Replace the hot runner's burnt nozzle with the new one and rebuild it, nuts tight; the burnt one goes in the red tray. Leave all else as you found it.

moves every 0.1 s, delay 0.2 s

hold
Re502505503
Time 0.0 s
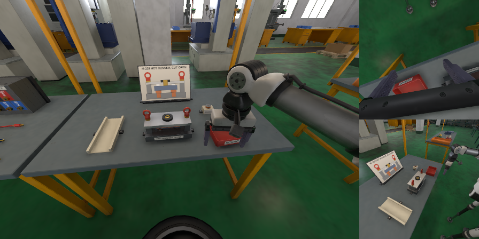C540 R537586320501600500400501506110e584545245

Re506514507
hold
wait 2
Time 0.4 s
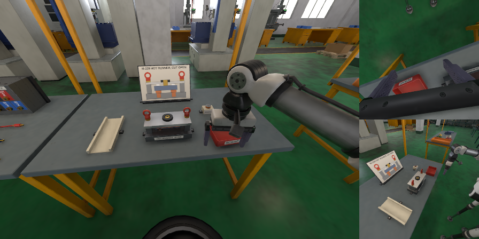C540 R537586320501600500400501506110e585548246

hold
B507499500
B521497500
B537495500
B548493500
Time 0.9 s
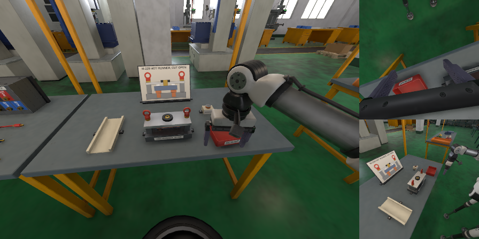C540 R537586320501600500400501506110e586549247

B553492500
B550493500
B541494500
B526496500
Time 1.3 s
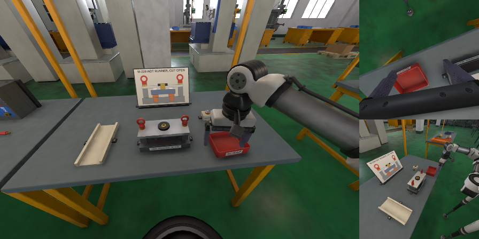C540 R537586320501600500400501506110e585549247

hold
hold
hold
hold
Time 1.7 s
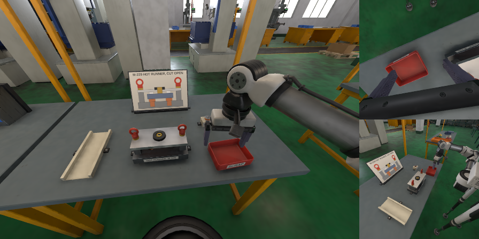C540 R537586320500600499400501506110e585549246

hold
hold
R493494505500491500460
R484489512500479500460
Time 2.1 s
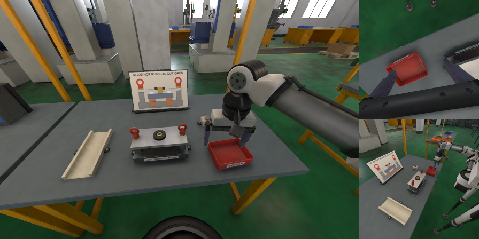C540 R537586320501600500400501506110e585549247

R476488518500466500460e498503539
R471491522500456500500e496506547
R468492524500451500460e491498546
R467493525500450500460e487494544
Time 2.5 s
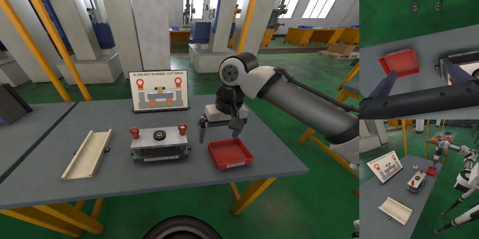C540 R533583323501600500401501486110e585549256

R467493524501450500463e486500545
R467494524501450501500e484499542
R467494524500450501500e481495538
R468494523500452500500e480499539
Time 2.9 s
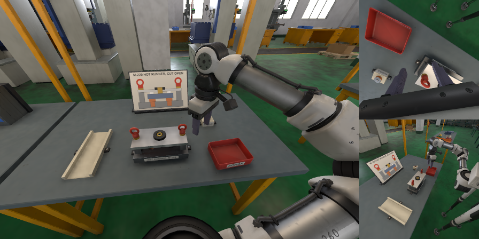C540 R518579335501600500442500419053e581549276

R474495520501464500500e482504534
R480497515501478500500e486503524
R490498507500490500500
R496499502
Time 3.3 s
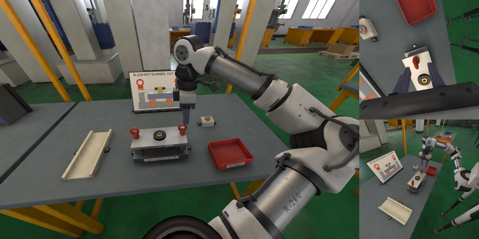C540 R505577344500600500504500400040e572549292

hold
hold
R501510501501501500500
R502521501501502500500
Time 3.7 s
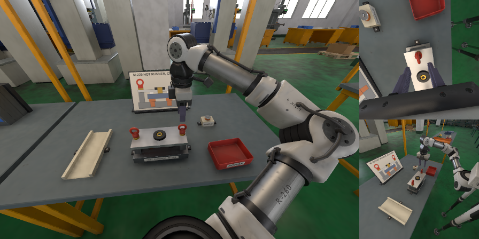C540 R502576346500600500513500401040e570549296

R502528501500502500500
R501529501500502500500e506504494
R501525500e504494490
R501518500500500500460e503494492
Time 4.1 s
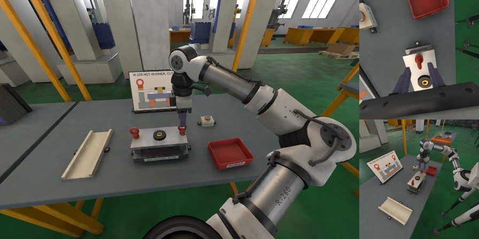C540 R503585347500600500511500401040e572553296

R500511500
hold
R500501500
hold
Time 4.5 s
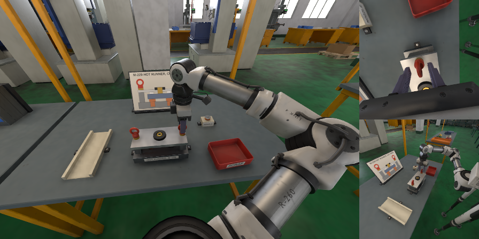C540 R503592347500600500510500401040e573552293

hold
hold
hold
hold
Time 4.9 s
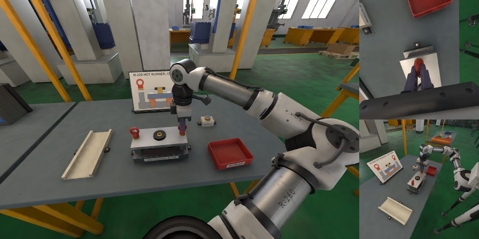C540 R503592347500600500510500401008e573552293

R500500501500477500500
R500500501500454500500e501509504
R500500501500444501500e500504502
R500500501501446501540e500502501
R499500501501460501500
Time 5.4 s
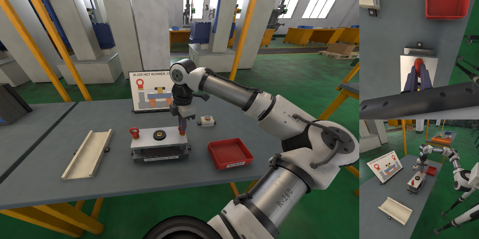C540 R503592347500600500550500413008e574554294

R499500501500477501500e500504502
R499500502500489500500
R500500501
hold
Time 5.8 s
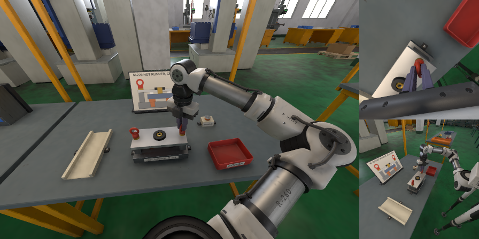C540 R503592347500600500585500447019e574556295

hold
hold
hold
R499500514500508500500
R497500527500516500500
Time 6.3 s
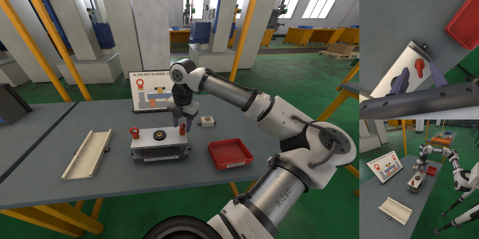C540 R503592347500600500586500449048e574556295

R492500528500519500500
R487500519500519500500e486490513
R481500506500519500500e489488508
R479500495500519500500e492488504
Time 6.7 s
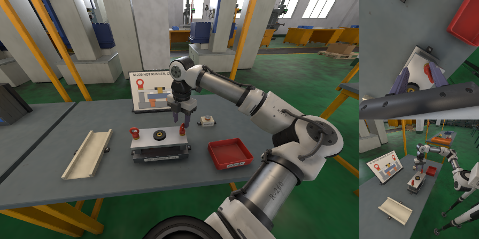C540 R502592355500600500575500434049e570554300

R485499487501519500500e498490497
R493499483501519500500e503491491
R507499483500519501500e509493484
R517499486499519501500e513494479
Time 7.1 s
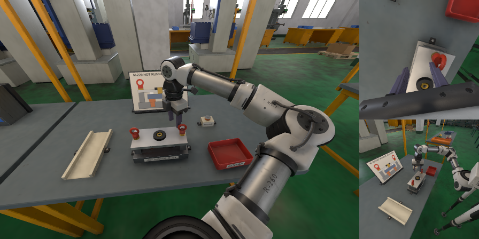C540 R495593355500600500557500418048e566550302

R526499494499520500500
R531500504500520500500
R528500513500519500500
R518500519499519500500e498494498
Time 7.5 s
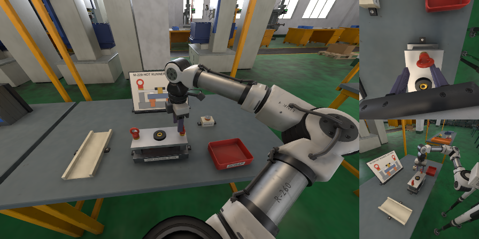C540 R500592350500600500528500404048e571547294

R504500519499519499500
R494500517500519499500e491500513
R484500511501519500500e492507517
R479500503501519500500e491502514
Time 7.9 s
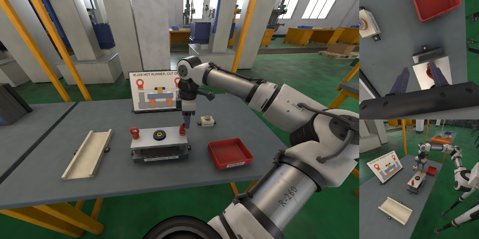C540 R508592356500600499500499400048e571545292

R481500491500519500500e495494503
R490499482500519500500e503499496
R503499479500519501500e512508489
R514499480500519500500e515507483
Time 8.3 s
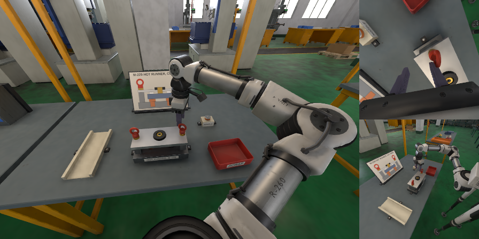C540 R502592358500600500476500403048e568545297

R524500484499519500500e516501476
R528500489499519500500
R526500500500519500500
R519500511500519500500
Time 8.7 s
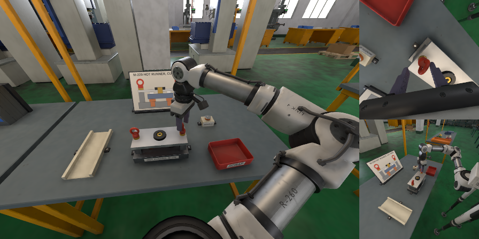C540 R505592349500600500447500415048e573547290

R508500519500519499500
R496500521500519499500e489498517
R486500516500519500500e490504520
R482500507500519500500
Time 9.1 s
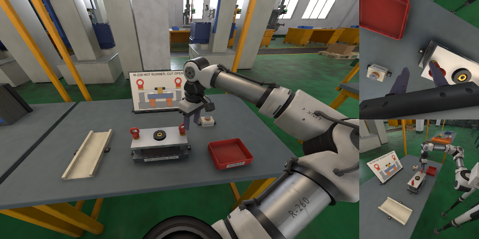C540 R513592352500600500425500433048e574546287

R483499494500519500500
R486499483500519500500e501498497
R494499474500519501500e509507490
R505500470500519500500e514505480
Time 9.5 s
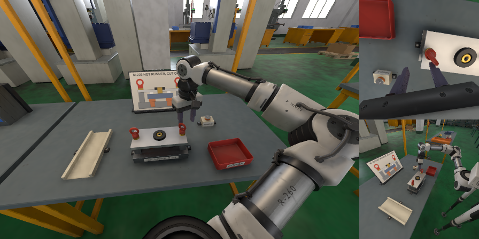C540 R507592354501600500410501457048e571545292

R515500474500519500500e514499474
R519499483500519500500e511495474
R519500496499519500500e506494482
R517500507499519500500
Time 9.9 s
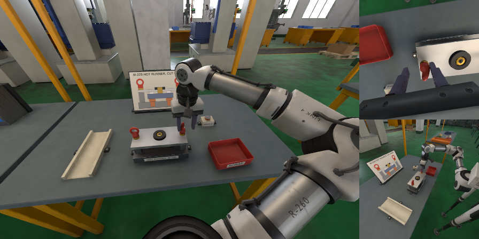C540 R508591344500600501401501484048e576546285

R511500517500519500500e498499504
R503500522500519500500e496508517
R491500519500519500500e492505521
R482500509500519500500e490497516
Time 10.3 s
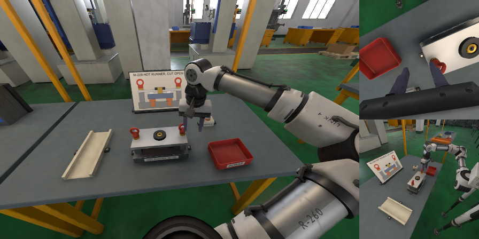C540 R514591345500600500401500511048e577545281

R478500496500520500500e494500511
R479500486500520500500e498502506
R484500477500519500500
R488499476500518500460
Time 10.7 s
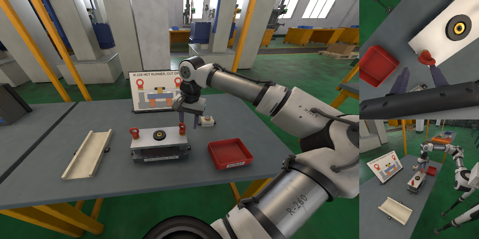C540 R509591349500600500408500539048e574546288

R493499496500519500460e499503504
R496500517499518501460e494509517
R498501519499511501500e494505514
R500500508500504500463e497500505
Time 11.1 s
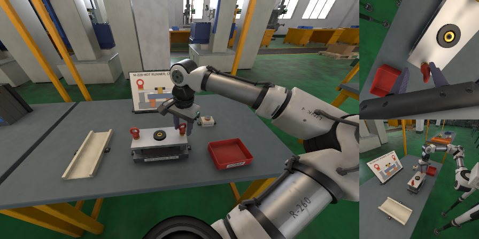C540 R504591342501600501420500560048e574545287

Re500500501
hold
hold
hold
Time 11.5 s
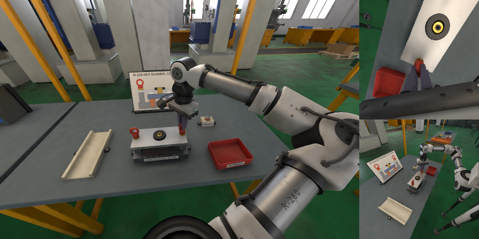C540 R503591347500600499429500571009e572547291

hold
hold
R498499501501479500500
R498499501501458500500
R498499500501449500500e502521510
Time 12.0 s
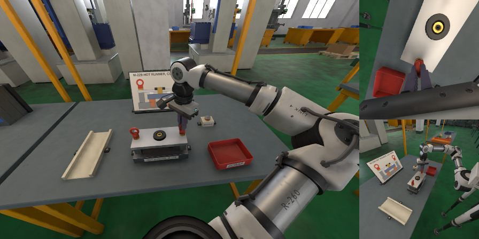C540 R503591347500600499429501571008e572547291

R499499500501448501500e501510504
R499499500501448501500e500503501
R499499500501448501500e500504502
R499498501501448501500e500502501
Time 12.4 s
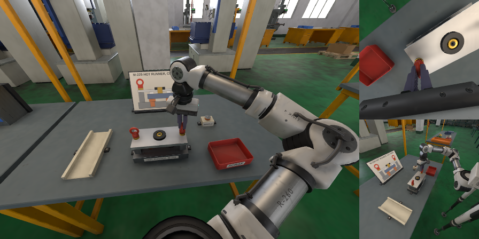C540 R503591347501600500401501513008e573553294

R499498501501448501500e500501501
R499498501501449501500e500498499
R499498501501449501500e500500500
R499498501501448501500e500498498
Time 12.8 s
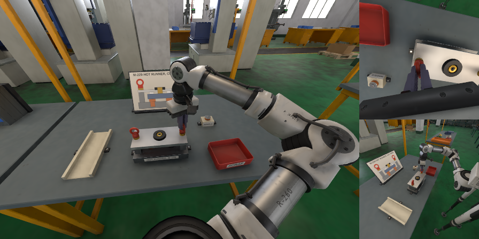C540 R503591347501600500419500442008e573554295

R499498501501448501500e500499499
R499497501501449501500e500497498
R499497501501449501500e501501500
R499497501501448501500e501500499
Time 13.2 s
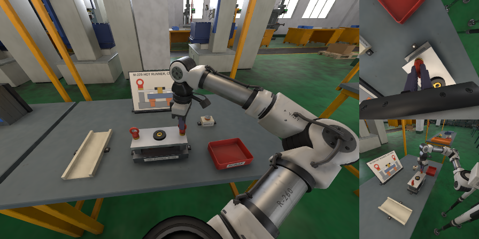C540 R503591347501600500479500402008e573553294

R499497501500451501500e501504501
R499499501500469501500
R500500500
hold
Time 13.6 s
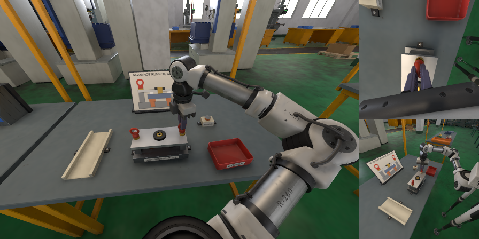C540 R503590347500600500550500413008e573554295

R500499499501500500500
hold
R500500500500500500500
R500499501
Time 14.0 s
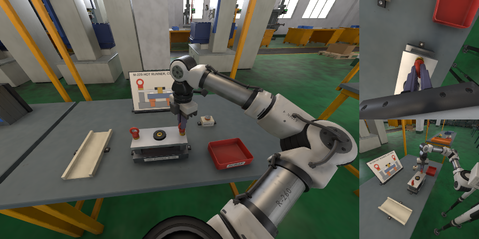C540 R503590347500600500558500419008e573555295

R501492502
R501485505
R504489516500502500500
R506497529500505500500e491496511
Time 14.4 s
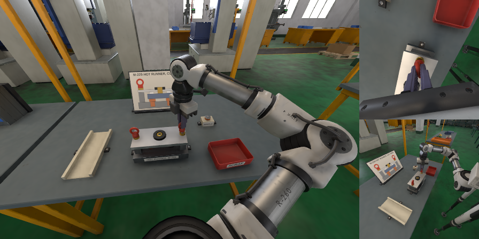C540 R503589347500600500558500419008e573554295

R509506541500507500500e489499515
R510512546500508500500e487504519
R509524543500508500500e489510518
R508535536501508500500
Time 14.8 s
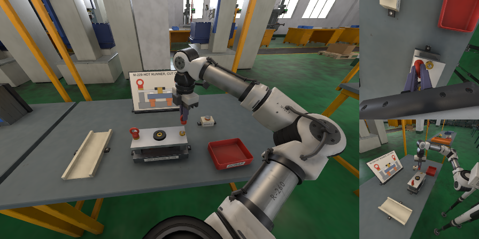C540 R505587358500600500553500415008e569553299

R506544526501508499500
R504549517501509499500e501523507
R501547509501507500500e503522504
R501541504500505500500e504518501
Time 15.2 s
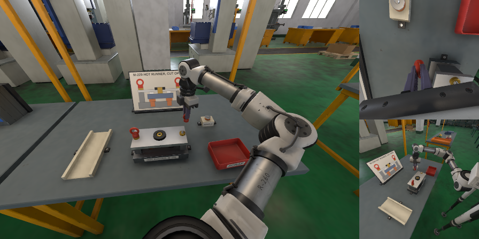C540 R509600374500600500543500410008e566560306

R500529501500503500500
R500519500
R500511500
R500508500
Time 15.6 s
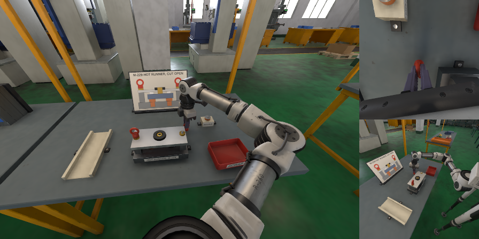C540 R509618376500600500536500407008e567568307

R500505500
hold
hold
R500502500500500500532
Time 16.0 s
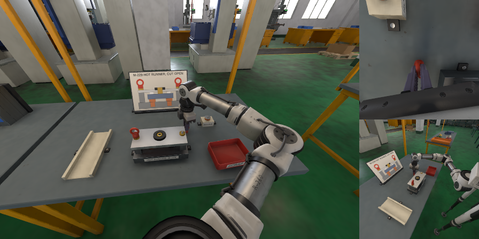C540 R509621376500600500535500406008e568569308

R500501500
hold
hold
R500500500
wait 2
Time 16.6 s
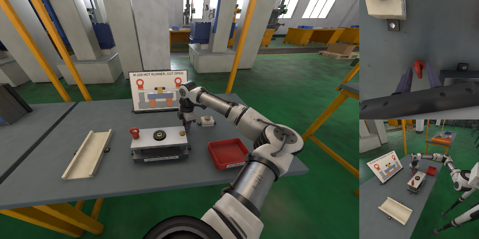C540 R509621376500600500535500406039e568570307

hold
R500489500
R499476500e498487499
R497463498500501500500e496480499
R494456495500502500500e494477500
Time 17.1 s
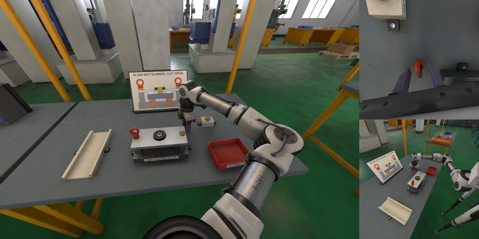C540 R509619376500600500535500406040e568569307

R485455491500504501500e492476501
R476458486499505501500e490476502
R469464480499505500500e487477504
R463470477500505500500e487480504
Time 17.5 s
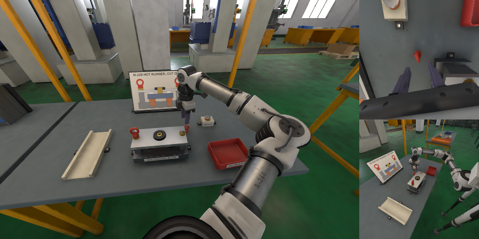C540 R506602374500600501532501405040e565560307

R460477475500505500500e486482505
R458481474500506500500e484483507
R457485473499506500500e482484508
R457487473499505500500e480484508
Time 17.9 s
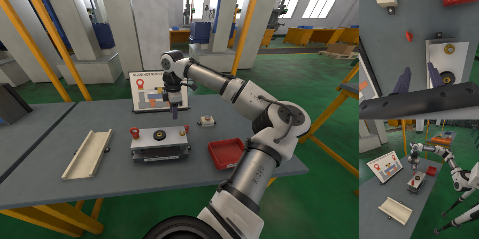C540 R494590366500600501526501403040e560550309

R457489473500505500500e478484508
R457489473500505500500e477484508
R458491473500505500500e476494513
R460493475499505501500e476502517
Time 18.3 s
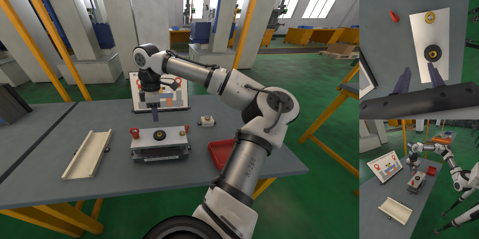C540 R473583354500600501517500401040e551543312

R469498481499503501500e480503514
R479501487
R490502493
R497501498
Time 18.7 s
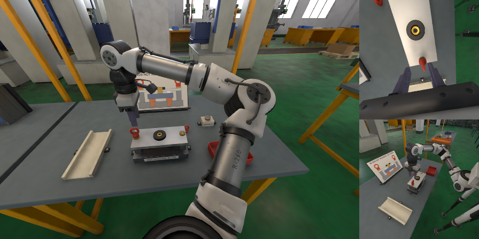C540 R457580343500600500510500401040e542542318

hold
hold
R500508500
R501516500
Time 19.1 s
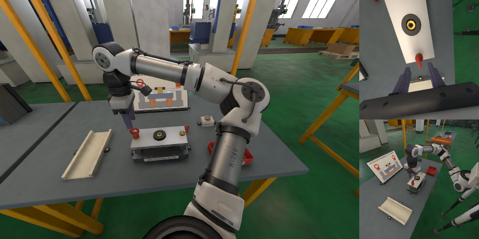C540 R454581342500600500510500401040e540542319

R501520500
R500520500e503507502
R500517500e502504501
R500512500500500500460
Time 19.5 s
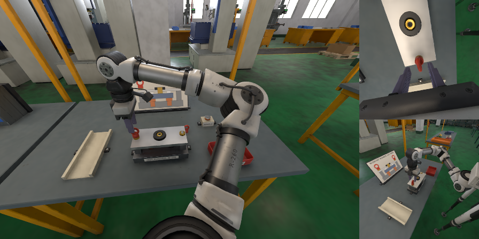C540 R455587342500600500510500401040e541544320

R500507500
hold
R500501500
hold
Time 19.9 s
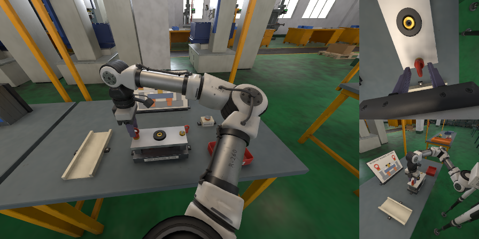C540 R454592342500600500511500401040e541546320

hold
hold
hold
hold
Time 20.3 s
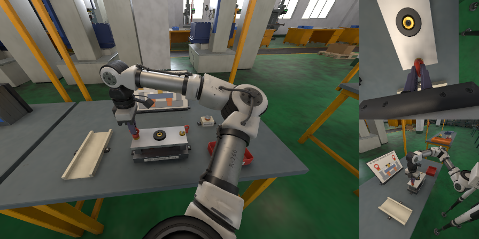C540 R455592342500600500511500401008e542546320

R500500501500477500500
R500500501500454500500e499519509
R500500501501444500500
R500500501501446501540e499520508
R500500501500460501500
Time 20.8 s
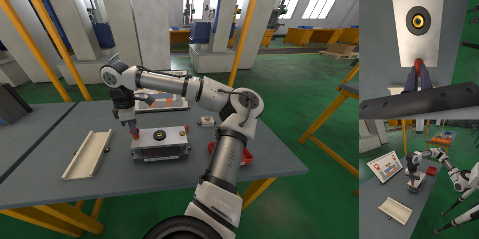C540 R455592341500600500541500409008e541550322

R500500501500476500500e500500500
R500500501500489500500
R500500500
hold
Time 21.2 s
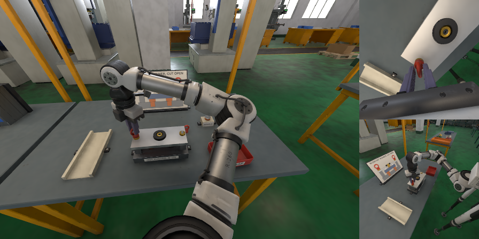C540 R455592342500600500585500447026e541555324

hold
hold
hold
hold
R499500514500508500500
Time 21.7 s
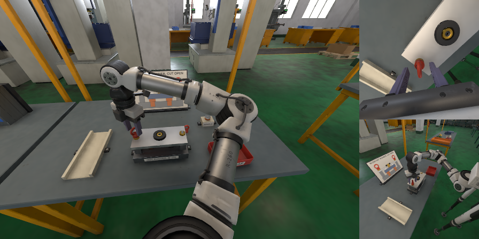C540 R455592342500600500586500449048e541555324

R497500527500515500500
R492500527500519500500e488492503
R487500518500519500500
R481499506501519500500
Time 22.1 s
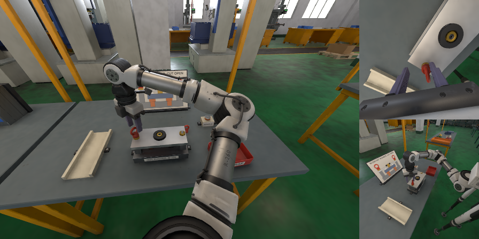C540 R454592349500600499578500438048e539555325

R479500495501519500500
R485499487500519500500
R494499483500520500500e500490496
R506500483500520500500e511489491
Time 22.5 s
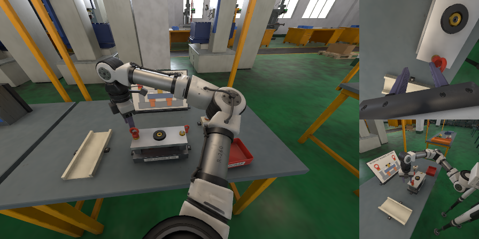C540 R447592350500600500558500419048e533551326

R517500486500519501500e519492488
R526499494499519501500e525495486
R531499504499519500500
R527499514499519499500
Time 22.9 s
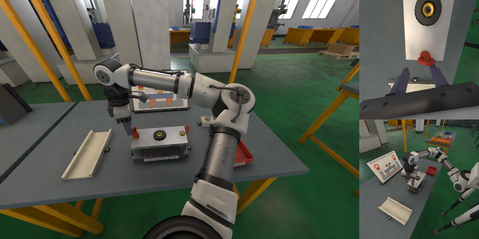C540 R450592344499600501533501405048e536547323

R517500519500519500500
R504500520500519500500
R495500518500519500500
R484500510500519499500e483501510
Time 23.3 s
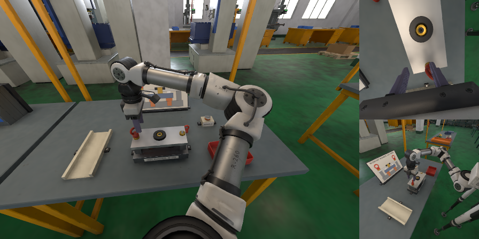C540 R459591348500600500508500400049e544546319

R478500501500519499500e481503511
R481500491500519500500
R491500482500519500500
R504499478500519500500e510503497
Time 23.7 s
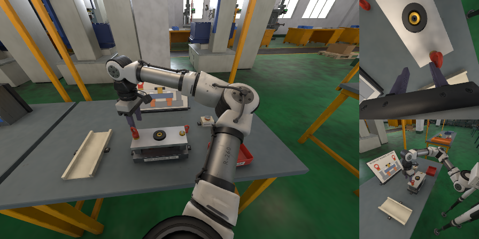C540 R454591353500600500480500402048e538546322

R514499479500519500500e519507494
R523500484500519500500
R528500490500519500500
R526499501500519500500
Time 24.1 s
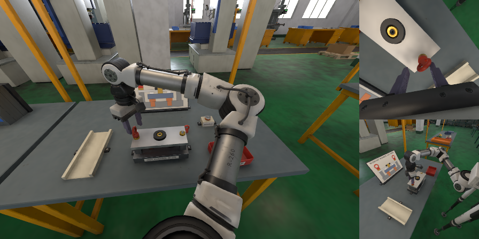C540 R454591345500600500454500411048e541547321

R519500511499519500500
R507500519499519500500
R495500521500519500500e489501508
R486500515500519500500e484505513
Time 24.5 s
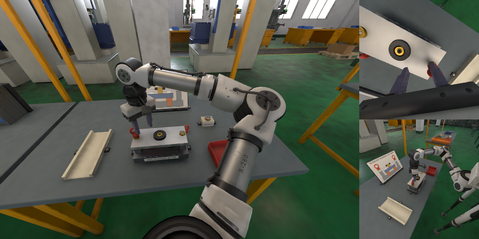C540 R464591345500600500431500428048e549546316

R482500507500519500500e484502511
R483500494500519500500
R486499483501519500500e494497502
R494500473500519500500e503504500
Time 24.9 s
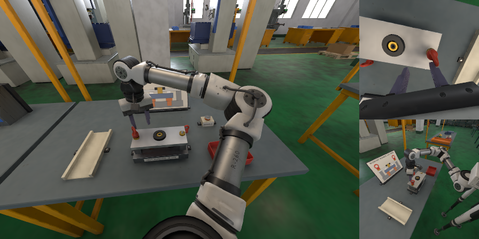C540 R459591350500600500412500453048e544547319

R505500469500519500500e511502494
R514500474500519500500e518496487
R519499484500519500500e520492483
R520499497499519500500
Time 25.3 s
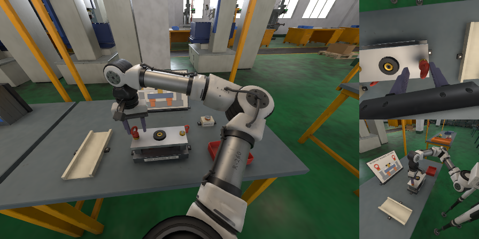C540 R459591339500600501402500479048e544546319

R517499507499519500500
R510500516500519500500e503508502
R502500522500519499500e495510509
R491501519500520500500
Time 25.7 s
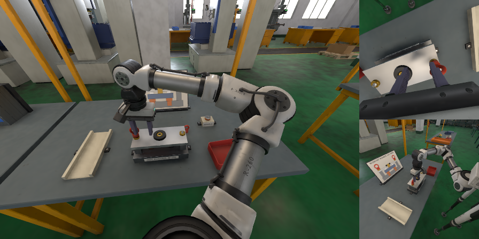C540 R465591338500600500400500504048e551544313

R483500509500520500500
R479499496500519500500e483500511
R479500486500519500500e486504511
R483500477500519500500
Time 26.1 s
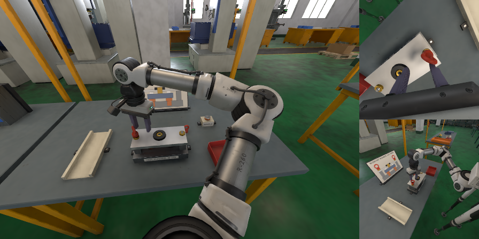C540 R462591344500600500406500535048e547545316

R488499475500518500460e495496501
R493499495500518500460e495499502
R496501517500518500460
R498501519499512500500
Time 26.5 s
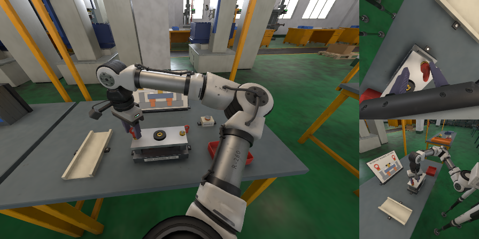C540 R455591336501600500419500559048e543545319

R499500508500504501460
R500499501500500501472
hold
hold
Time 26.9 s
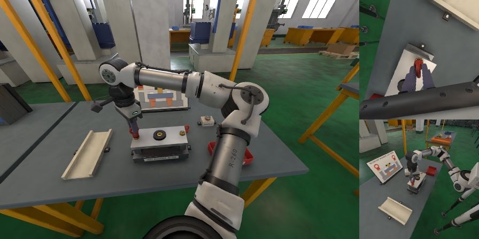C540 R455591342500600499429501570015e541545320

R499500500501500500500
hold
hold
R499499500500479500500
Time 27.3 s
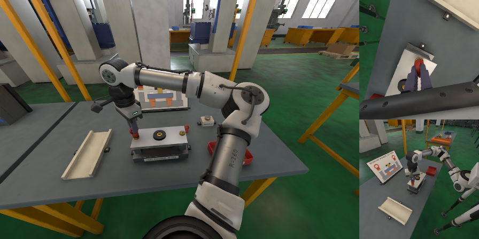C540 R455591342500600500429500570008e541545320

R499499500500458500500e498516509
R499499500500449500500
R499499500500449501500
R499499500500448501500e498515507
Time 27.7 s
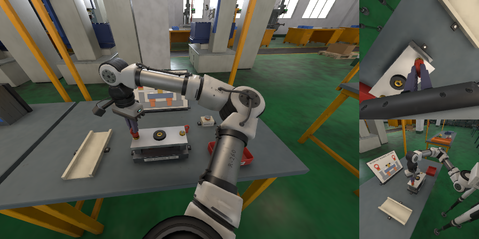C540 R455591342501600500408501539008e541548321

R499499500500448501500e501501500
R499499500501448501500
R499498500501449501500e500499499
R499498500500449500500e500499500
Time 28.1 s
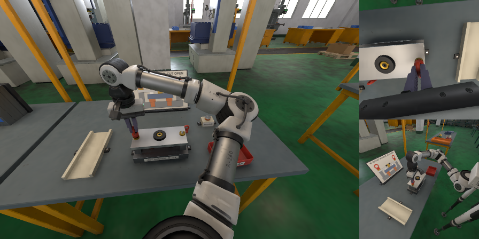C540 R455591342500600500403500475008e540554324

R499498500501449500500e500497499
R500498501501449501500e500500500
R500498501500449501500e501496498
R500497501501449501500e500497499
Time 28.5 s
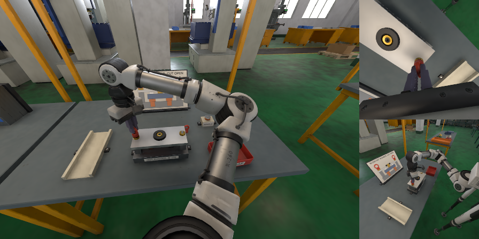C540 R455590341500600500454500411008e540554324

R500497501501449501500e501501500
R499497501501449501500e500500500
R500497500500453501500e499502501
R500499500501470500500
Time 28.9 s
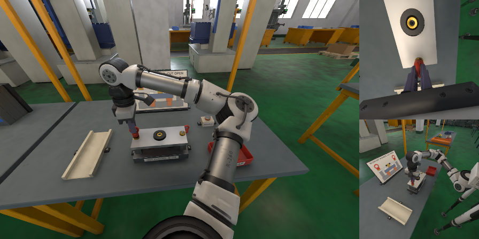C540 R455590342500600500527500404008e541554324

hold
R500500500500498500500
hold
hold
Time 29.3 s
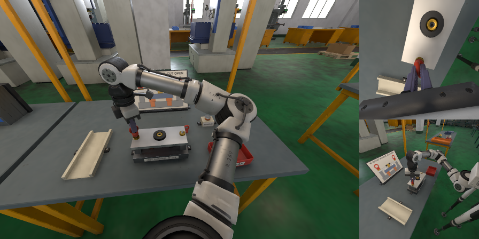C540 R455590342500600500559501419008e540555324

R499492502500501500500
R497485506500502500500
R493488516500507500500
R488496526500513500500
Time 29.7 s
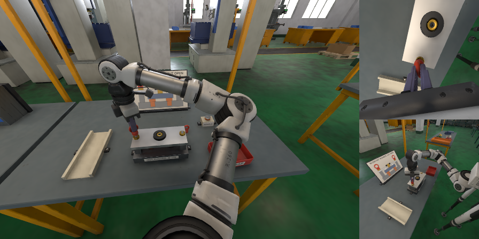C540 R454588342500600500559500419008e540555324

R485504533500517500500e480494506
R485508534500518500500e478495507
R486513533501518500500e481500507
R487519530501519500500
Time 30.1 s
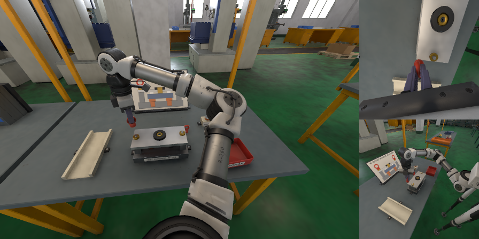C540 R449587354500600500542500409008e533552327

R489527524500519500500
R491532519500519500500
R494536514500519500500e495511505
R496537509501518500500e498511504
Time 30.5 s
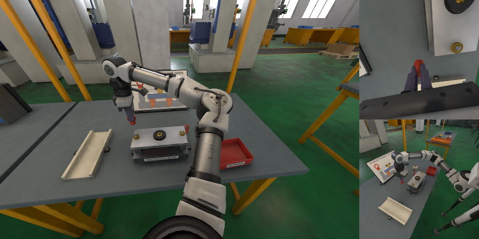C540 R445594364500600500519500402008e526554330

R497538505501517500500e500515504
R498537503500514500500e501517504
R500529502500509500500e501513503
R500520500e501509502
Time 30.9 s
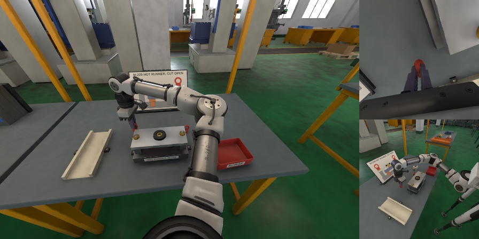C540 R442612369500600500490500401008e525560332

R500513499
R500509500
R500505500
hold
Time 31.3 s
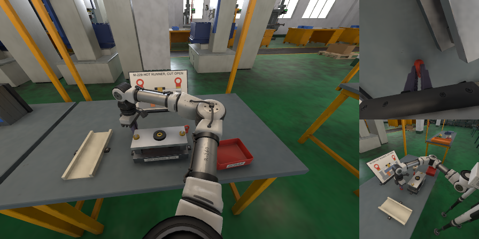C540 R442620369500600501485500401008e525565333

hold
R501502500500500500532
R501501500
hold
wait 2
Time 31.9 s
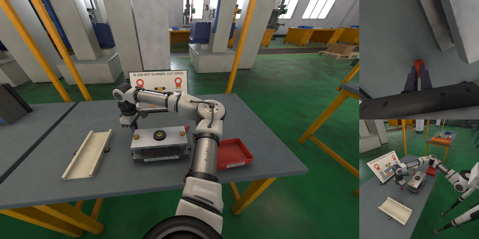C540 R442620369500600501484501401015e525565333

hold
hold
hold
R500488500
R500474500
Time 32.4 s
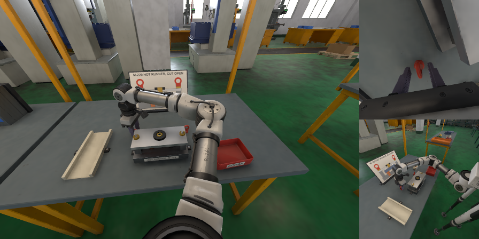C540 R443621369500600501485501401040e525565333

R501460499500498500500e497479496
R504453497499496500540e499476494
R510450493500494500540e506475491
R519453488500493500540
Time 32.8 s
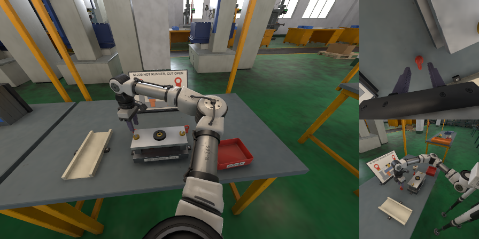C540 R443611369500600501485501401040e525560332

R530463480500492500540
R538476475500492500540
R543491472500492500540e544498479
R545501470499493500540e545502477
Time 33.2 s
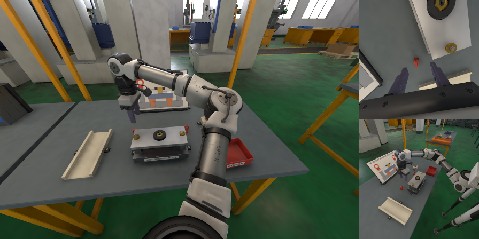C540 R452590362500600501497501400060e531552327

R544505470499493500530e544507476
R541506472499493500500e540510476
R533506478500495500500e532510479
R524505485e522507484
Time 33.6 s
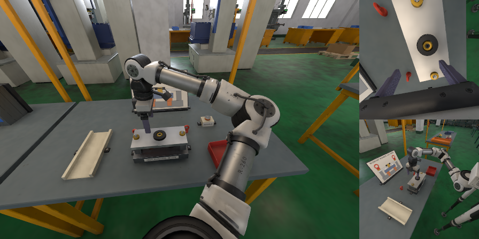C540 R469590351500600501506501400091e550553318

R512503492499499499500
R504501497
hold
R500500500500500500500
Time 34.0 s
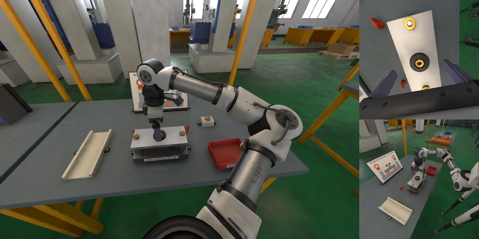C540 R479592344500600501511501401110e560555311

R500502500
R500510500
R500519500
R500526500
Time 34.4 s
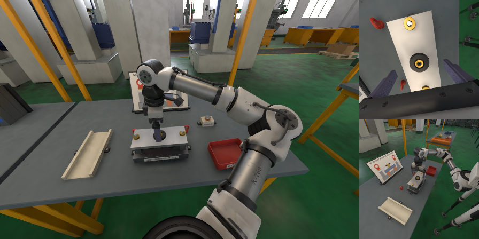C540 R479592344500600500511500401110e560555311

R499527500e504511500
R499522500
R500515500500500500460
R500509500500500500460
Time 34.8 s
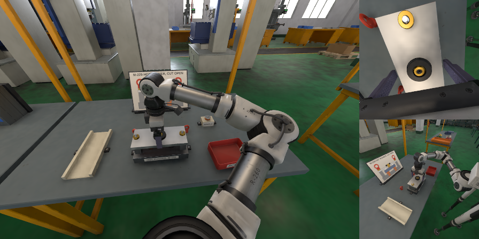C540 R479603344500600500511500401110e561560311

R500504500500500500460
R500501500
hold
R500500500500500500460
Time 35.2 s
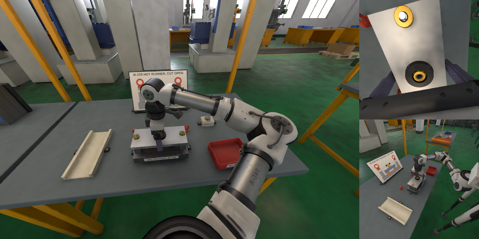C540 R479606344500600500511500401110e562562311

R500500501500500500490
R500500501500500500490
R500500501500501500490
hold
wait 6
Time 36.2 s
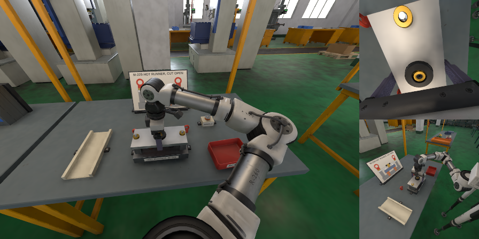C540 R479606344500600500511500401104e562562312

R500492500
R500484500500500500500
R500476500
R498473500
R489479499e491486504
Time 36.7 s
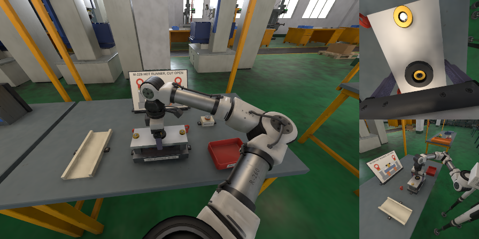C540 R479604344500600499511499401104e562561311

R478482497e484486510
R465488495e474487517
R454491494e466487521
R447495493e458487523
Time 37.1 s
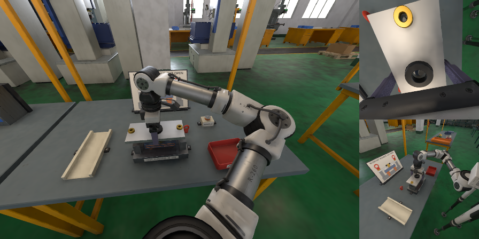C540 R475596344500600500511500401104e558557313

R444495493e455488522
R443495493e451490521
R443496493e449492518
R443498493e448494515
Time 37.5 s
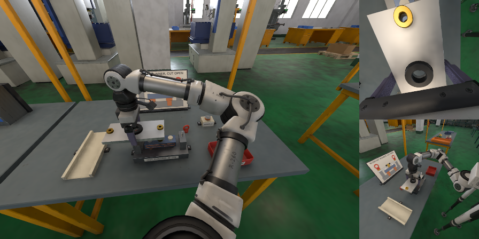C540 R454595341500600500511500401104e541552323

R443499493500501501500e447495512
R443502493e447499510
R444507493e447502507
R446515493e449506505
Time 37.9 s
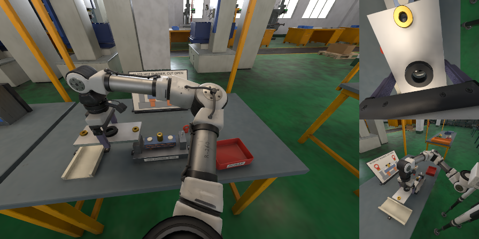C540 R429595338500600500510500401104e518549330

R450522494e453510503
R460531495e462515503
R470537496e472519503
R483536498e483517503
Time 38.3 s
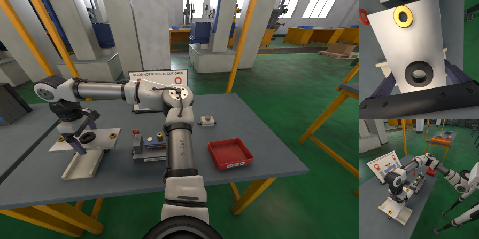C540 R406602336500600500510500400104e496552333

R493530499e492514503
R499520500e498511503
R501512500500500500500e499507502
R501507501e499504501
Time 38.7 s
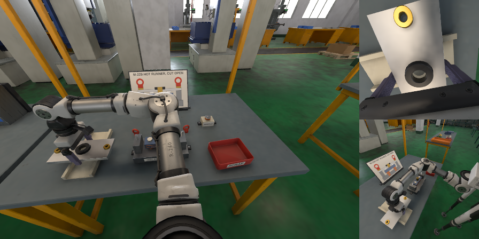C540 R398618335500600500510500401104e488559334

R500505500e499502500
hold
R500501500
hold
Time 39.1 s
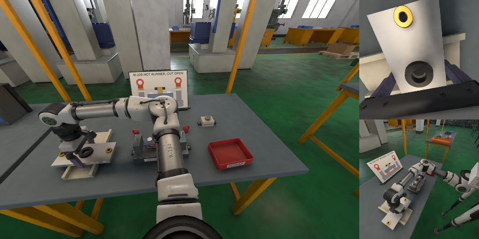C540 R397623335500600500510500401104e488562335

hold
R501503500500500500510
R501501500
hold
hold
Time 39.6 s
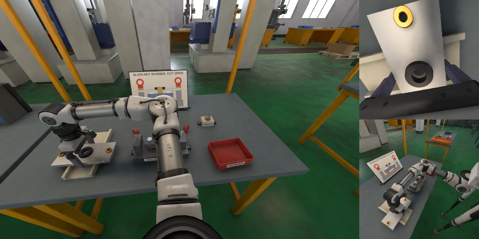C540 R397623335500600500510500400104e488562335

hold
hold
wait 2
R500489500
R501478500
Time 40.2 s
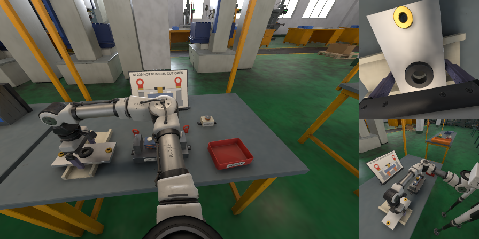C540 R398623335500600500510500401110e488562335

R506470501
R513468502e513482497
R527470503e526482498
R540475504500500500460e538484498
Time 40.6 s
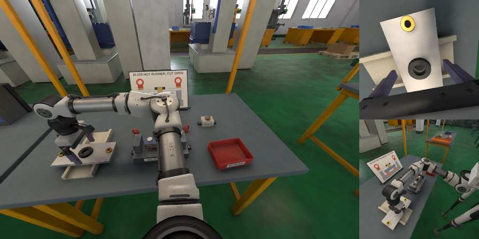C540 R399614335500600500510500400110e489559334

R548481506500500500460e546490498
R550484506500500500460e548493496
R550487506e548495493
R551489506e546497491
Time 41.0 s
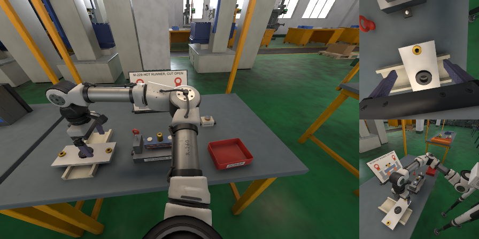C540 R416604337499600501510501400110e504553333

R551491506e547497488
R551491507
R551492507
R552493506499499499467e544503482
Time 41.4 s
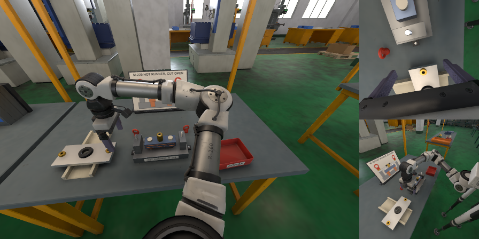C540 R435600339499600501510501400110e525551329

R552493506e543503479
R551493506e542504477
R550495506500500500500e539507477
R546497506e535507477
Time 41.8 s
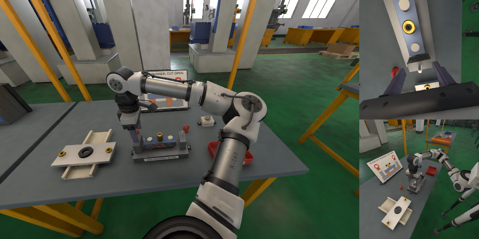C540 R460596342500600500511500401066e544552321

R536500504
R524503503
R512503502
hold
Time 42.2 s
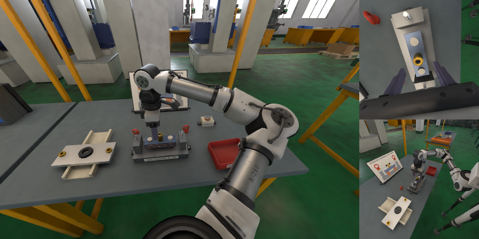C540 R477595344499600500511500401066e559555312

hold
hold
hold
R499511500
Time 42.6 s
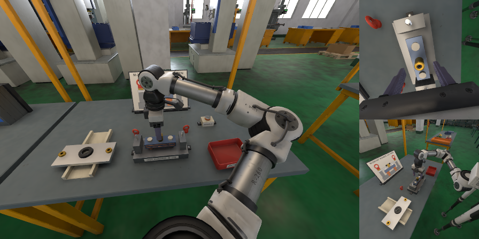C540 R479596344500600500511500401066e561557311

R499522500
R499530500e503512501
R499530500
R500526499
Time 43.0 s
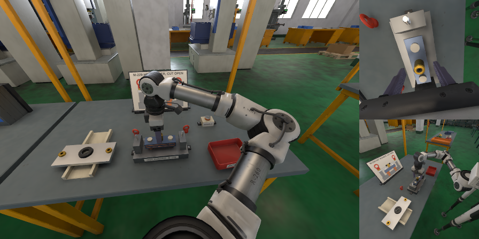C540 R479602344500600500511500401066e561559311

R500520500500500500460
R500512500500500500460
R500505500501500500460
R500501500501500500460
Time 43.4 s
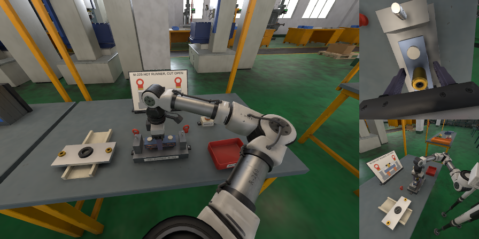C540 R479612344500600500511500401065e562564311

R500500500500500500460
R500500501500500500490
R500500501500500500490
R500500501500500500490
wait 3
R500494501
R500489502
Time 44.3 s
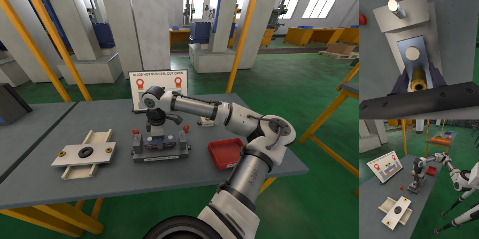C540 R479613344500600500511500401044e563565312

R499485510
R498485520e491491506
R496490533e486493511
R495489542e482498515
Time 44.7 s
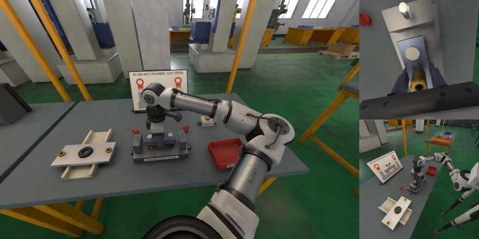C540 R479610347500600500511500401044e562564312

R495493548e477500518
R495499549e476502518
R495510543e479506516
R496518534e485510512
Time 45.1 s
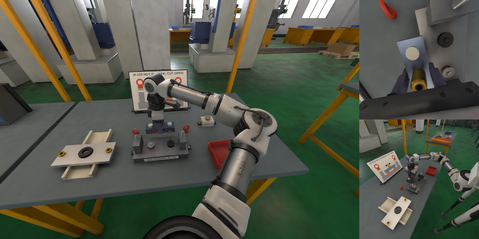C540 R477609365500600500511500401044e555563318

R498524521e490513509
R499525511e497513504
R499519503e499510502
R500511500e500507501
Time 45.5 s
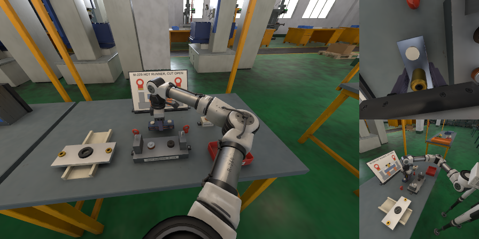C540 R475619378500600500511500401044e548568323

R500505499e501504500
R500503500e500500500
R500500499
hold
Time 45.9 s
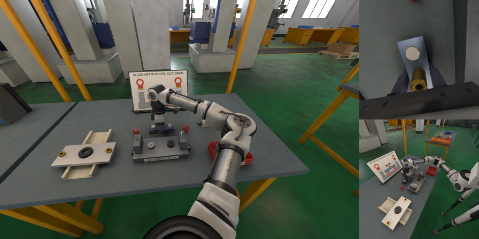C540 R475626379500600501511501401044e548573324

hold
R500503499500500500522
R500501499
hold
hold
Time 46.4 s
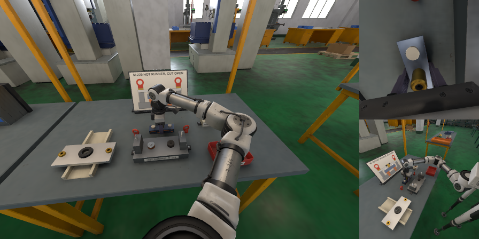C540 R475626379500600501511501401044e548572324

hold
hold
hold
hold
R500488500
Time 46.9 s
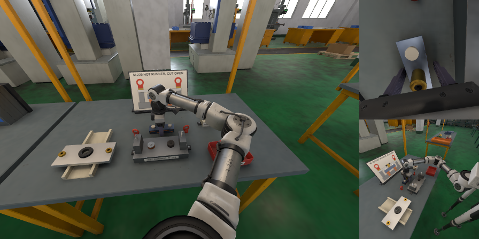C540 R475626378500600500511501401066e548572324

R500474500
R501460499e496477499
R501452498500500500489
R503447493
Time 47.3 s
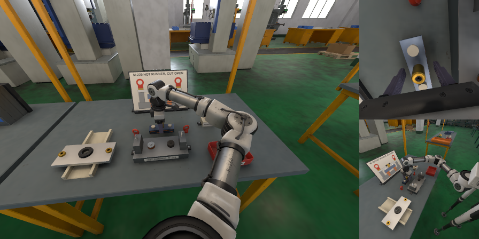C540 R475619378500600500511501401066e547570324

R506449487e502475492
R510460479e511480487
R513475471e518487484
R517495463e527497480
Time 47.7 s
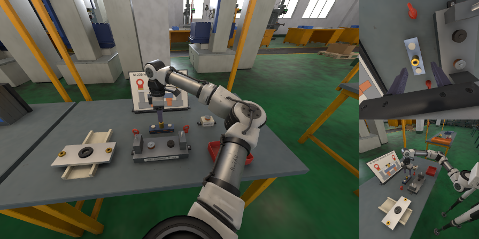C540 R477597375500600501511501401055e547559322

R519511457e532506477
R520519456e533510475
R518522459e530511475
R514518467
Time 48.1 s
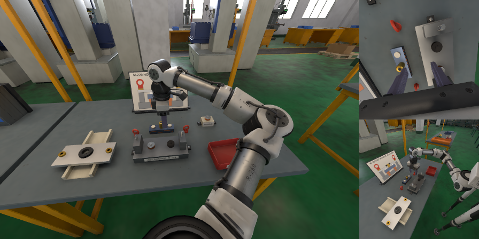C540 R484597358500600501511501401055e558557313

R510514477
R505507488
hold
hold
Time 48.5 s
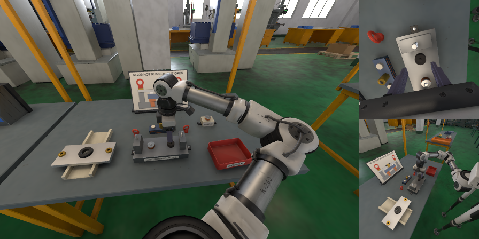C540 R489603346500600501511501401055e568561305

hold
R500509500
R500518500
R500523500
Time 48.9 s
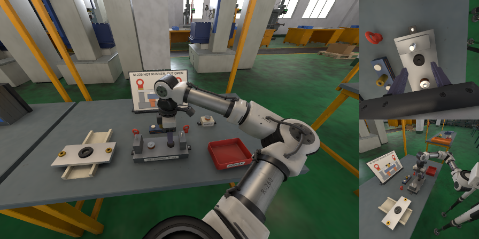C540 R490604345500600500511500401055e569562304

R500524501e502508500
R500520500e501507500
R500514500500500500460
R500508500500500500460
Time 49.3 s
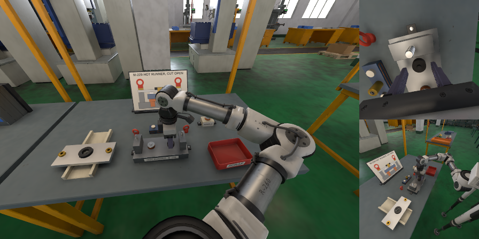C540 R490614345500600500511500401055e570566304

R500504500500500500460
R500501500500500500460
R500500500500500500466
hold
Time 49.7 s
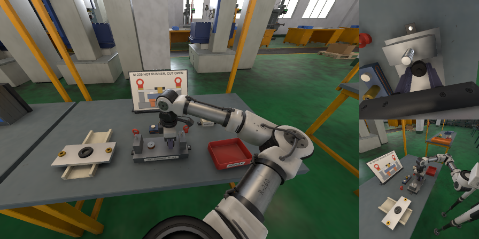C540 R490616345500600500511500401033e570568305

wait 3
R500491500
R500479500
R500467500
R501458500e496478498
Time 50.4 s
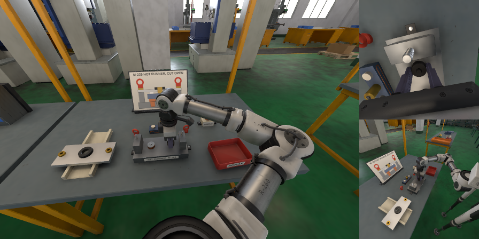C540 R490614345500600500511500401033e570567304

R504451500e497474495
R509447499e498471491
R518449497e503464479
R528455496e508469472
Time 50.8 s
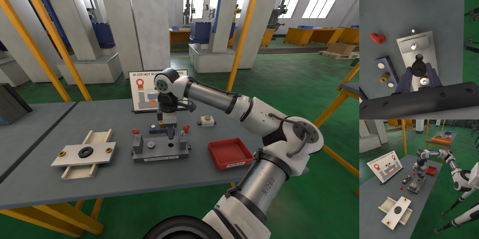C540 R491596345500600500511500401033e569559303

R540469494e516487469
R548486494e522502467
R553502493e524502458
R553514493e524507457
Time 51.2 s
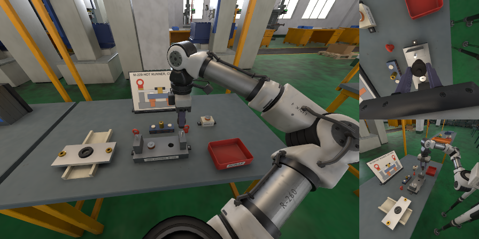C540 R504580343500600500511500401033e572549293

R551521493e521507457
R550525493e517506458
R550526493e515511462
R550526493e514517465
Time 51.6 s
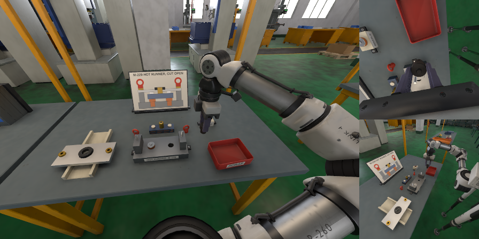C540 R524585341500600500511500401033e582551276

R548525494e509507465
R545523494e506504468
R536518495e505507477
R525513496e504509486
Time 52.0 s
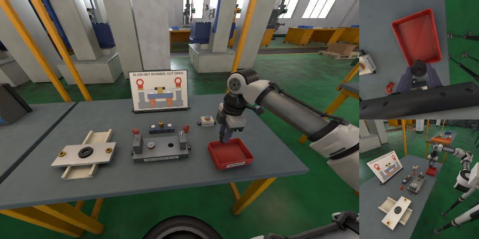C540 R545596338499600500511500401033e587556260

R513506498
hold
hold
hold
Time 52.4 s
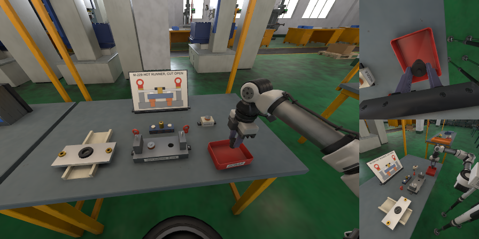C540 R556602336500600500511500401033e588559253

R500500500
R500500500501500499500
R500503500501500494500
R500507501501500489500
R499511501502500484500
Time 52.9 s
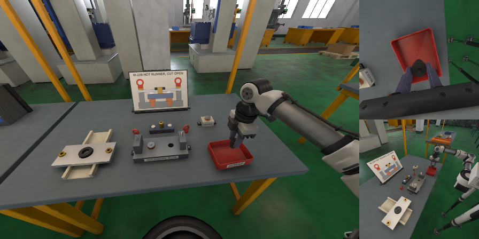C540 R556603336502600500511500401033e588559253

R499514501502500482500e495485508
R498515500502500481500e493482511
R498516500502500481500e492483516
R497515501502500481500e492485520
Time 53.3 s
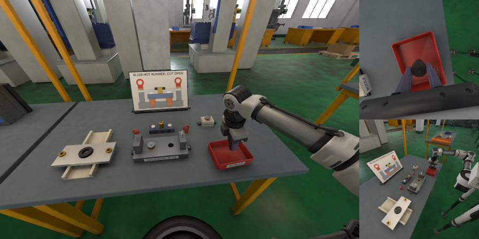C540 R556608336525597503511500401033e587554256

R498514501502500482500e491486523
R500512500502500482500
R503509500502500481500
R503508500502500482500
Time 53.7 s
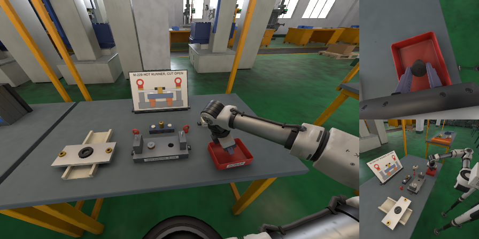C540 R555614337547588505511500401033e583548264

R503506501502500483500
R502505501502500485500
R501504500501500488500
R501505500501500493500
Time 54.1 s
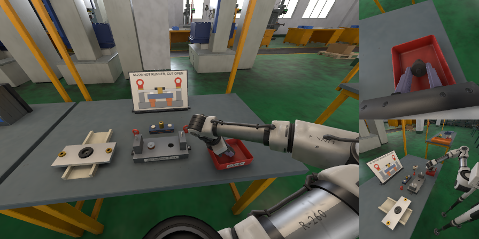C540 R557618337571570508511500401033e579544274

R501506500
R500506499
R499507500499500501500
hold
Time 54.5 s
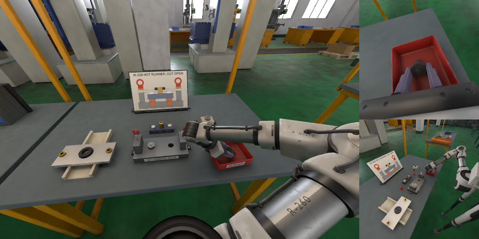C540 R558620337577563509511501401033e577545281

hold
hold
R501504500500500503513
R501502500
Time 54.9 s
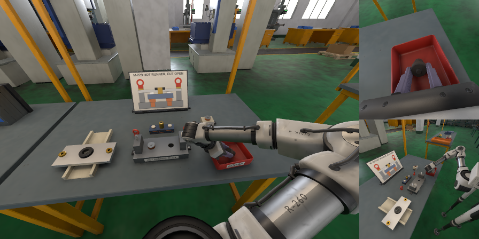C540 R557620337578563509511500401033e576545282

R501502500499500502500
hold
hold
hold
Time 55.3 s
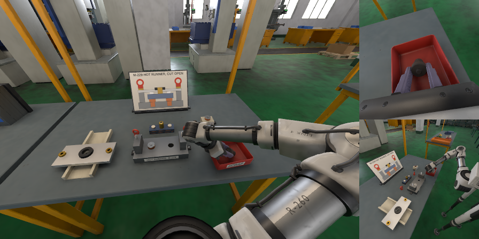C540 R557620337577564509511500401038e577545281

hold
hold
R500489500e497490494
R500476500
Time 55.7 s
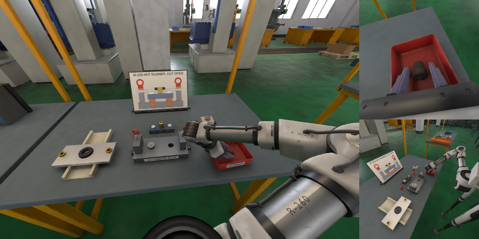C540 R557620337576564508511500401046e577545281

R499467503500500503500
R497465509499500507500e505495484
R495472520499500512500e509512494
R493482530498501516509e508518505
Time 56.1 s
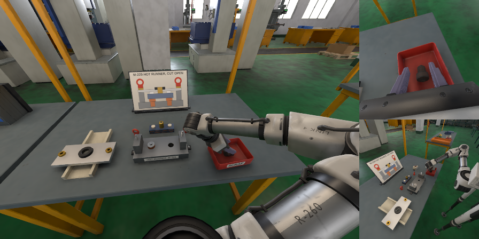C540 R557612337575565508511500401046e576540277

R491492536498501517500e502517515
R489497539498500517500e499515520
R489501540498500517500e498517522
R489502541499500518500e496518524
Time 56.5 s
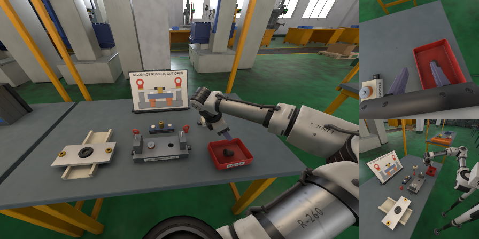C540 R554603351558582506510500401055e578545278

R489503540499500518500e495519524
R488503540499500518500e493518525
R488503540499500518500e491518526
R489502540499500517500e488517528
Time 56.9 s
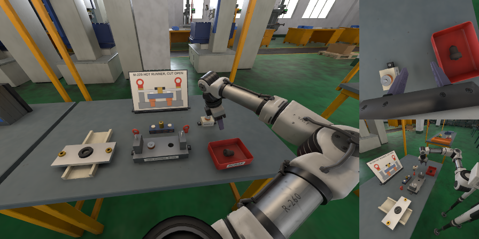C540 R550603366537593503510500400055e577553288

R489501540499500517500e485517530
R489501538499500516500e483515529
R491501532499500512500e483510524
R494501524500500507500
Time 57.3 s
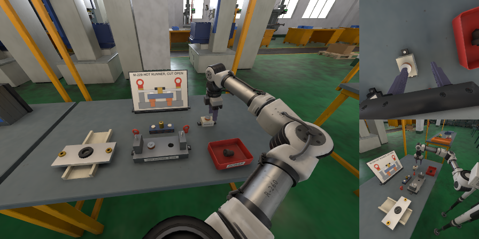C540 R544604385509600501510500400055e572560300

R497500513
hold
hold
R500500500
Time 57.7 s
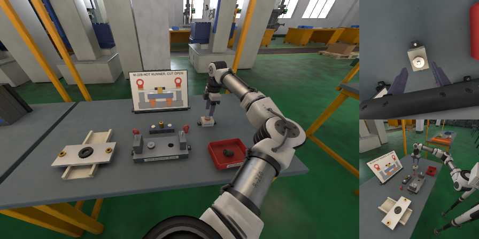C540 R542604394500600500510500400055e566563308

R500501500
R500508500
R499516500
R499522501500499500500
R499523501
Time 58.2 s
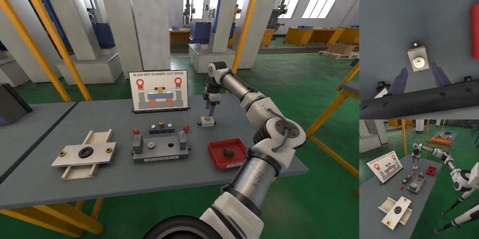C540 R542606394500600500510500400055e566564308

R500520500
R500514499500500500460
R500508500500500500460e500501501
R500504500500500500460
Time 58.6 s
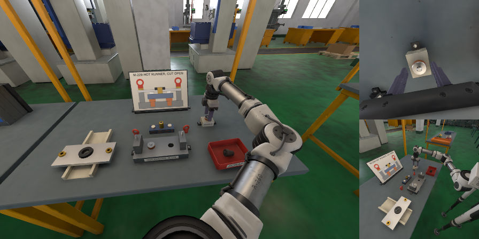C540 R542615394500600500511500401055e567569308

hold
R500500500500500500460
R500500500500500500465
hold
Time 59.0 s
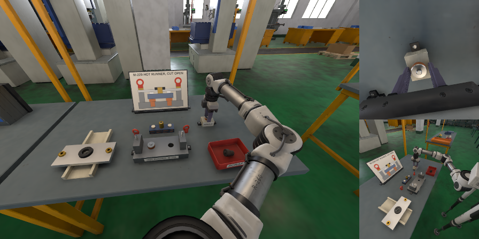C540 R541617394500600500511500401035e567570308

hold
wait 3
R500490500
R500480500
R499472499
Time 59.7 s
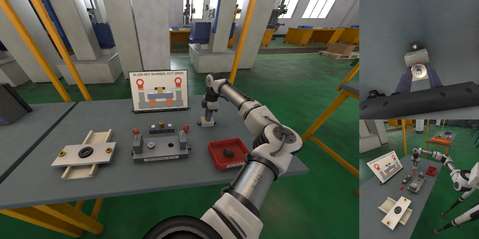C540 R541617394500600500511500401033e567570308

R496470496e497483499
R487470488e500483496
R477471479e504484491
R470472472e505485490
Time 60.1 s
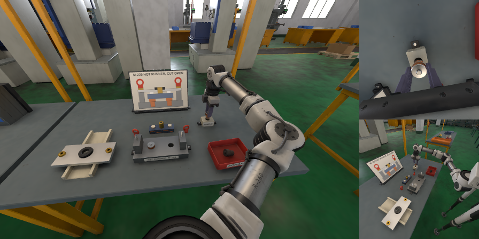C540 R541607393500600500511500401033e566565308

R467472468e504483489
R465472467
R465472466
R464473466
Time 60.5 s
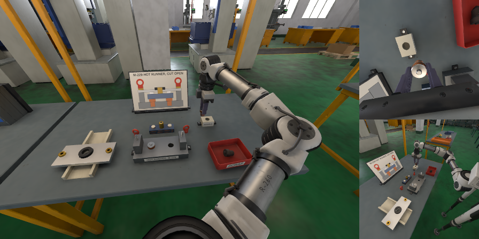C540 R529595382500600501510501401033e568558303

R464474466e498483494
R463477465e496482495
R462482464e496484496
R461493464e496490498
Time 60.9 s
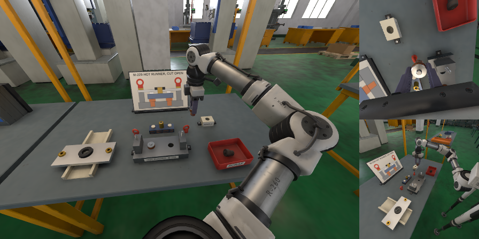C540 R514584368500600501510501401033e568552300

R462505465e497495500
R468523470e500504502
R475536477e503511504
R483546485e504517506
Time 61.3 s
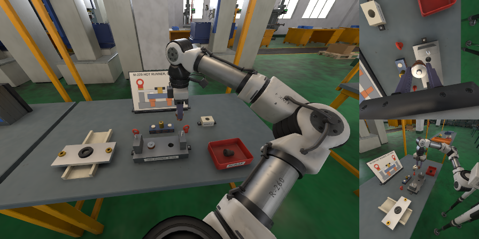C540 R499581353501600501510501401033e567547299

R490547492e505519505
R495539496e503516504
R498527498e503512502
R499514499
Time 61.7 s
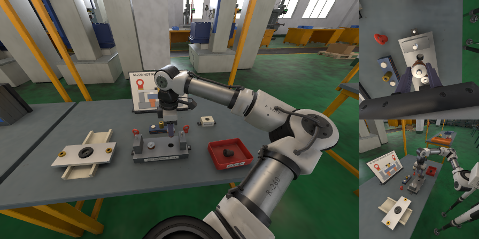C540 R491599346500600500510500401033e568553301

R500504500
hold
hold
hold
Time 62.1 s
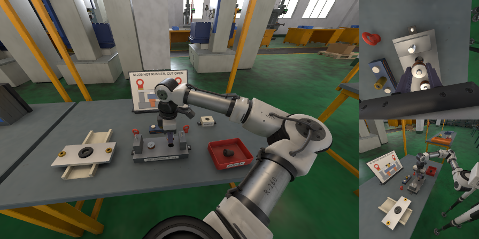C540 R490606345500600500510500401033e569556302

R501506500
R501512500
R501515500
R500515500
R500515500
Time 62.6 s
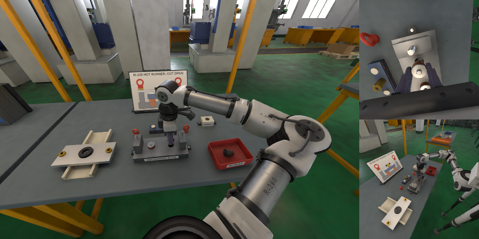C540 R490609345500600500510500401033e569558302

R500513500e500503501
R500511500
R500508500
hold
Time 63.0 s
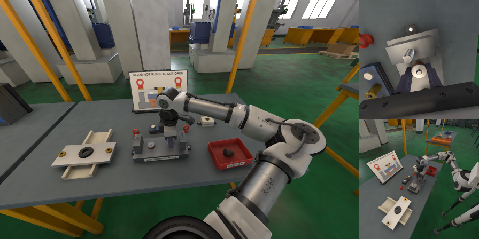C540 R490615345500600500511500401033e570561302

hold
hold
R501503500
R500505500
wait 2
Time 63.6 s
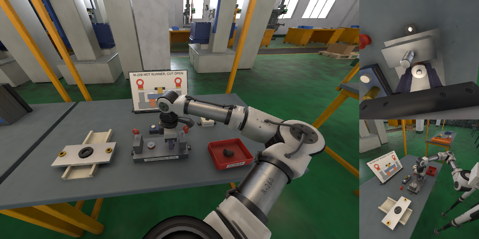C540 R490617345500600500511500401033e570562302

R500504500500500500522
R501502500
R500501500
hold
hold
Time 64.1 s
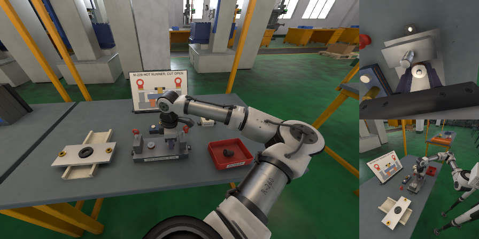C540 R490617345500600500511500401033e570562302

hold
hold
hold
R500490500
R500479501
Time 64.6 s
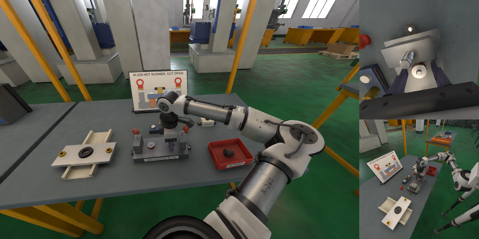C540 R490618345500600500511500401055e570562302

R497474507e493486503
R493476515500500500511e487486509
R487481528e480490518
R482487538e473493525
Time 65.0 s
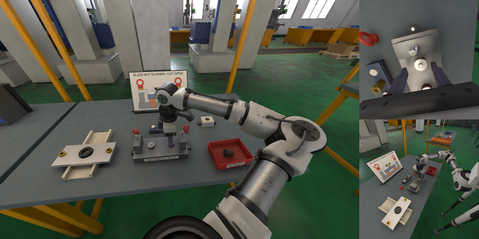C540 R490609347500600500510500401055e569559303

R480492544500499500500
R479496545
R480502543
R482508539e470504523
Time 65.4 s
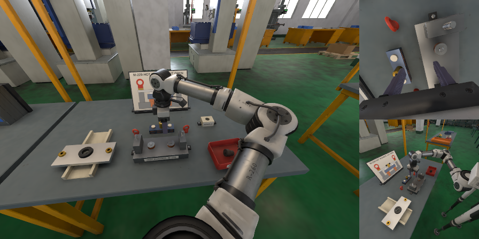C540 R482604363500600500511500401066e559555312

R487513528
R492514516
R497510507
hold
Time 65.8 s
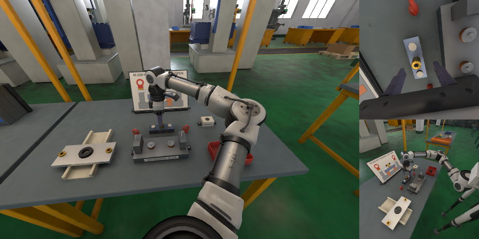C540 R476607377500600500511500401066e547558322

R500501500500500500500
hold
R500502500
R500511500
R500521500
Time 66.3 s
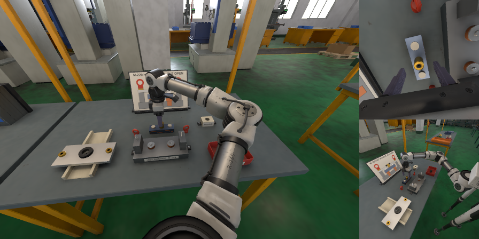C540 R475609379500600500511500401066e546559323

R501528501e502512502
R501530501e503512501
R500526500
R500520500500500500460
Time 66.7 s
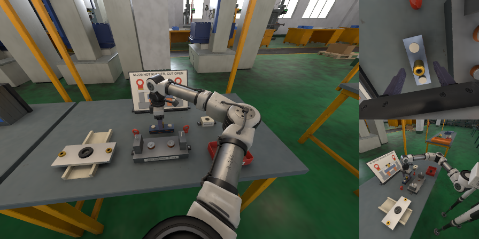C540 R475617379500600500511500401066e546563323

R500511500500500500460
R500505500500500500460
hold
R500500500500500500460
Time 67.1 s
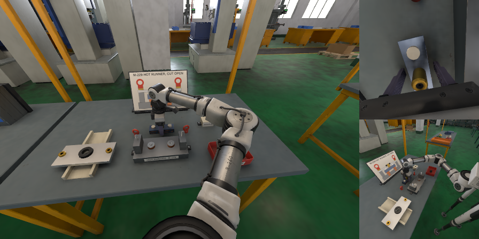C540 R475625379500600500511500401066e547567324

R500500500500500500490
R500500500500500500490
R500500500500500500490
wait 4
R500491500
R500481499
R501469495e500481496
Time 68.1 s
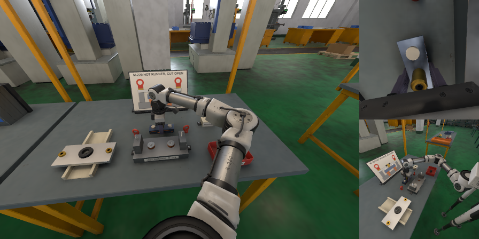C540 R475626379500600500511500401044e547567324

R501462489e503478493
R502460478e509480489
R503465467e515483485
R505477456e520486482
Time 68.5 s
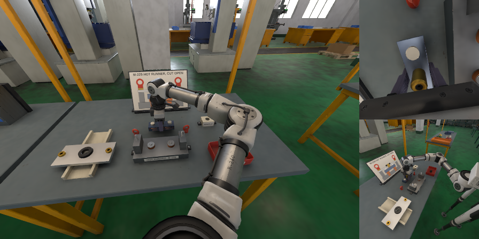C540 R476617376500600500511500401044e548562322

R506487450e523491480
R505494452500501500500e521494481
R504496457e517495483
R503497467e512495487
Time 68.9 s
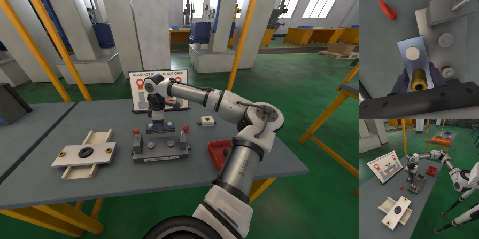C540 R477608359500600500511500401044e556557315

R502497477e508496491
R501497488e503498496
Re501500499
hold
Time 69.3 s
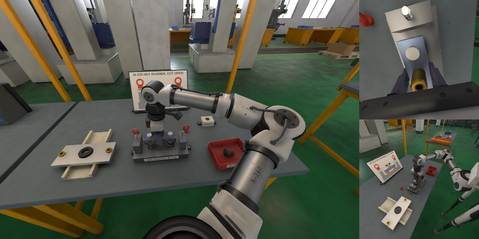C540 R479609345500600500510500401044e562555309

hold
R500501500
R499506500500499500500
R499507500e500502501
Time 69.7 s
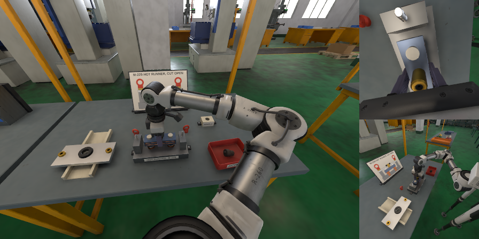C540 R479609344500600500510500401044e562556309

R500504499e500501500
R500501499
hold
hold
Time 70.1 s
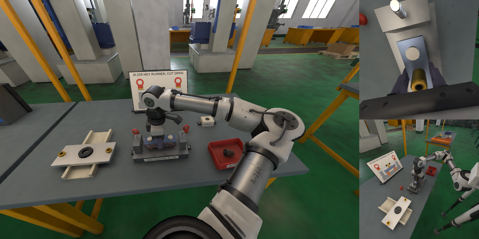C540 R479612344500600500511500401044e562558309

R500502500500500500522
R500501500
hold
hold
hold
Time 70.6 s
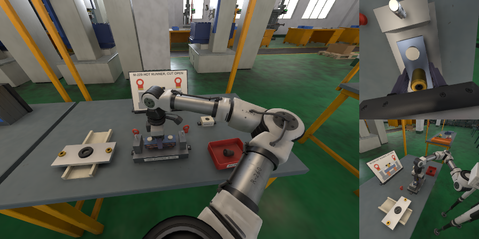C540 R479613344500600500511500401044e562558310

hold
hold
hold
R500488500
R499477499e497487498
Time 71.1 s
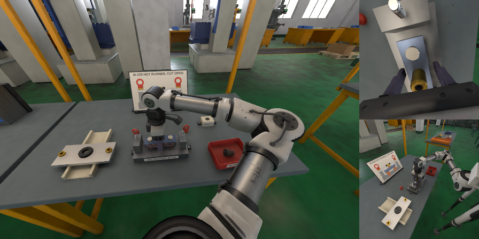C540 R479613344500600500511500401066e562558310

R495471499e494483499
R488471499e488483504
R473477497e477485513
R460484495500500500540e468486520
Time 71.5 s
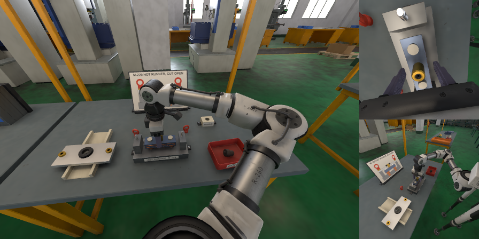C540 R478605344500600500511500401066e561554309

R451492494500500500540e461488523
R448496494500500500540e457499528
R447500494500500500540e455510530
R447502494500501500540e454507526
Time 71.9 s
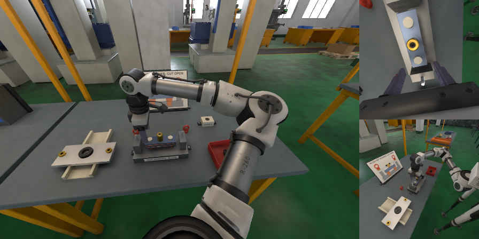C540 R463598342500600500511500401066e549548316

R448504494500501500533e453500519
R448504494e452497515
R448505494e452499512
R447506494e451501510
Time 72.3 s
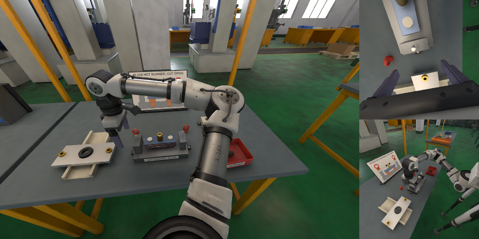C540 R440598340501600500510500401105e529550327

R448507494e450502507
R449508493e451503504
R451511494e453506502
R455513495e457508501
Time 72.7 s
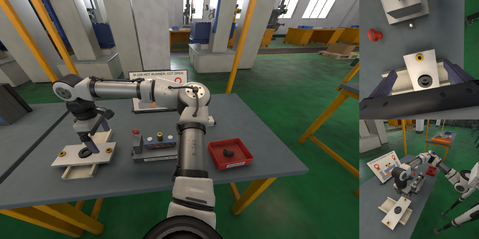C540 R418601337501600500510500401110e508550332

R467514496e469508500
R480514498e482507500
R492509500
R498503500
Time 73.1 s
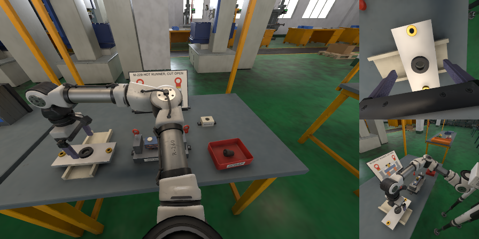C540 R400606335501600500510500401110e490552332

hold
hold
hold
R500510500
R500520500499501500500
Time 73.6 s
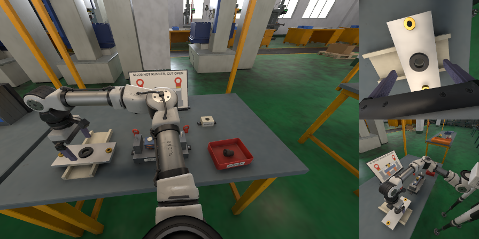C540 R397608335500600500510500401110e488554332

R500527500
R500527500e500511503
R500523500
R500516500501500500460
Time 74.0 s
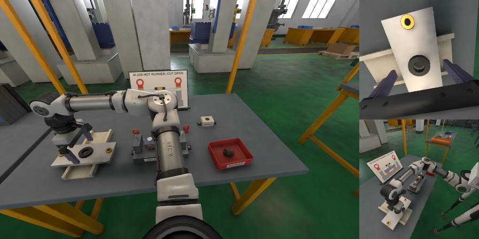C540 R397614335500600500509500400110e488558334

R500510500500500500460
R500504500500500500460
hold
hold
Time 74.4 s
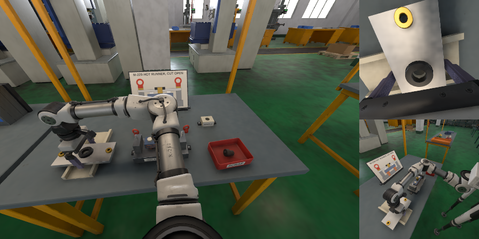C540 R398622335500600500509500400110e488561334

R500500500500500500490
R500500500500500500490
R500500500500500500490
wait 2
R500490500
R501480500
R504468501e504482496
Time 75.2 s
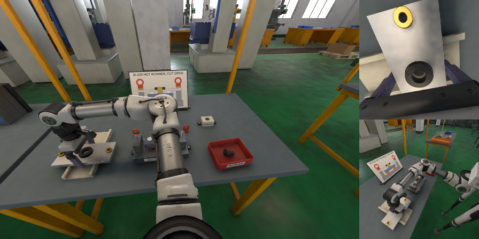C540 R397623335500600500509500400104e488561334

R510458501
R520453502
R531455503
R542463505e540482496
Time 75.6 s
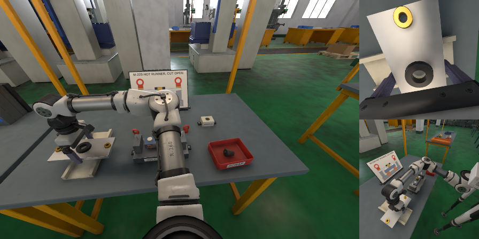C540 R400612335500600500509500400104e490555333

R549471506500499500500e546486495
R554479506e551491493
R555485506e553495491
R556490507e553498489
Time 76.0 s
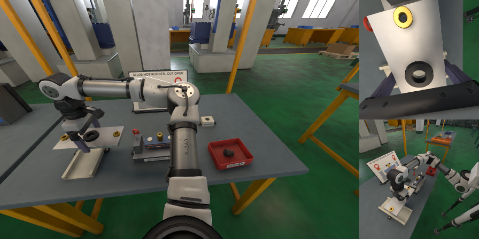C540 R416598337500600500510500401104e506549332

R557494507e553502487
R557497507500500500500e553505484
R557497507e551506481
R557498506e549507478
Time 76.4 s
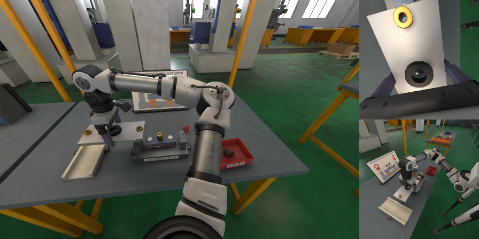C540 R439594340500600500511500401104e528548327

R557498506e547509476
R552498506e541509476
R545499505e534508478
R534500504e525507483
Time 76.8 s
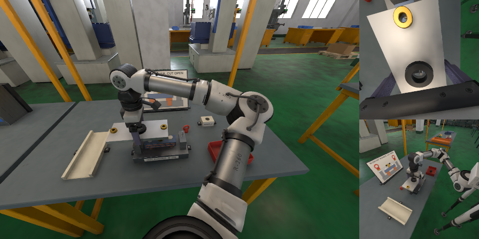C540 R463595342500600500511500401104e549552318

R523500503e516505488
R511499501e508503494
R504498500e502500498
Re500497499
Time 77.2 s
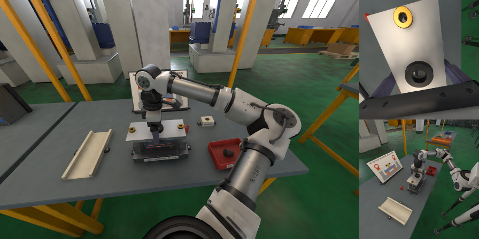C540 R478596344500600500511500401104e560555311

hold
R500497500
R500502500
R499508500500499500500
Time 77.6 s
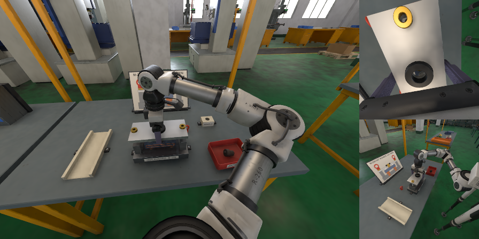C540 R479596344500600500511500401104e561555310

R499512499
R500512499
R500512500
R500509500
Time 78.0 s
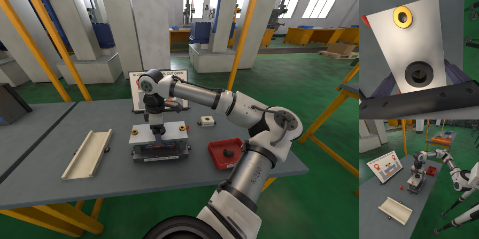C540 R479600344501600500511499401104e561557311

R499506500e501502500
R500505500e500501500
Re502501499
hold
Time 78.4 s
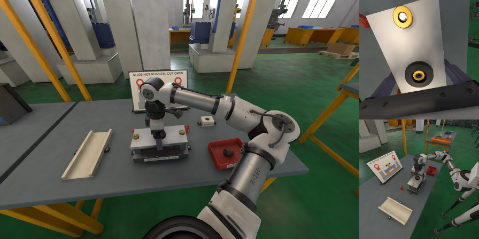C540 R479606344500600499511499401104e562560311

hold
R500502500500500499510
R500501500
R500500501
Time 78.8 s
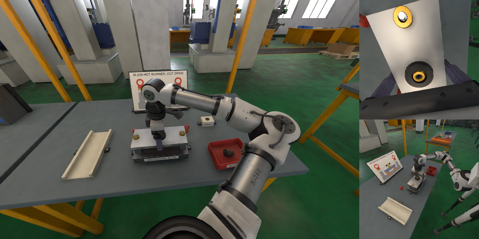C540 R479606344499600500511500401104e562561311

hold
hold
hold
hold
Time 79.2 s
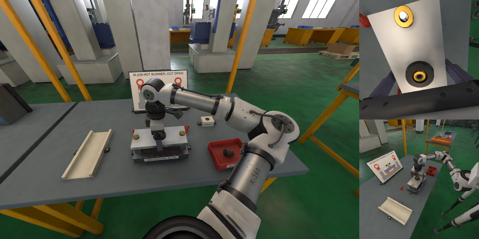C540 R479606344500600500511500401110e562561311

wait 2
R500488499
R499475500e497486498
R493470505501501500500e490481502
R484472511500503500500
R470479519500505500500
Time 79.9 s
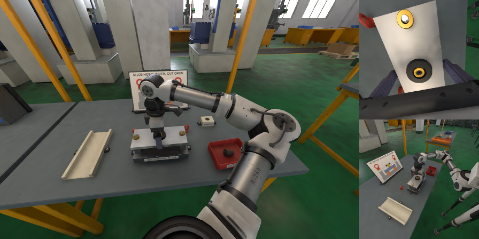C540 R479603344500600500511500401110e561558311

R459485527500507500460
R454491531500508500460e453488526
R453496531500508500460e451490523
R455504530500508500460e452498522
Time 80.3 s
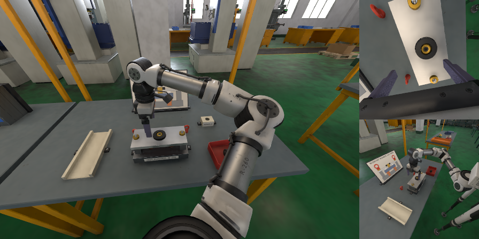C540 R467592352500600500504500400110e549552318

R458514529501508500460e456505520
R467530523501507500461e469513516
R478540515501507500500e481517512
R489539508500505500500e493516507
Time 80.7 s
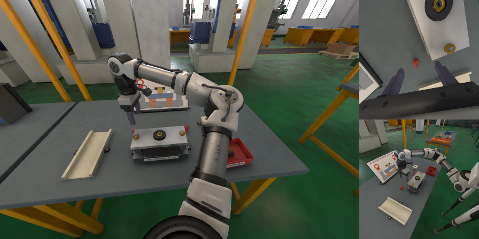C540 R449593365500600499492499400070e529550328

R495529503500503501500
R499516501
hold
hold
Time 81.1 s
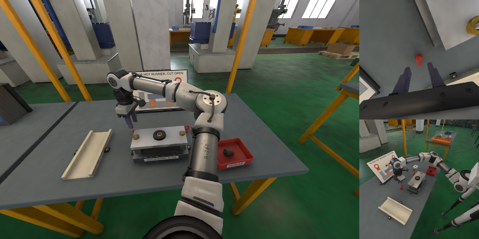C540 R442607369500600499485499401039e524556331

hold
hold
R500507500500501500500
R499515501
R499521501
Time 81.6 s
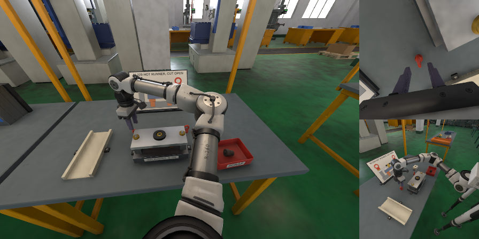C540 R442609369500600500485500401039e524557331

R499521500
R500517500
R500513500501500500460
R500508500
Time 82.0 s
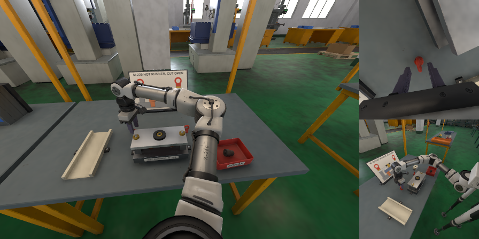C540 R442615369500600500484500401039e524561332

R500503500
R500501500e498496500
hold
hold
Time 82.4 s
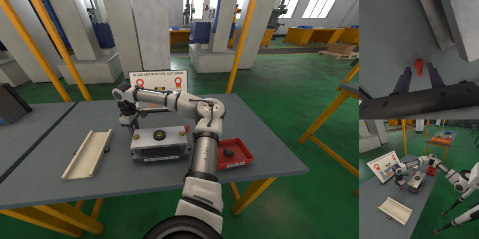C540 R442620369500600500484500401038e525563333

hold
hold
hold
R500490500
R501479500
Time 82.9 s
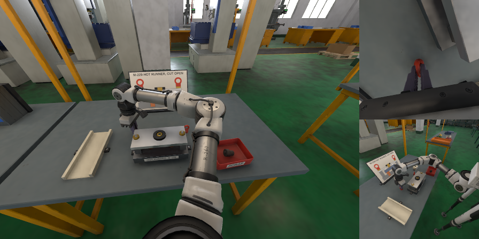C540 R442620369500600500484500401008e525562333

R501468498
R502461496e499481495
R504454491e502475492
R507450485e505474490
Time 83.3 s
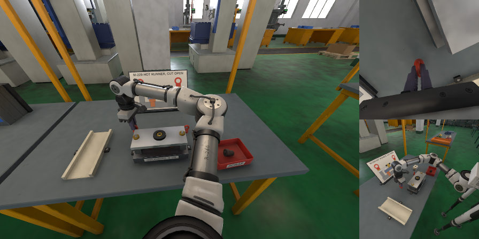C540 R442610369500600501484500401008e525559332

R511453476e511476488
R516460468e518479486
R519471460e525484484
R521481457e527488483
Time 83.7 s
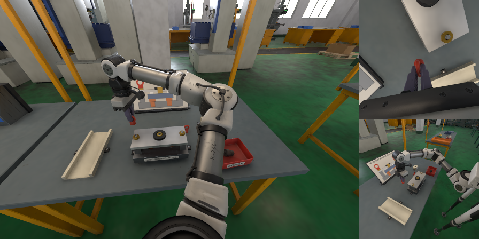C540 R446591361500600501484501401008e527549328

R518495462e525494485
R514505470
R508512483
R503514494
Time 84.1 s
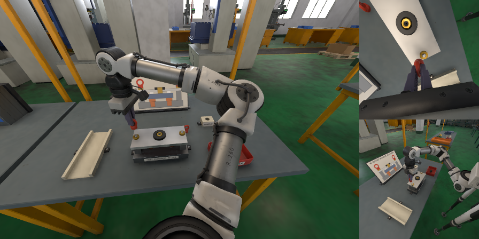C540 R454585345500600501484501401008e538543321

R500513499
R500510500
R500506500
hold
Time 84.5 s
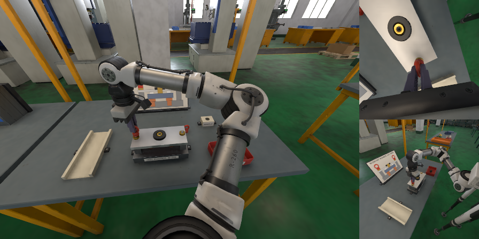C540 R455590341500600500484500401008e542546320

hold
R500503501499523499500e500499500
R500503501499546500500e499497499
R500503501499557500500e500498499
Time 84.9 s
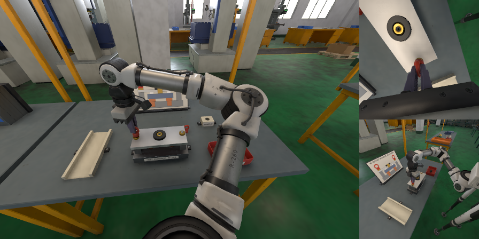C540 R455590342500600501481500402008e542546320

R501503500499558500500e502498498
R501501500499558499500e500502501
R501500500499557499500e499501501
R501499500499557499500e499503502
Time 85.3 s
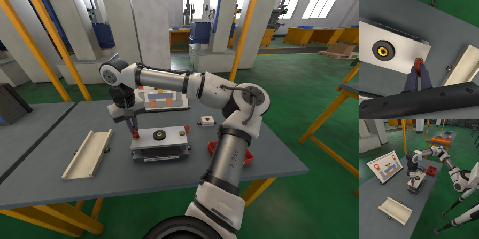C540 R455591342500600500416500446008e542545320

R501499500499557500500
R501498500499558500500e500498499
R501497500499558500500e500503502
R501496500499557500500e500500500
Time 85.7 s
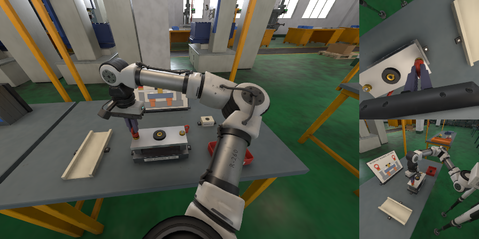C540 R455591342500600500403500526008e542545320

R500496500500553500500
R500495500500534500500
R500495500500513500500
hold
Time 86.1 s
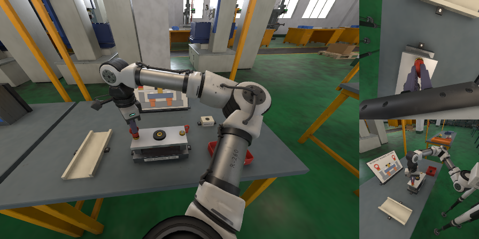C540 R455591341500600500449500586008e542544319

hold
R501497500500500500540
R501498500
hold
R500499500
R500501500
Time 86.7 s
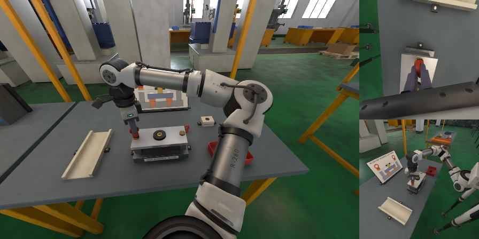C540 R455591341500600500454500589008e542543318

hold
hold
hold
hold
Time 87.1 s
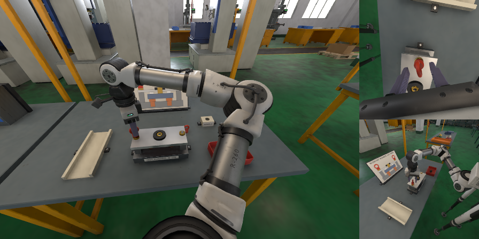C540 R455590342500600500454500589048e542543318

R514500499500492500500
R527500496500484500500
R528500491500481500500
R518500486500481500500
R505500482500481500500
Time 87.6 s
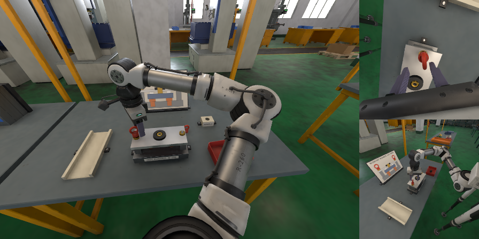C540 R462590340500600500441500581048e547545317

R494500480500481500500
R486501485500481500500e490502508
R483501494499480499500e485501511
R484500507500480500500
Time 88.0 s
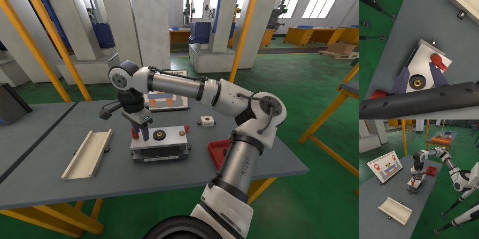C540 R463591333500600500421499562048e551549316

R486500517500481500500
R494501526500481500500
R505501531500481500500
R515501528500481501500e509508498
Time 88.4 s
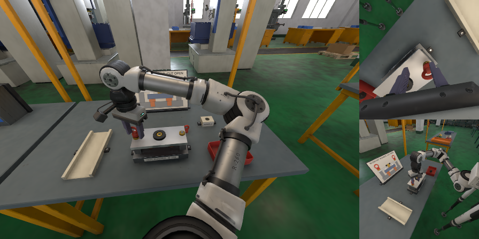C540 R457591337500600500407500537048e545551321

R520501516500481501500e514496490
R520500503501482500500e516495488
R517500493501482499500e515502491
R510500485500481500500e510505495
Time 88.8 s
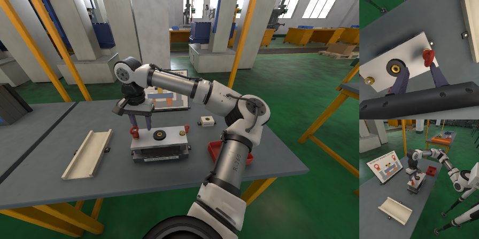C540 R463591346500600499400500509048e547554321

R501500479500480500500
R490500482500481500500e495499503
R482500492500481500500e487488504
R478500504500481500500e482488507
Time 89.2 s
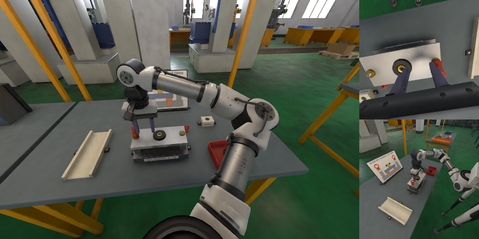C540 R466591340500600500402500481048e551555318

R479500514500481500500
R484500524500481500500
R490501529500481501500
R502501526500481500500e496504504
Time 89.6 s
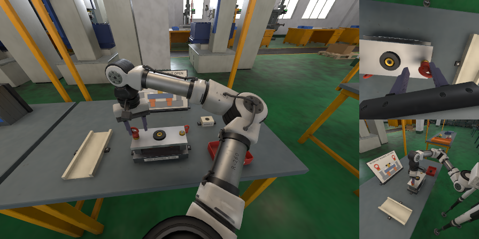C540 R458591342500600500411500455048e545552321

R512500518501481500500e507493494
R519500507501482500500e515495490
R521500495500482500500e519502490
R515500486500481500500e515506493
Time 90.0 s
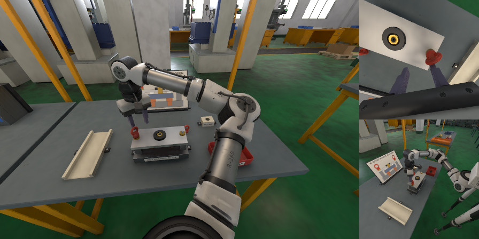C540 R460591351500600500427500431048e542554323

R505500483500480500500e508506497
R492500484500481500500e497504503
R482500487500481500500e489500507
R473500495500481500500e479489508
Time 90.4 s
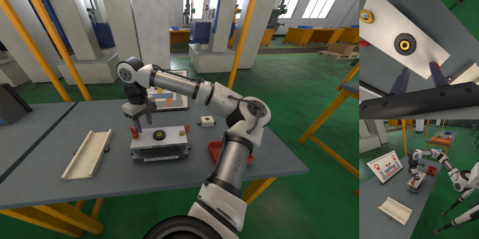C540 R464591346500600500449500414048e548555320

R469500505500481500500e474488510
R474501515500481500500e475496511
R484501520500481500500e482504510
R498501520500481501500e492507506
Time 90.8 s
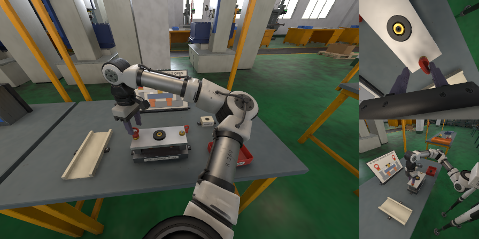C540 R453591346500600500475500403048e540553324

R508500517501482501500
R517500509501482500500e512504496
R522500501501481500500e518493489
R519500491500480500500e518492488
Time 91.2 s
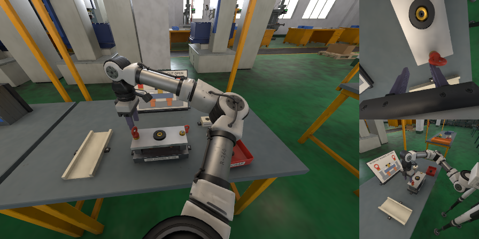C540 R452592352500600500499500400048e536555327

R508500482500481500500
R494500479500481500500
R484500480500481500500
R476500484500481500500
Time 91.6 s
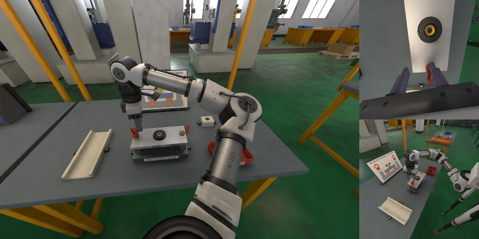C540 R458591350500600500527500404048e542554323

R475500489500481500460e479500510
R495500493500481500460e496498501
R517500496500482500460e517492489
R519500497500489500500e518491488
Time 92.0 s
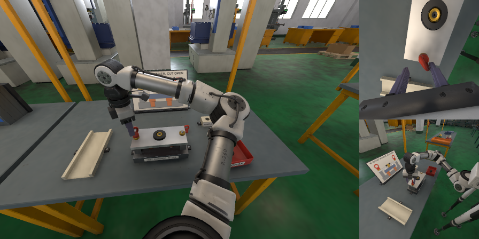C540 R450592343500600500556500417048e537555326

hold
hold
hold
R501499500500500500464
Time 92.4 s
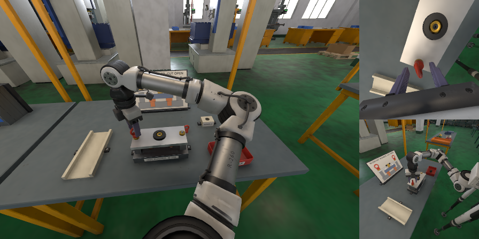C540 R455592342500600500567500425043e542552323

hold
hold
R500500500
hold
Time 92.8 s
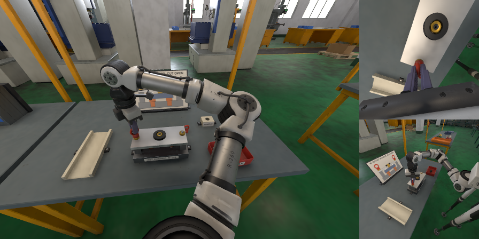C540 R455592342500600500567500425008e542552323

R500500500500510500500
R500500500500527500500
R500500500500540500500e502484492
R500500500500544500500
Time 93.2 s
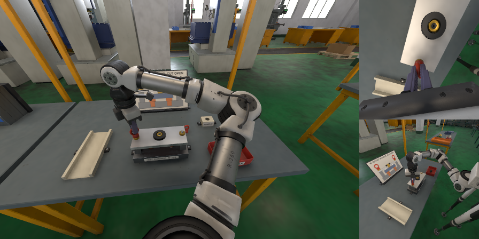C540 R455592342500600500563500422008e541552323

R500500500500545500500
R500500500499545500500e500495498
R500500501499545500500e500501501
R500500501500544500500e499505503
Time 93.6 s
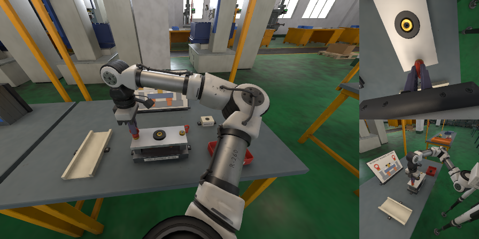C540 R455592342500600500498500400008e542546320

R500500501500535500500
R500500501500518500500
hold
hold
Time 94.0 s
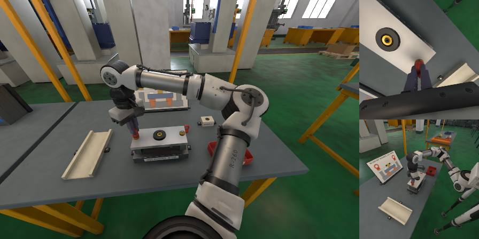C540 R455592341500600500446500416008e542546320

R500500502500519500500e499499500
R500500502500534500500e499503502
R500500502500527500500
hold
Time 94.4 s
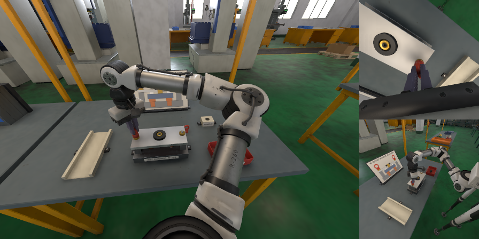C540 R455592341500600500432500427008e542546320

hold
hold
R500499502499503500540
hold
hold
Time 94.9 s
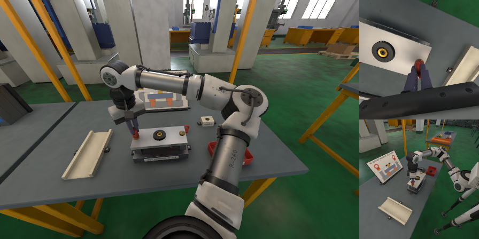C540 R455592341500600500422500437008e542547320

hold
hold
hold
hold
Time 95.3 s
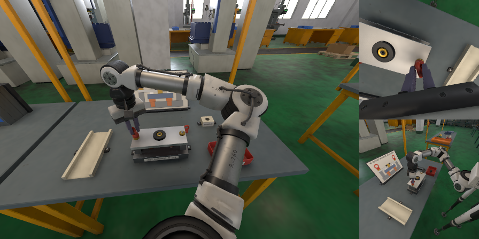C540 R455592342500600500421500438022e542547320

hold
hold
hold
R500488500
R501477500
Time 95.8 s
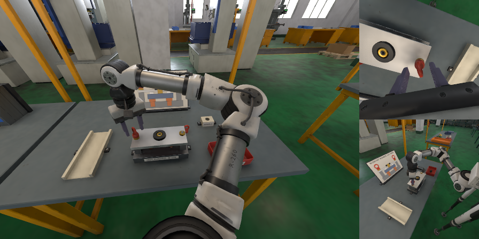C540 R455592342500600500421500439048e542547320

R507473503500497500500
R515477509500493500500
R527486518500485500500
R538497525500478500492e522516494
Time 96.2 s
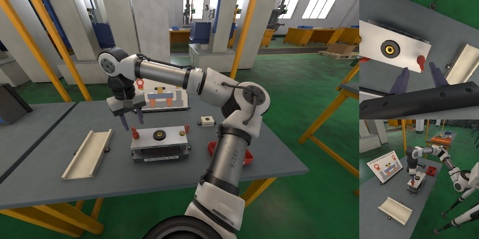C540 R457583343500600500422500437048e542544319

R545505529500474500500e526521493
R547508530501473500500e527515488
R547509530501472500500e524508486
R547510530500472500500e521502484
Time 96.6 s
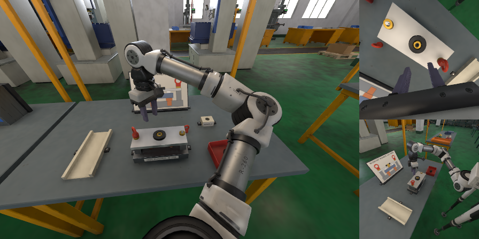C540 R473582353500600499446500416040e549550317

R547510530500472500500e518502485
R546512529501472500500e515506489
R542519527501472500500e514505489
R538528524501472500500e512510493
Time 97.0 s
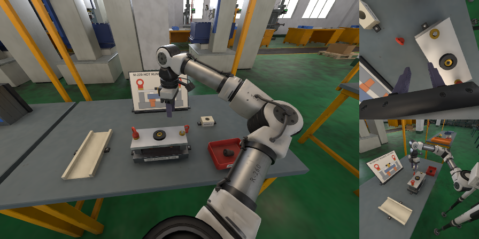C540 R493586366500600499484499401040e559552311

R529537519501473499500e511520497
R519543513501476500500e510527500
R510539506500483500500e507522500
R504528502500491500500
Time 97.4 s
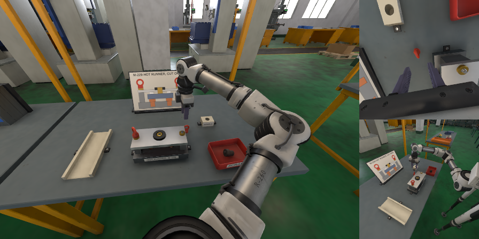C540 R508599375500600500524500403040e564558308

R500514500
R500505500
hold
hold
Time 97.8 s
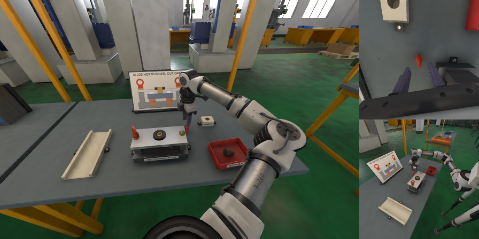C540 R509609376500600500535500406040e566565308

R499507500500499500500
R498515500
R499520500500499500500
R500521501
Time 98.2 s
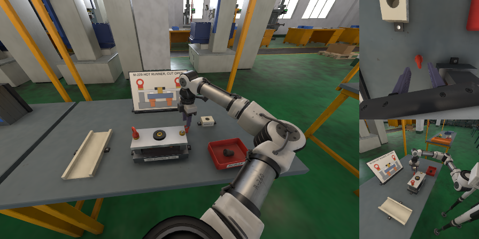C540 R509611376500600500536500407040e567566308

R500518500
R500513500500500500460
R500507500
R500503500
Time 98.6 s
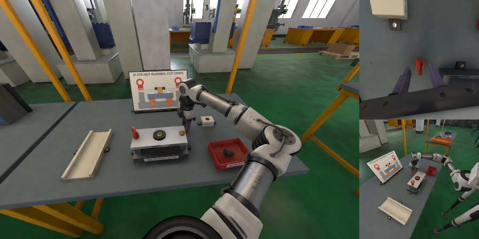C540 R509618376500600500537500407040e567571308

R500501500
hold
hold
hold
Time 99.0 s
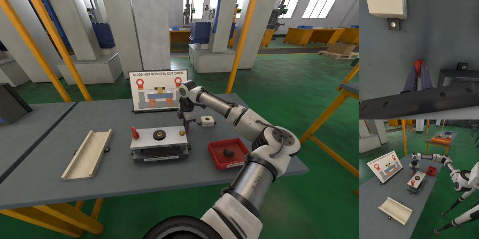C540 R509620376500600500537500407008e567572308

hold
R500491500e499492500
R500480500e498487500
R499468499e497481499
R499460497
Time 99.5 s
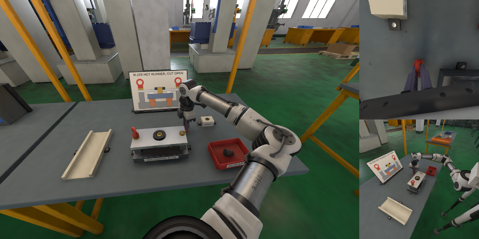C540 R509618376500600500536500407008e567571308

R499452493
R498448488e497474495
R497451480e501475490
R495458471e504478486
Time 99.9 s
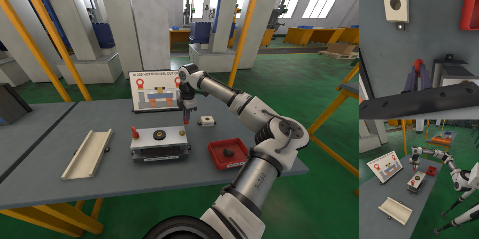C540 R509603375500600500536500407008e566562307

R493473460e510486482
R491486453e514492479
R492498455e514497480
R493505462e512500483
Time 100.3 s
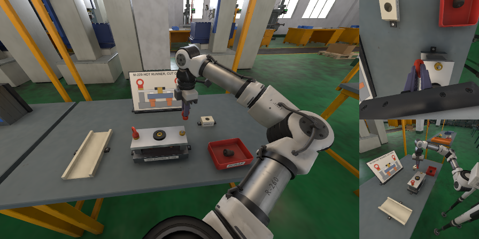C540 R506585360500600500536500407008e568554302

R495510477e509505490
R498513490
R500513498
R500510500
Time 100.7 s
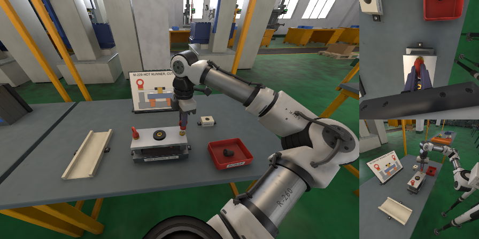C540 R504588347500600500536500407008e573553295

R500505500
hold
R500503500
hold
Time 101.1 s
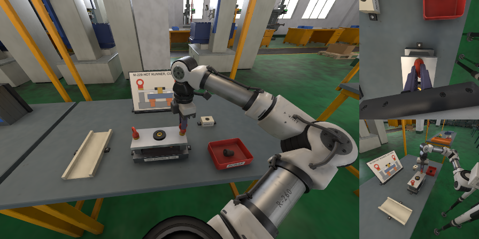C540 R504590347500600500536500407008e574555295

R500503500500503500500
R500503500500523500500e500491495
R500503500500544500500
R500503500499555500500e497476489
R500502501499557500500
R500502501499557500500e497487494
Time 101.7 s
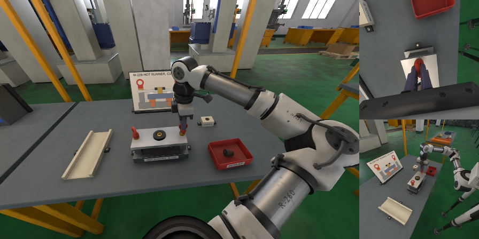C540 R504591347500600500515500401008e574552293

R500501500499557500500e498495498
R500500500499558500500e499499500
R500500501500558499500e500501501
R500499500500557500500e500500500
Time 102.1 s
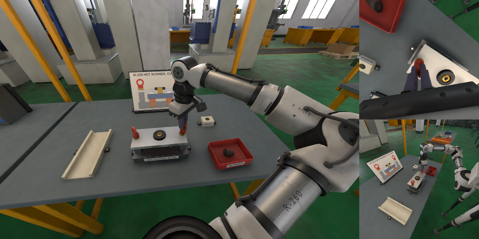C540 R504590347500600500430500428008e573545290

R500498500500556500500e500501501
R501498500499557500500e500498499
R500498500499553500500e500501501
R500498500500534500500
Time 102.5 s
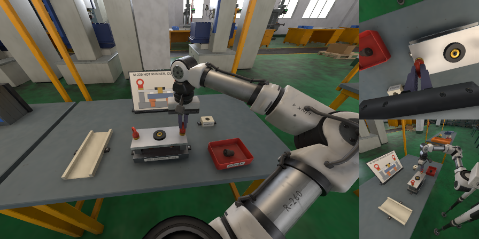C540 R504590347500600500400500494008e573546290

hold
R500500500500502500500
hold
R500500500500496500500
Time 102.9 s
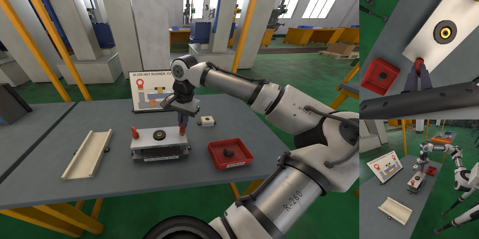C540 R504590347500600500415500552008e572545290

R500499500500478500500
R500499500500459500500
R499500500500450500500e502522512
R499500500501448500500e501511506
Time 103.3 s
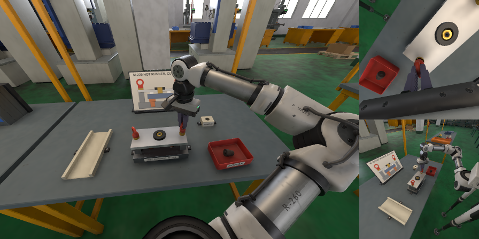C540 R504590347500600500409500541008e573547291

R499499500501447500500e500503502
R500499500500447500500e500499500
R500500500500448500500e500501501
R500500500500448500500e500499500
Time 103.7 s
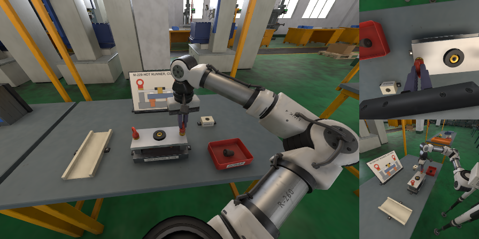C540 R503590347500600500405500467008e573553294

R499499500501447500500e500502501
R499499500501447500500e500499499
R499499500500447500500e500500500
R500499500500451500500e500500500
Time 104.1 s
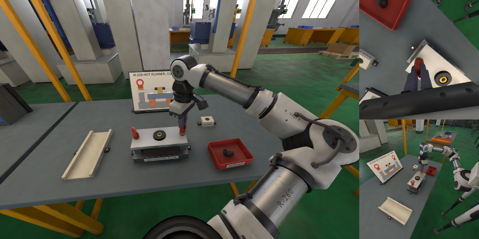C540 R503590347500600500455500411008e573554294

R500501500500469500500e500496498
R500504500501488500500e501493495
R500504499e501496496
R500504500500500500500e501501499
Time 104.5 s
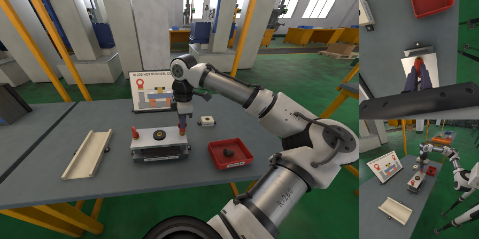C540 R503589347500600500518500402008e573553294

R500503500e500501500
hold
hold
R500502501500523500500
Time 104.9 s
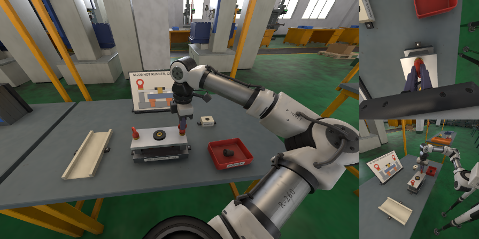C540 R503591347500600500520500402008e573552293

R500502501500546500500e497480491
R500502501500557500500
R500502500499558500500e498489495
R500501500499557500500e500501501
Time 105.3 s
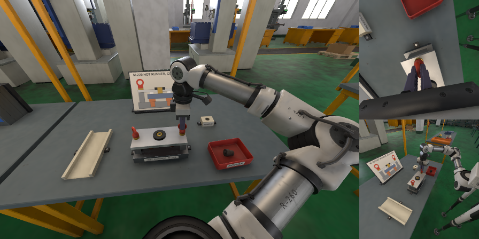C540 R503591347500600500489500401008e573548292

R500500500499557500500e499500501
R499500500499558500500e500502501
R499499500499557500500e499499500
R499498500499557500500e500500501
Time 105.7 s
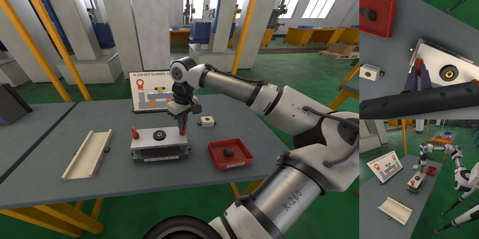C540 R503591347500600500419500442008e572545290

R499498500499557500500e500501502
R499497500499557501500e499498500
R499496500499553501500e500502502
R499496500500534500500e501505503
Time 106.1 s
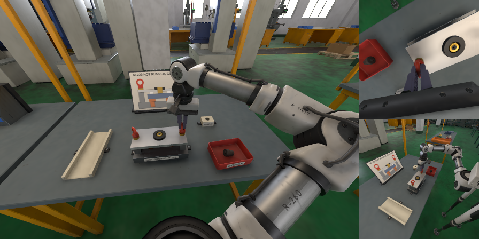C540 R503591347501600500402500521008e572545290

R499496500500513500500
hold
hold
R499498500500499501540
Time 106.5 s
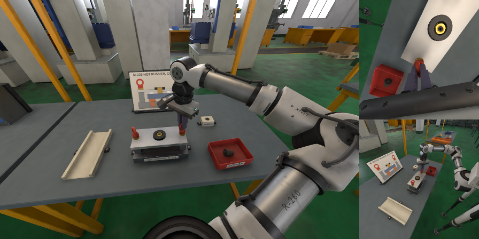C540 R503591347500600500425500566008e573547290

R499499500
hold
hold
hold
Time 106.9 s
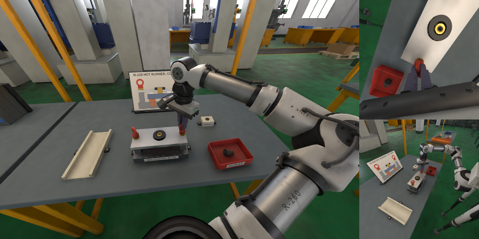C540 R503591347500600500425500566016e573547291

hold
hold
hold
R514501504500492500500
R527501507500485500500
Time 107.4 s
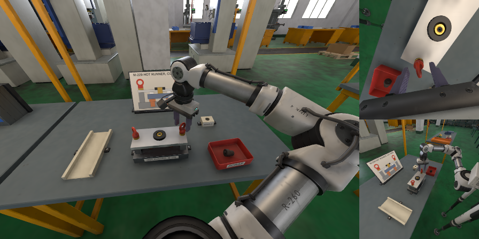C540 R503591347500600500425500566048e573547291

R529501502500481500500
R523500493500481499500
R512500484500481499500e510508487
R502500480500481500500e507506490
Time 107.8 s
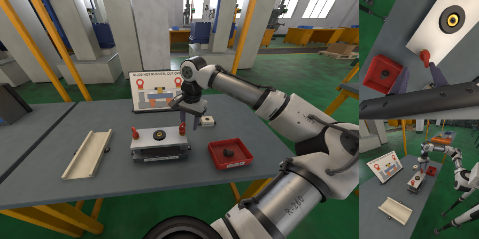C540 R511591348499600500414499552049e576552288

R492500482500480500500e503505497
R486500489500480500500e497495502
R482500501500481500500e491486508
R480500511500481500500e487491518
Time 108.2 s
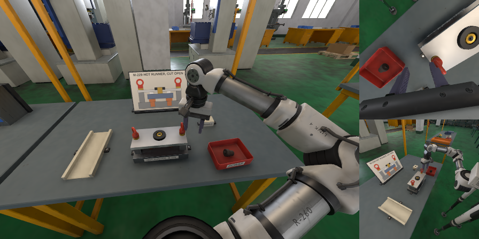C540 R514591342500600500404500530048e579555284

R484501522500481500500e486501525
R494501531500481500500e487507526
R505501530500481500500e493509517
R513501522500481500500e499509507
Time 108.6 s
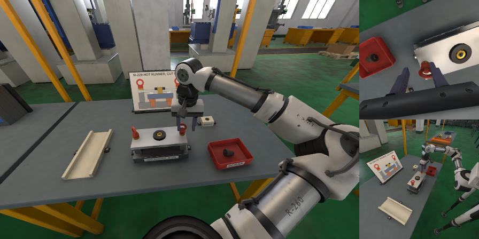C540 R507591345500600500400500498048e575552290

R517500510501481500500e503497493
R518500500501481500500e507493485
R515500488500481500500e510499483
R509500480500481500500
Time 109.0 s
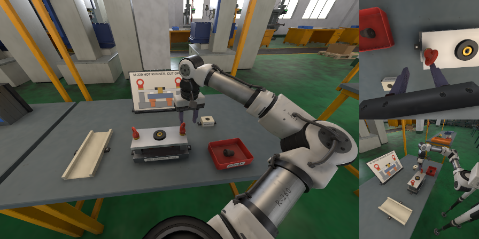C540 R510591354500600500405500470048e574554294

R497500480500481500500
R486499486500481500500e499495499
R478500497500481500500e491485506
R475500506500481500500e486488516
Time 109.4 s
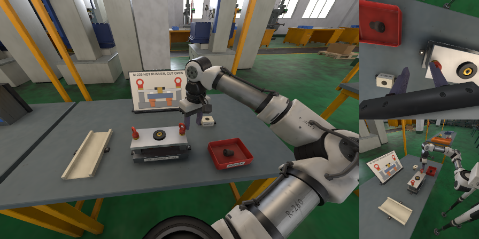C540 R514591348500600500417500445048e577556289

R476500516500481500500
R480501524500481500500
R492501524500481500500
R505501521500481501500
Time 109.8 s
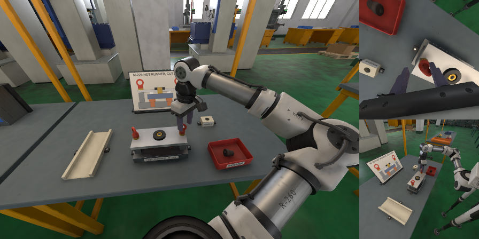C540 R505591350500600500435500424048e573552294

R516500512501481501500e503503497
R521500502501481500500e509492484
R518500492501481499500e511493481
R511500486500481500500e510501486
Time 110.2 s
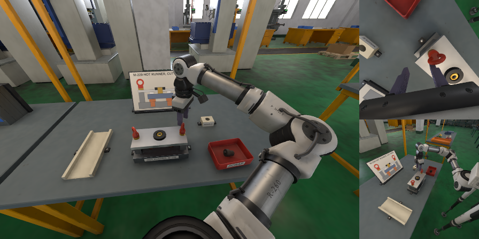C540 R505592358500600499460499409048e570555299

R499501482500481500500
R488500482500481500500
R477500486500481500500
R469500494500481500500
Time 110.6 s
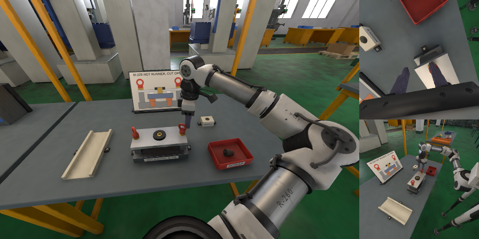C540 R509592353500600500486500401047e574555294

R469500505500481500500e483499523
R477500513500481500500e483498521
R490500517500481500500e489492510
R501501518500481500500e494492503
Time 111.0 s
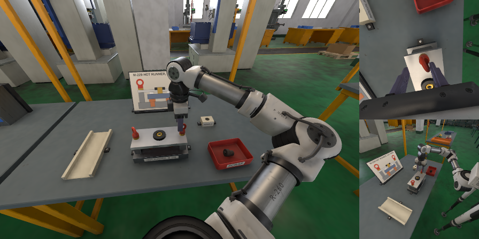C540 R499592351500600500515500401048e570556300

R513500514500481500500e501499498
R520500508500482501500e508508494
R521500497500482501500e513506487
R514500486501481500500e512494481
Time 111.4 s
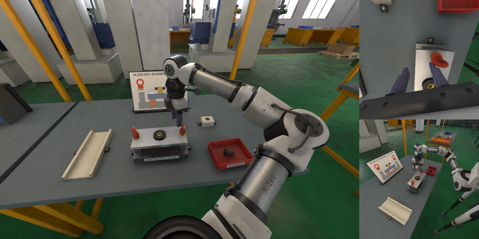C540 R497592357501600500539500408048e567554303

R503500478501481499500e509492484
R492500475500481499500e505497492
R483500478500481500500e500503502
R480500482499480500460e497503506
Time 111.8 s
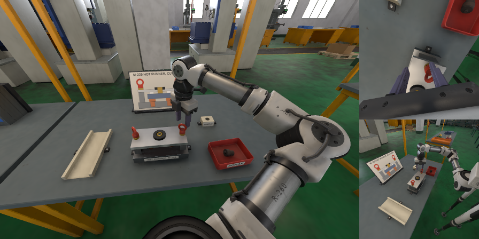C540 R504592353500600501565500424048e572553297

R497500492499481500460e502501498
R517501501500483500460e508496486
R519500503500489500500e508494485
hold
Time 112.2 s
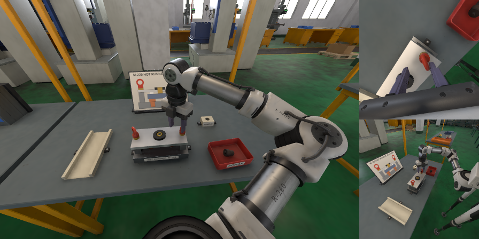C540 R498592346500600500582500443048e572554297

hold
hold
R500500500500500500460
R500500500500500500470
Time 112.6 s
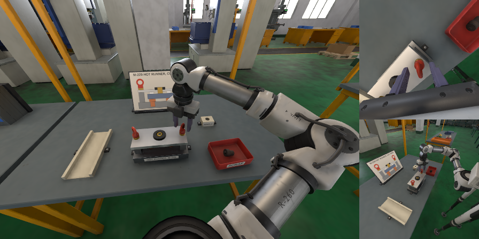C540 R503592347500600500589500454044e574553293

hold
hold
R500500501500518500500
R500500501500536500500e498485493
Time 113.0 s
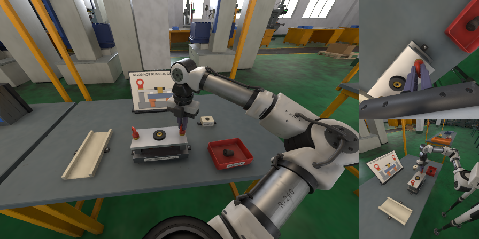C540 R503592347500600500589500454009e573553293

R500500501500545500500
R500500501500546500500
R499500501500545500500e499493497
R499500501500545500500e499496499
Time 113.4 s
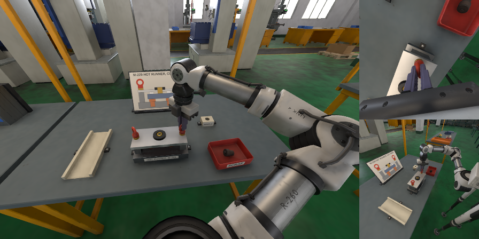C540 R504592347500600500563500422008e573548291

R499500501500546500500e500502502
R499500502500543500500
R499500502500527500500
hold
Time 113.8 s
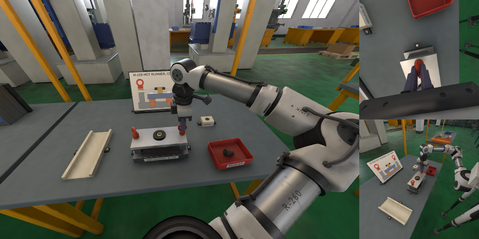C540 R504592347501600500502500400008e573546290

hold
hold
R499500502500504501539
hold
hold
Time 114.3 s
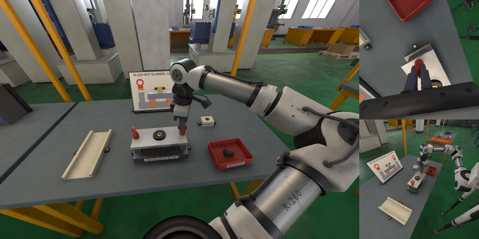C540 R504592347501600500482500402008e572546290

R499500502500503500500
hold
hold
hold
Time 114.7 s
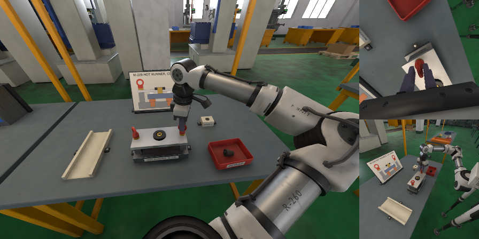C540 R503592347500600500480500402027e572546290

hold
hold
hold
R500489500
R500479499
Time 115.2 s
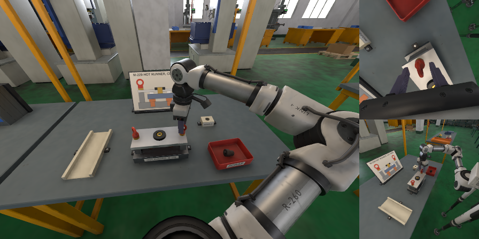C540 R503592347500600500478500402047e572545290

R500471495
R500469488500500500532e498486490
R500471475e502485482
R499475463e506488476
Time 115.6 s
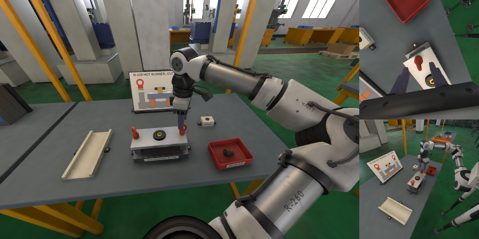C540 R503583346500600500478500402047e571543289

R499481458e508493475
R500486459e508496476
R500490467e507497481
R500493476e504498487
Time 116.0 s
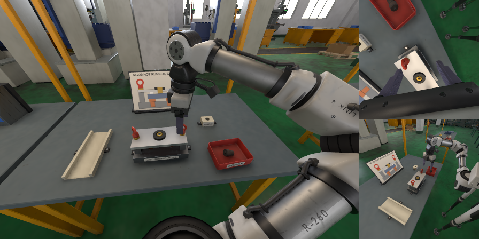C540 R503573331500600501478501402079e573538280

R499497487e502499493
hold
R500500500
hold
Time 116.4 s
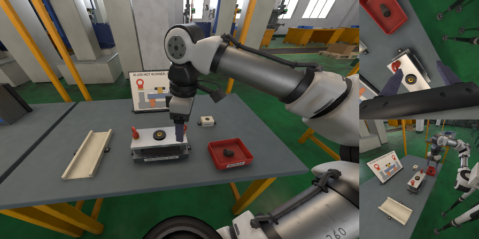C540 R503571322500600500478501402079e575537274

hold
hold
hold
hold
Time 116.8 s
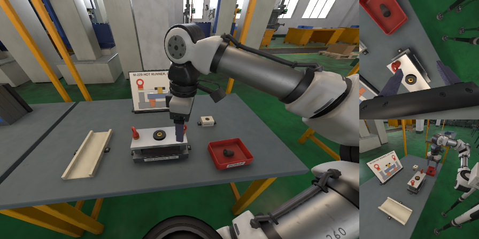C540 R503571322500600500478500402079e575537274

hold
hold
hold
hold
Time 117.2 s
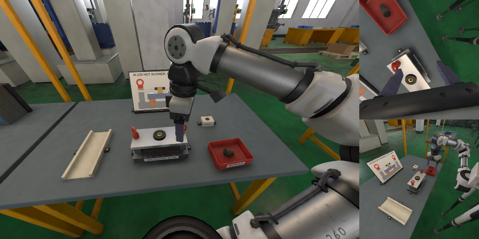C540 R503571322500600500478500402079e575537274

done
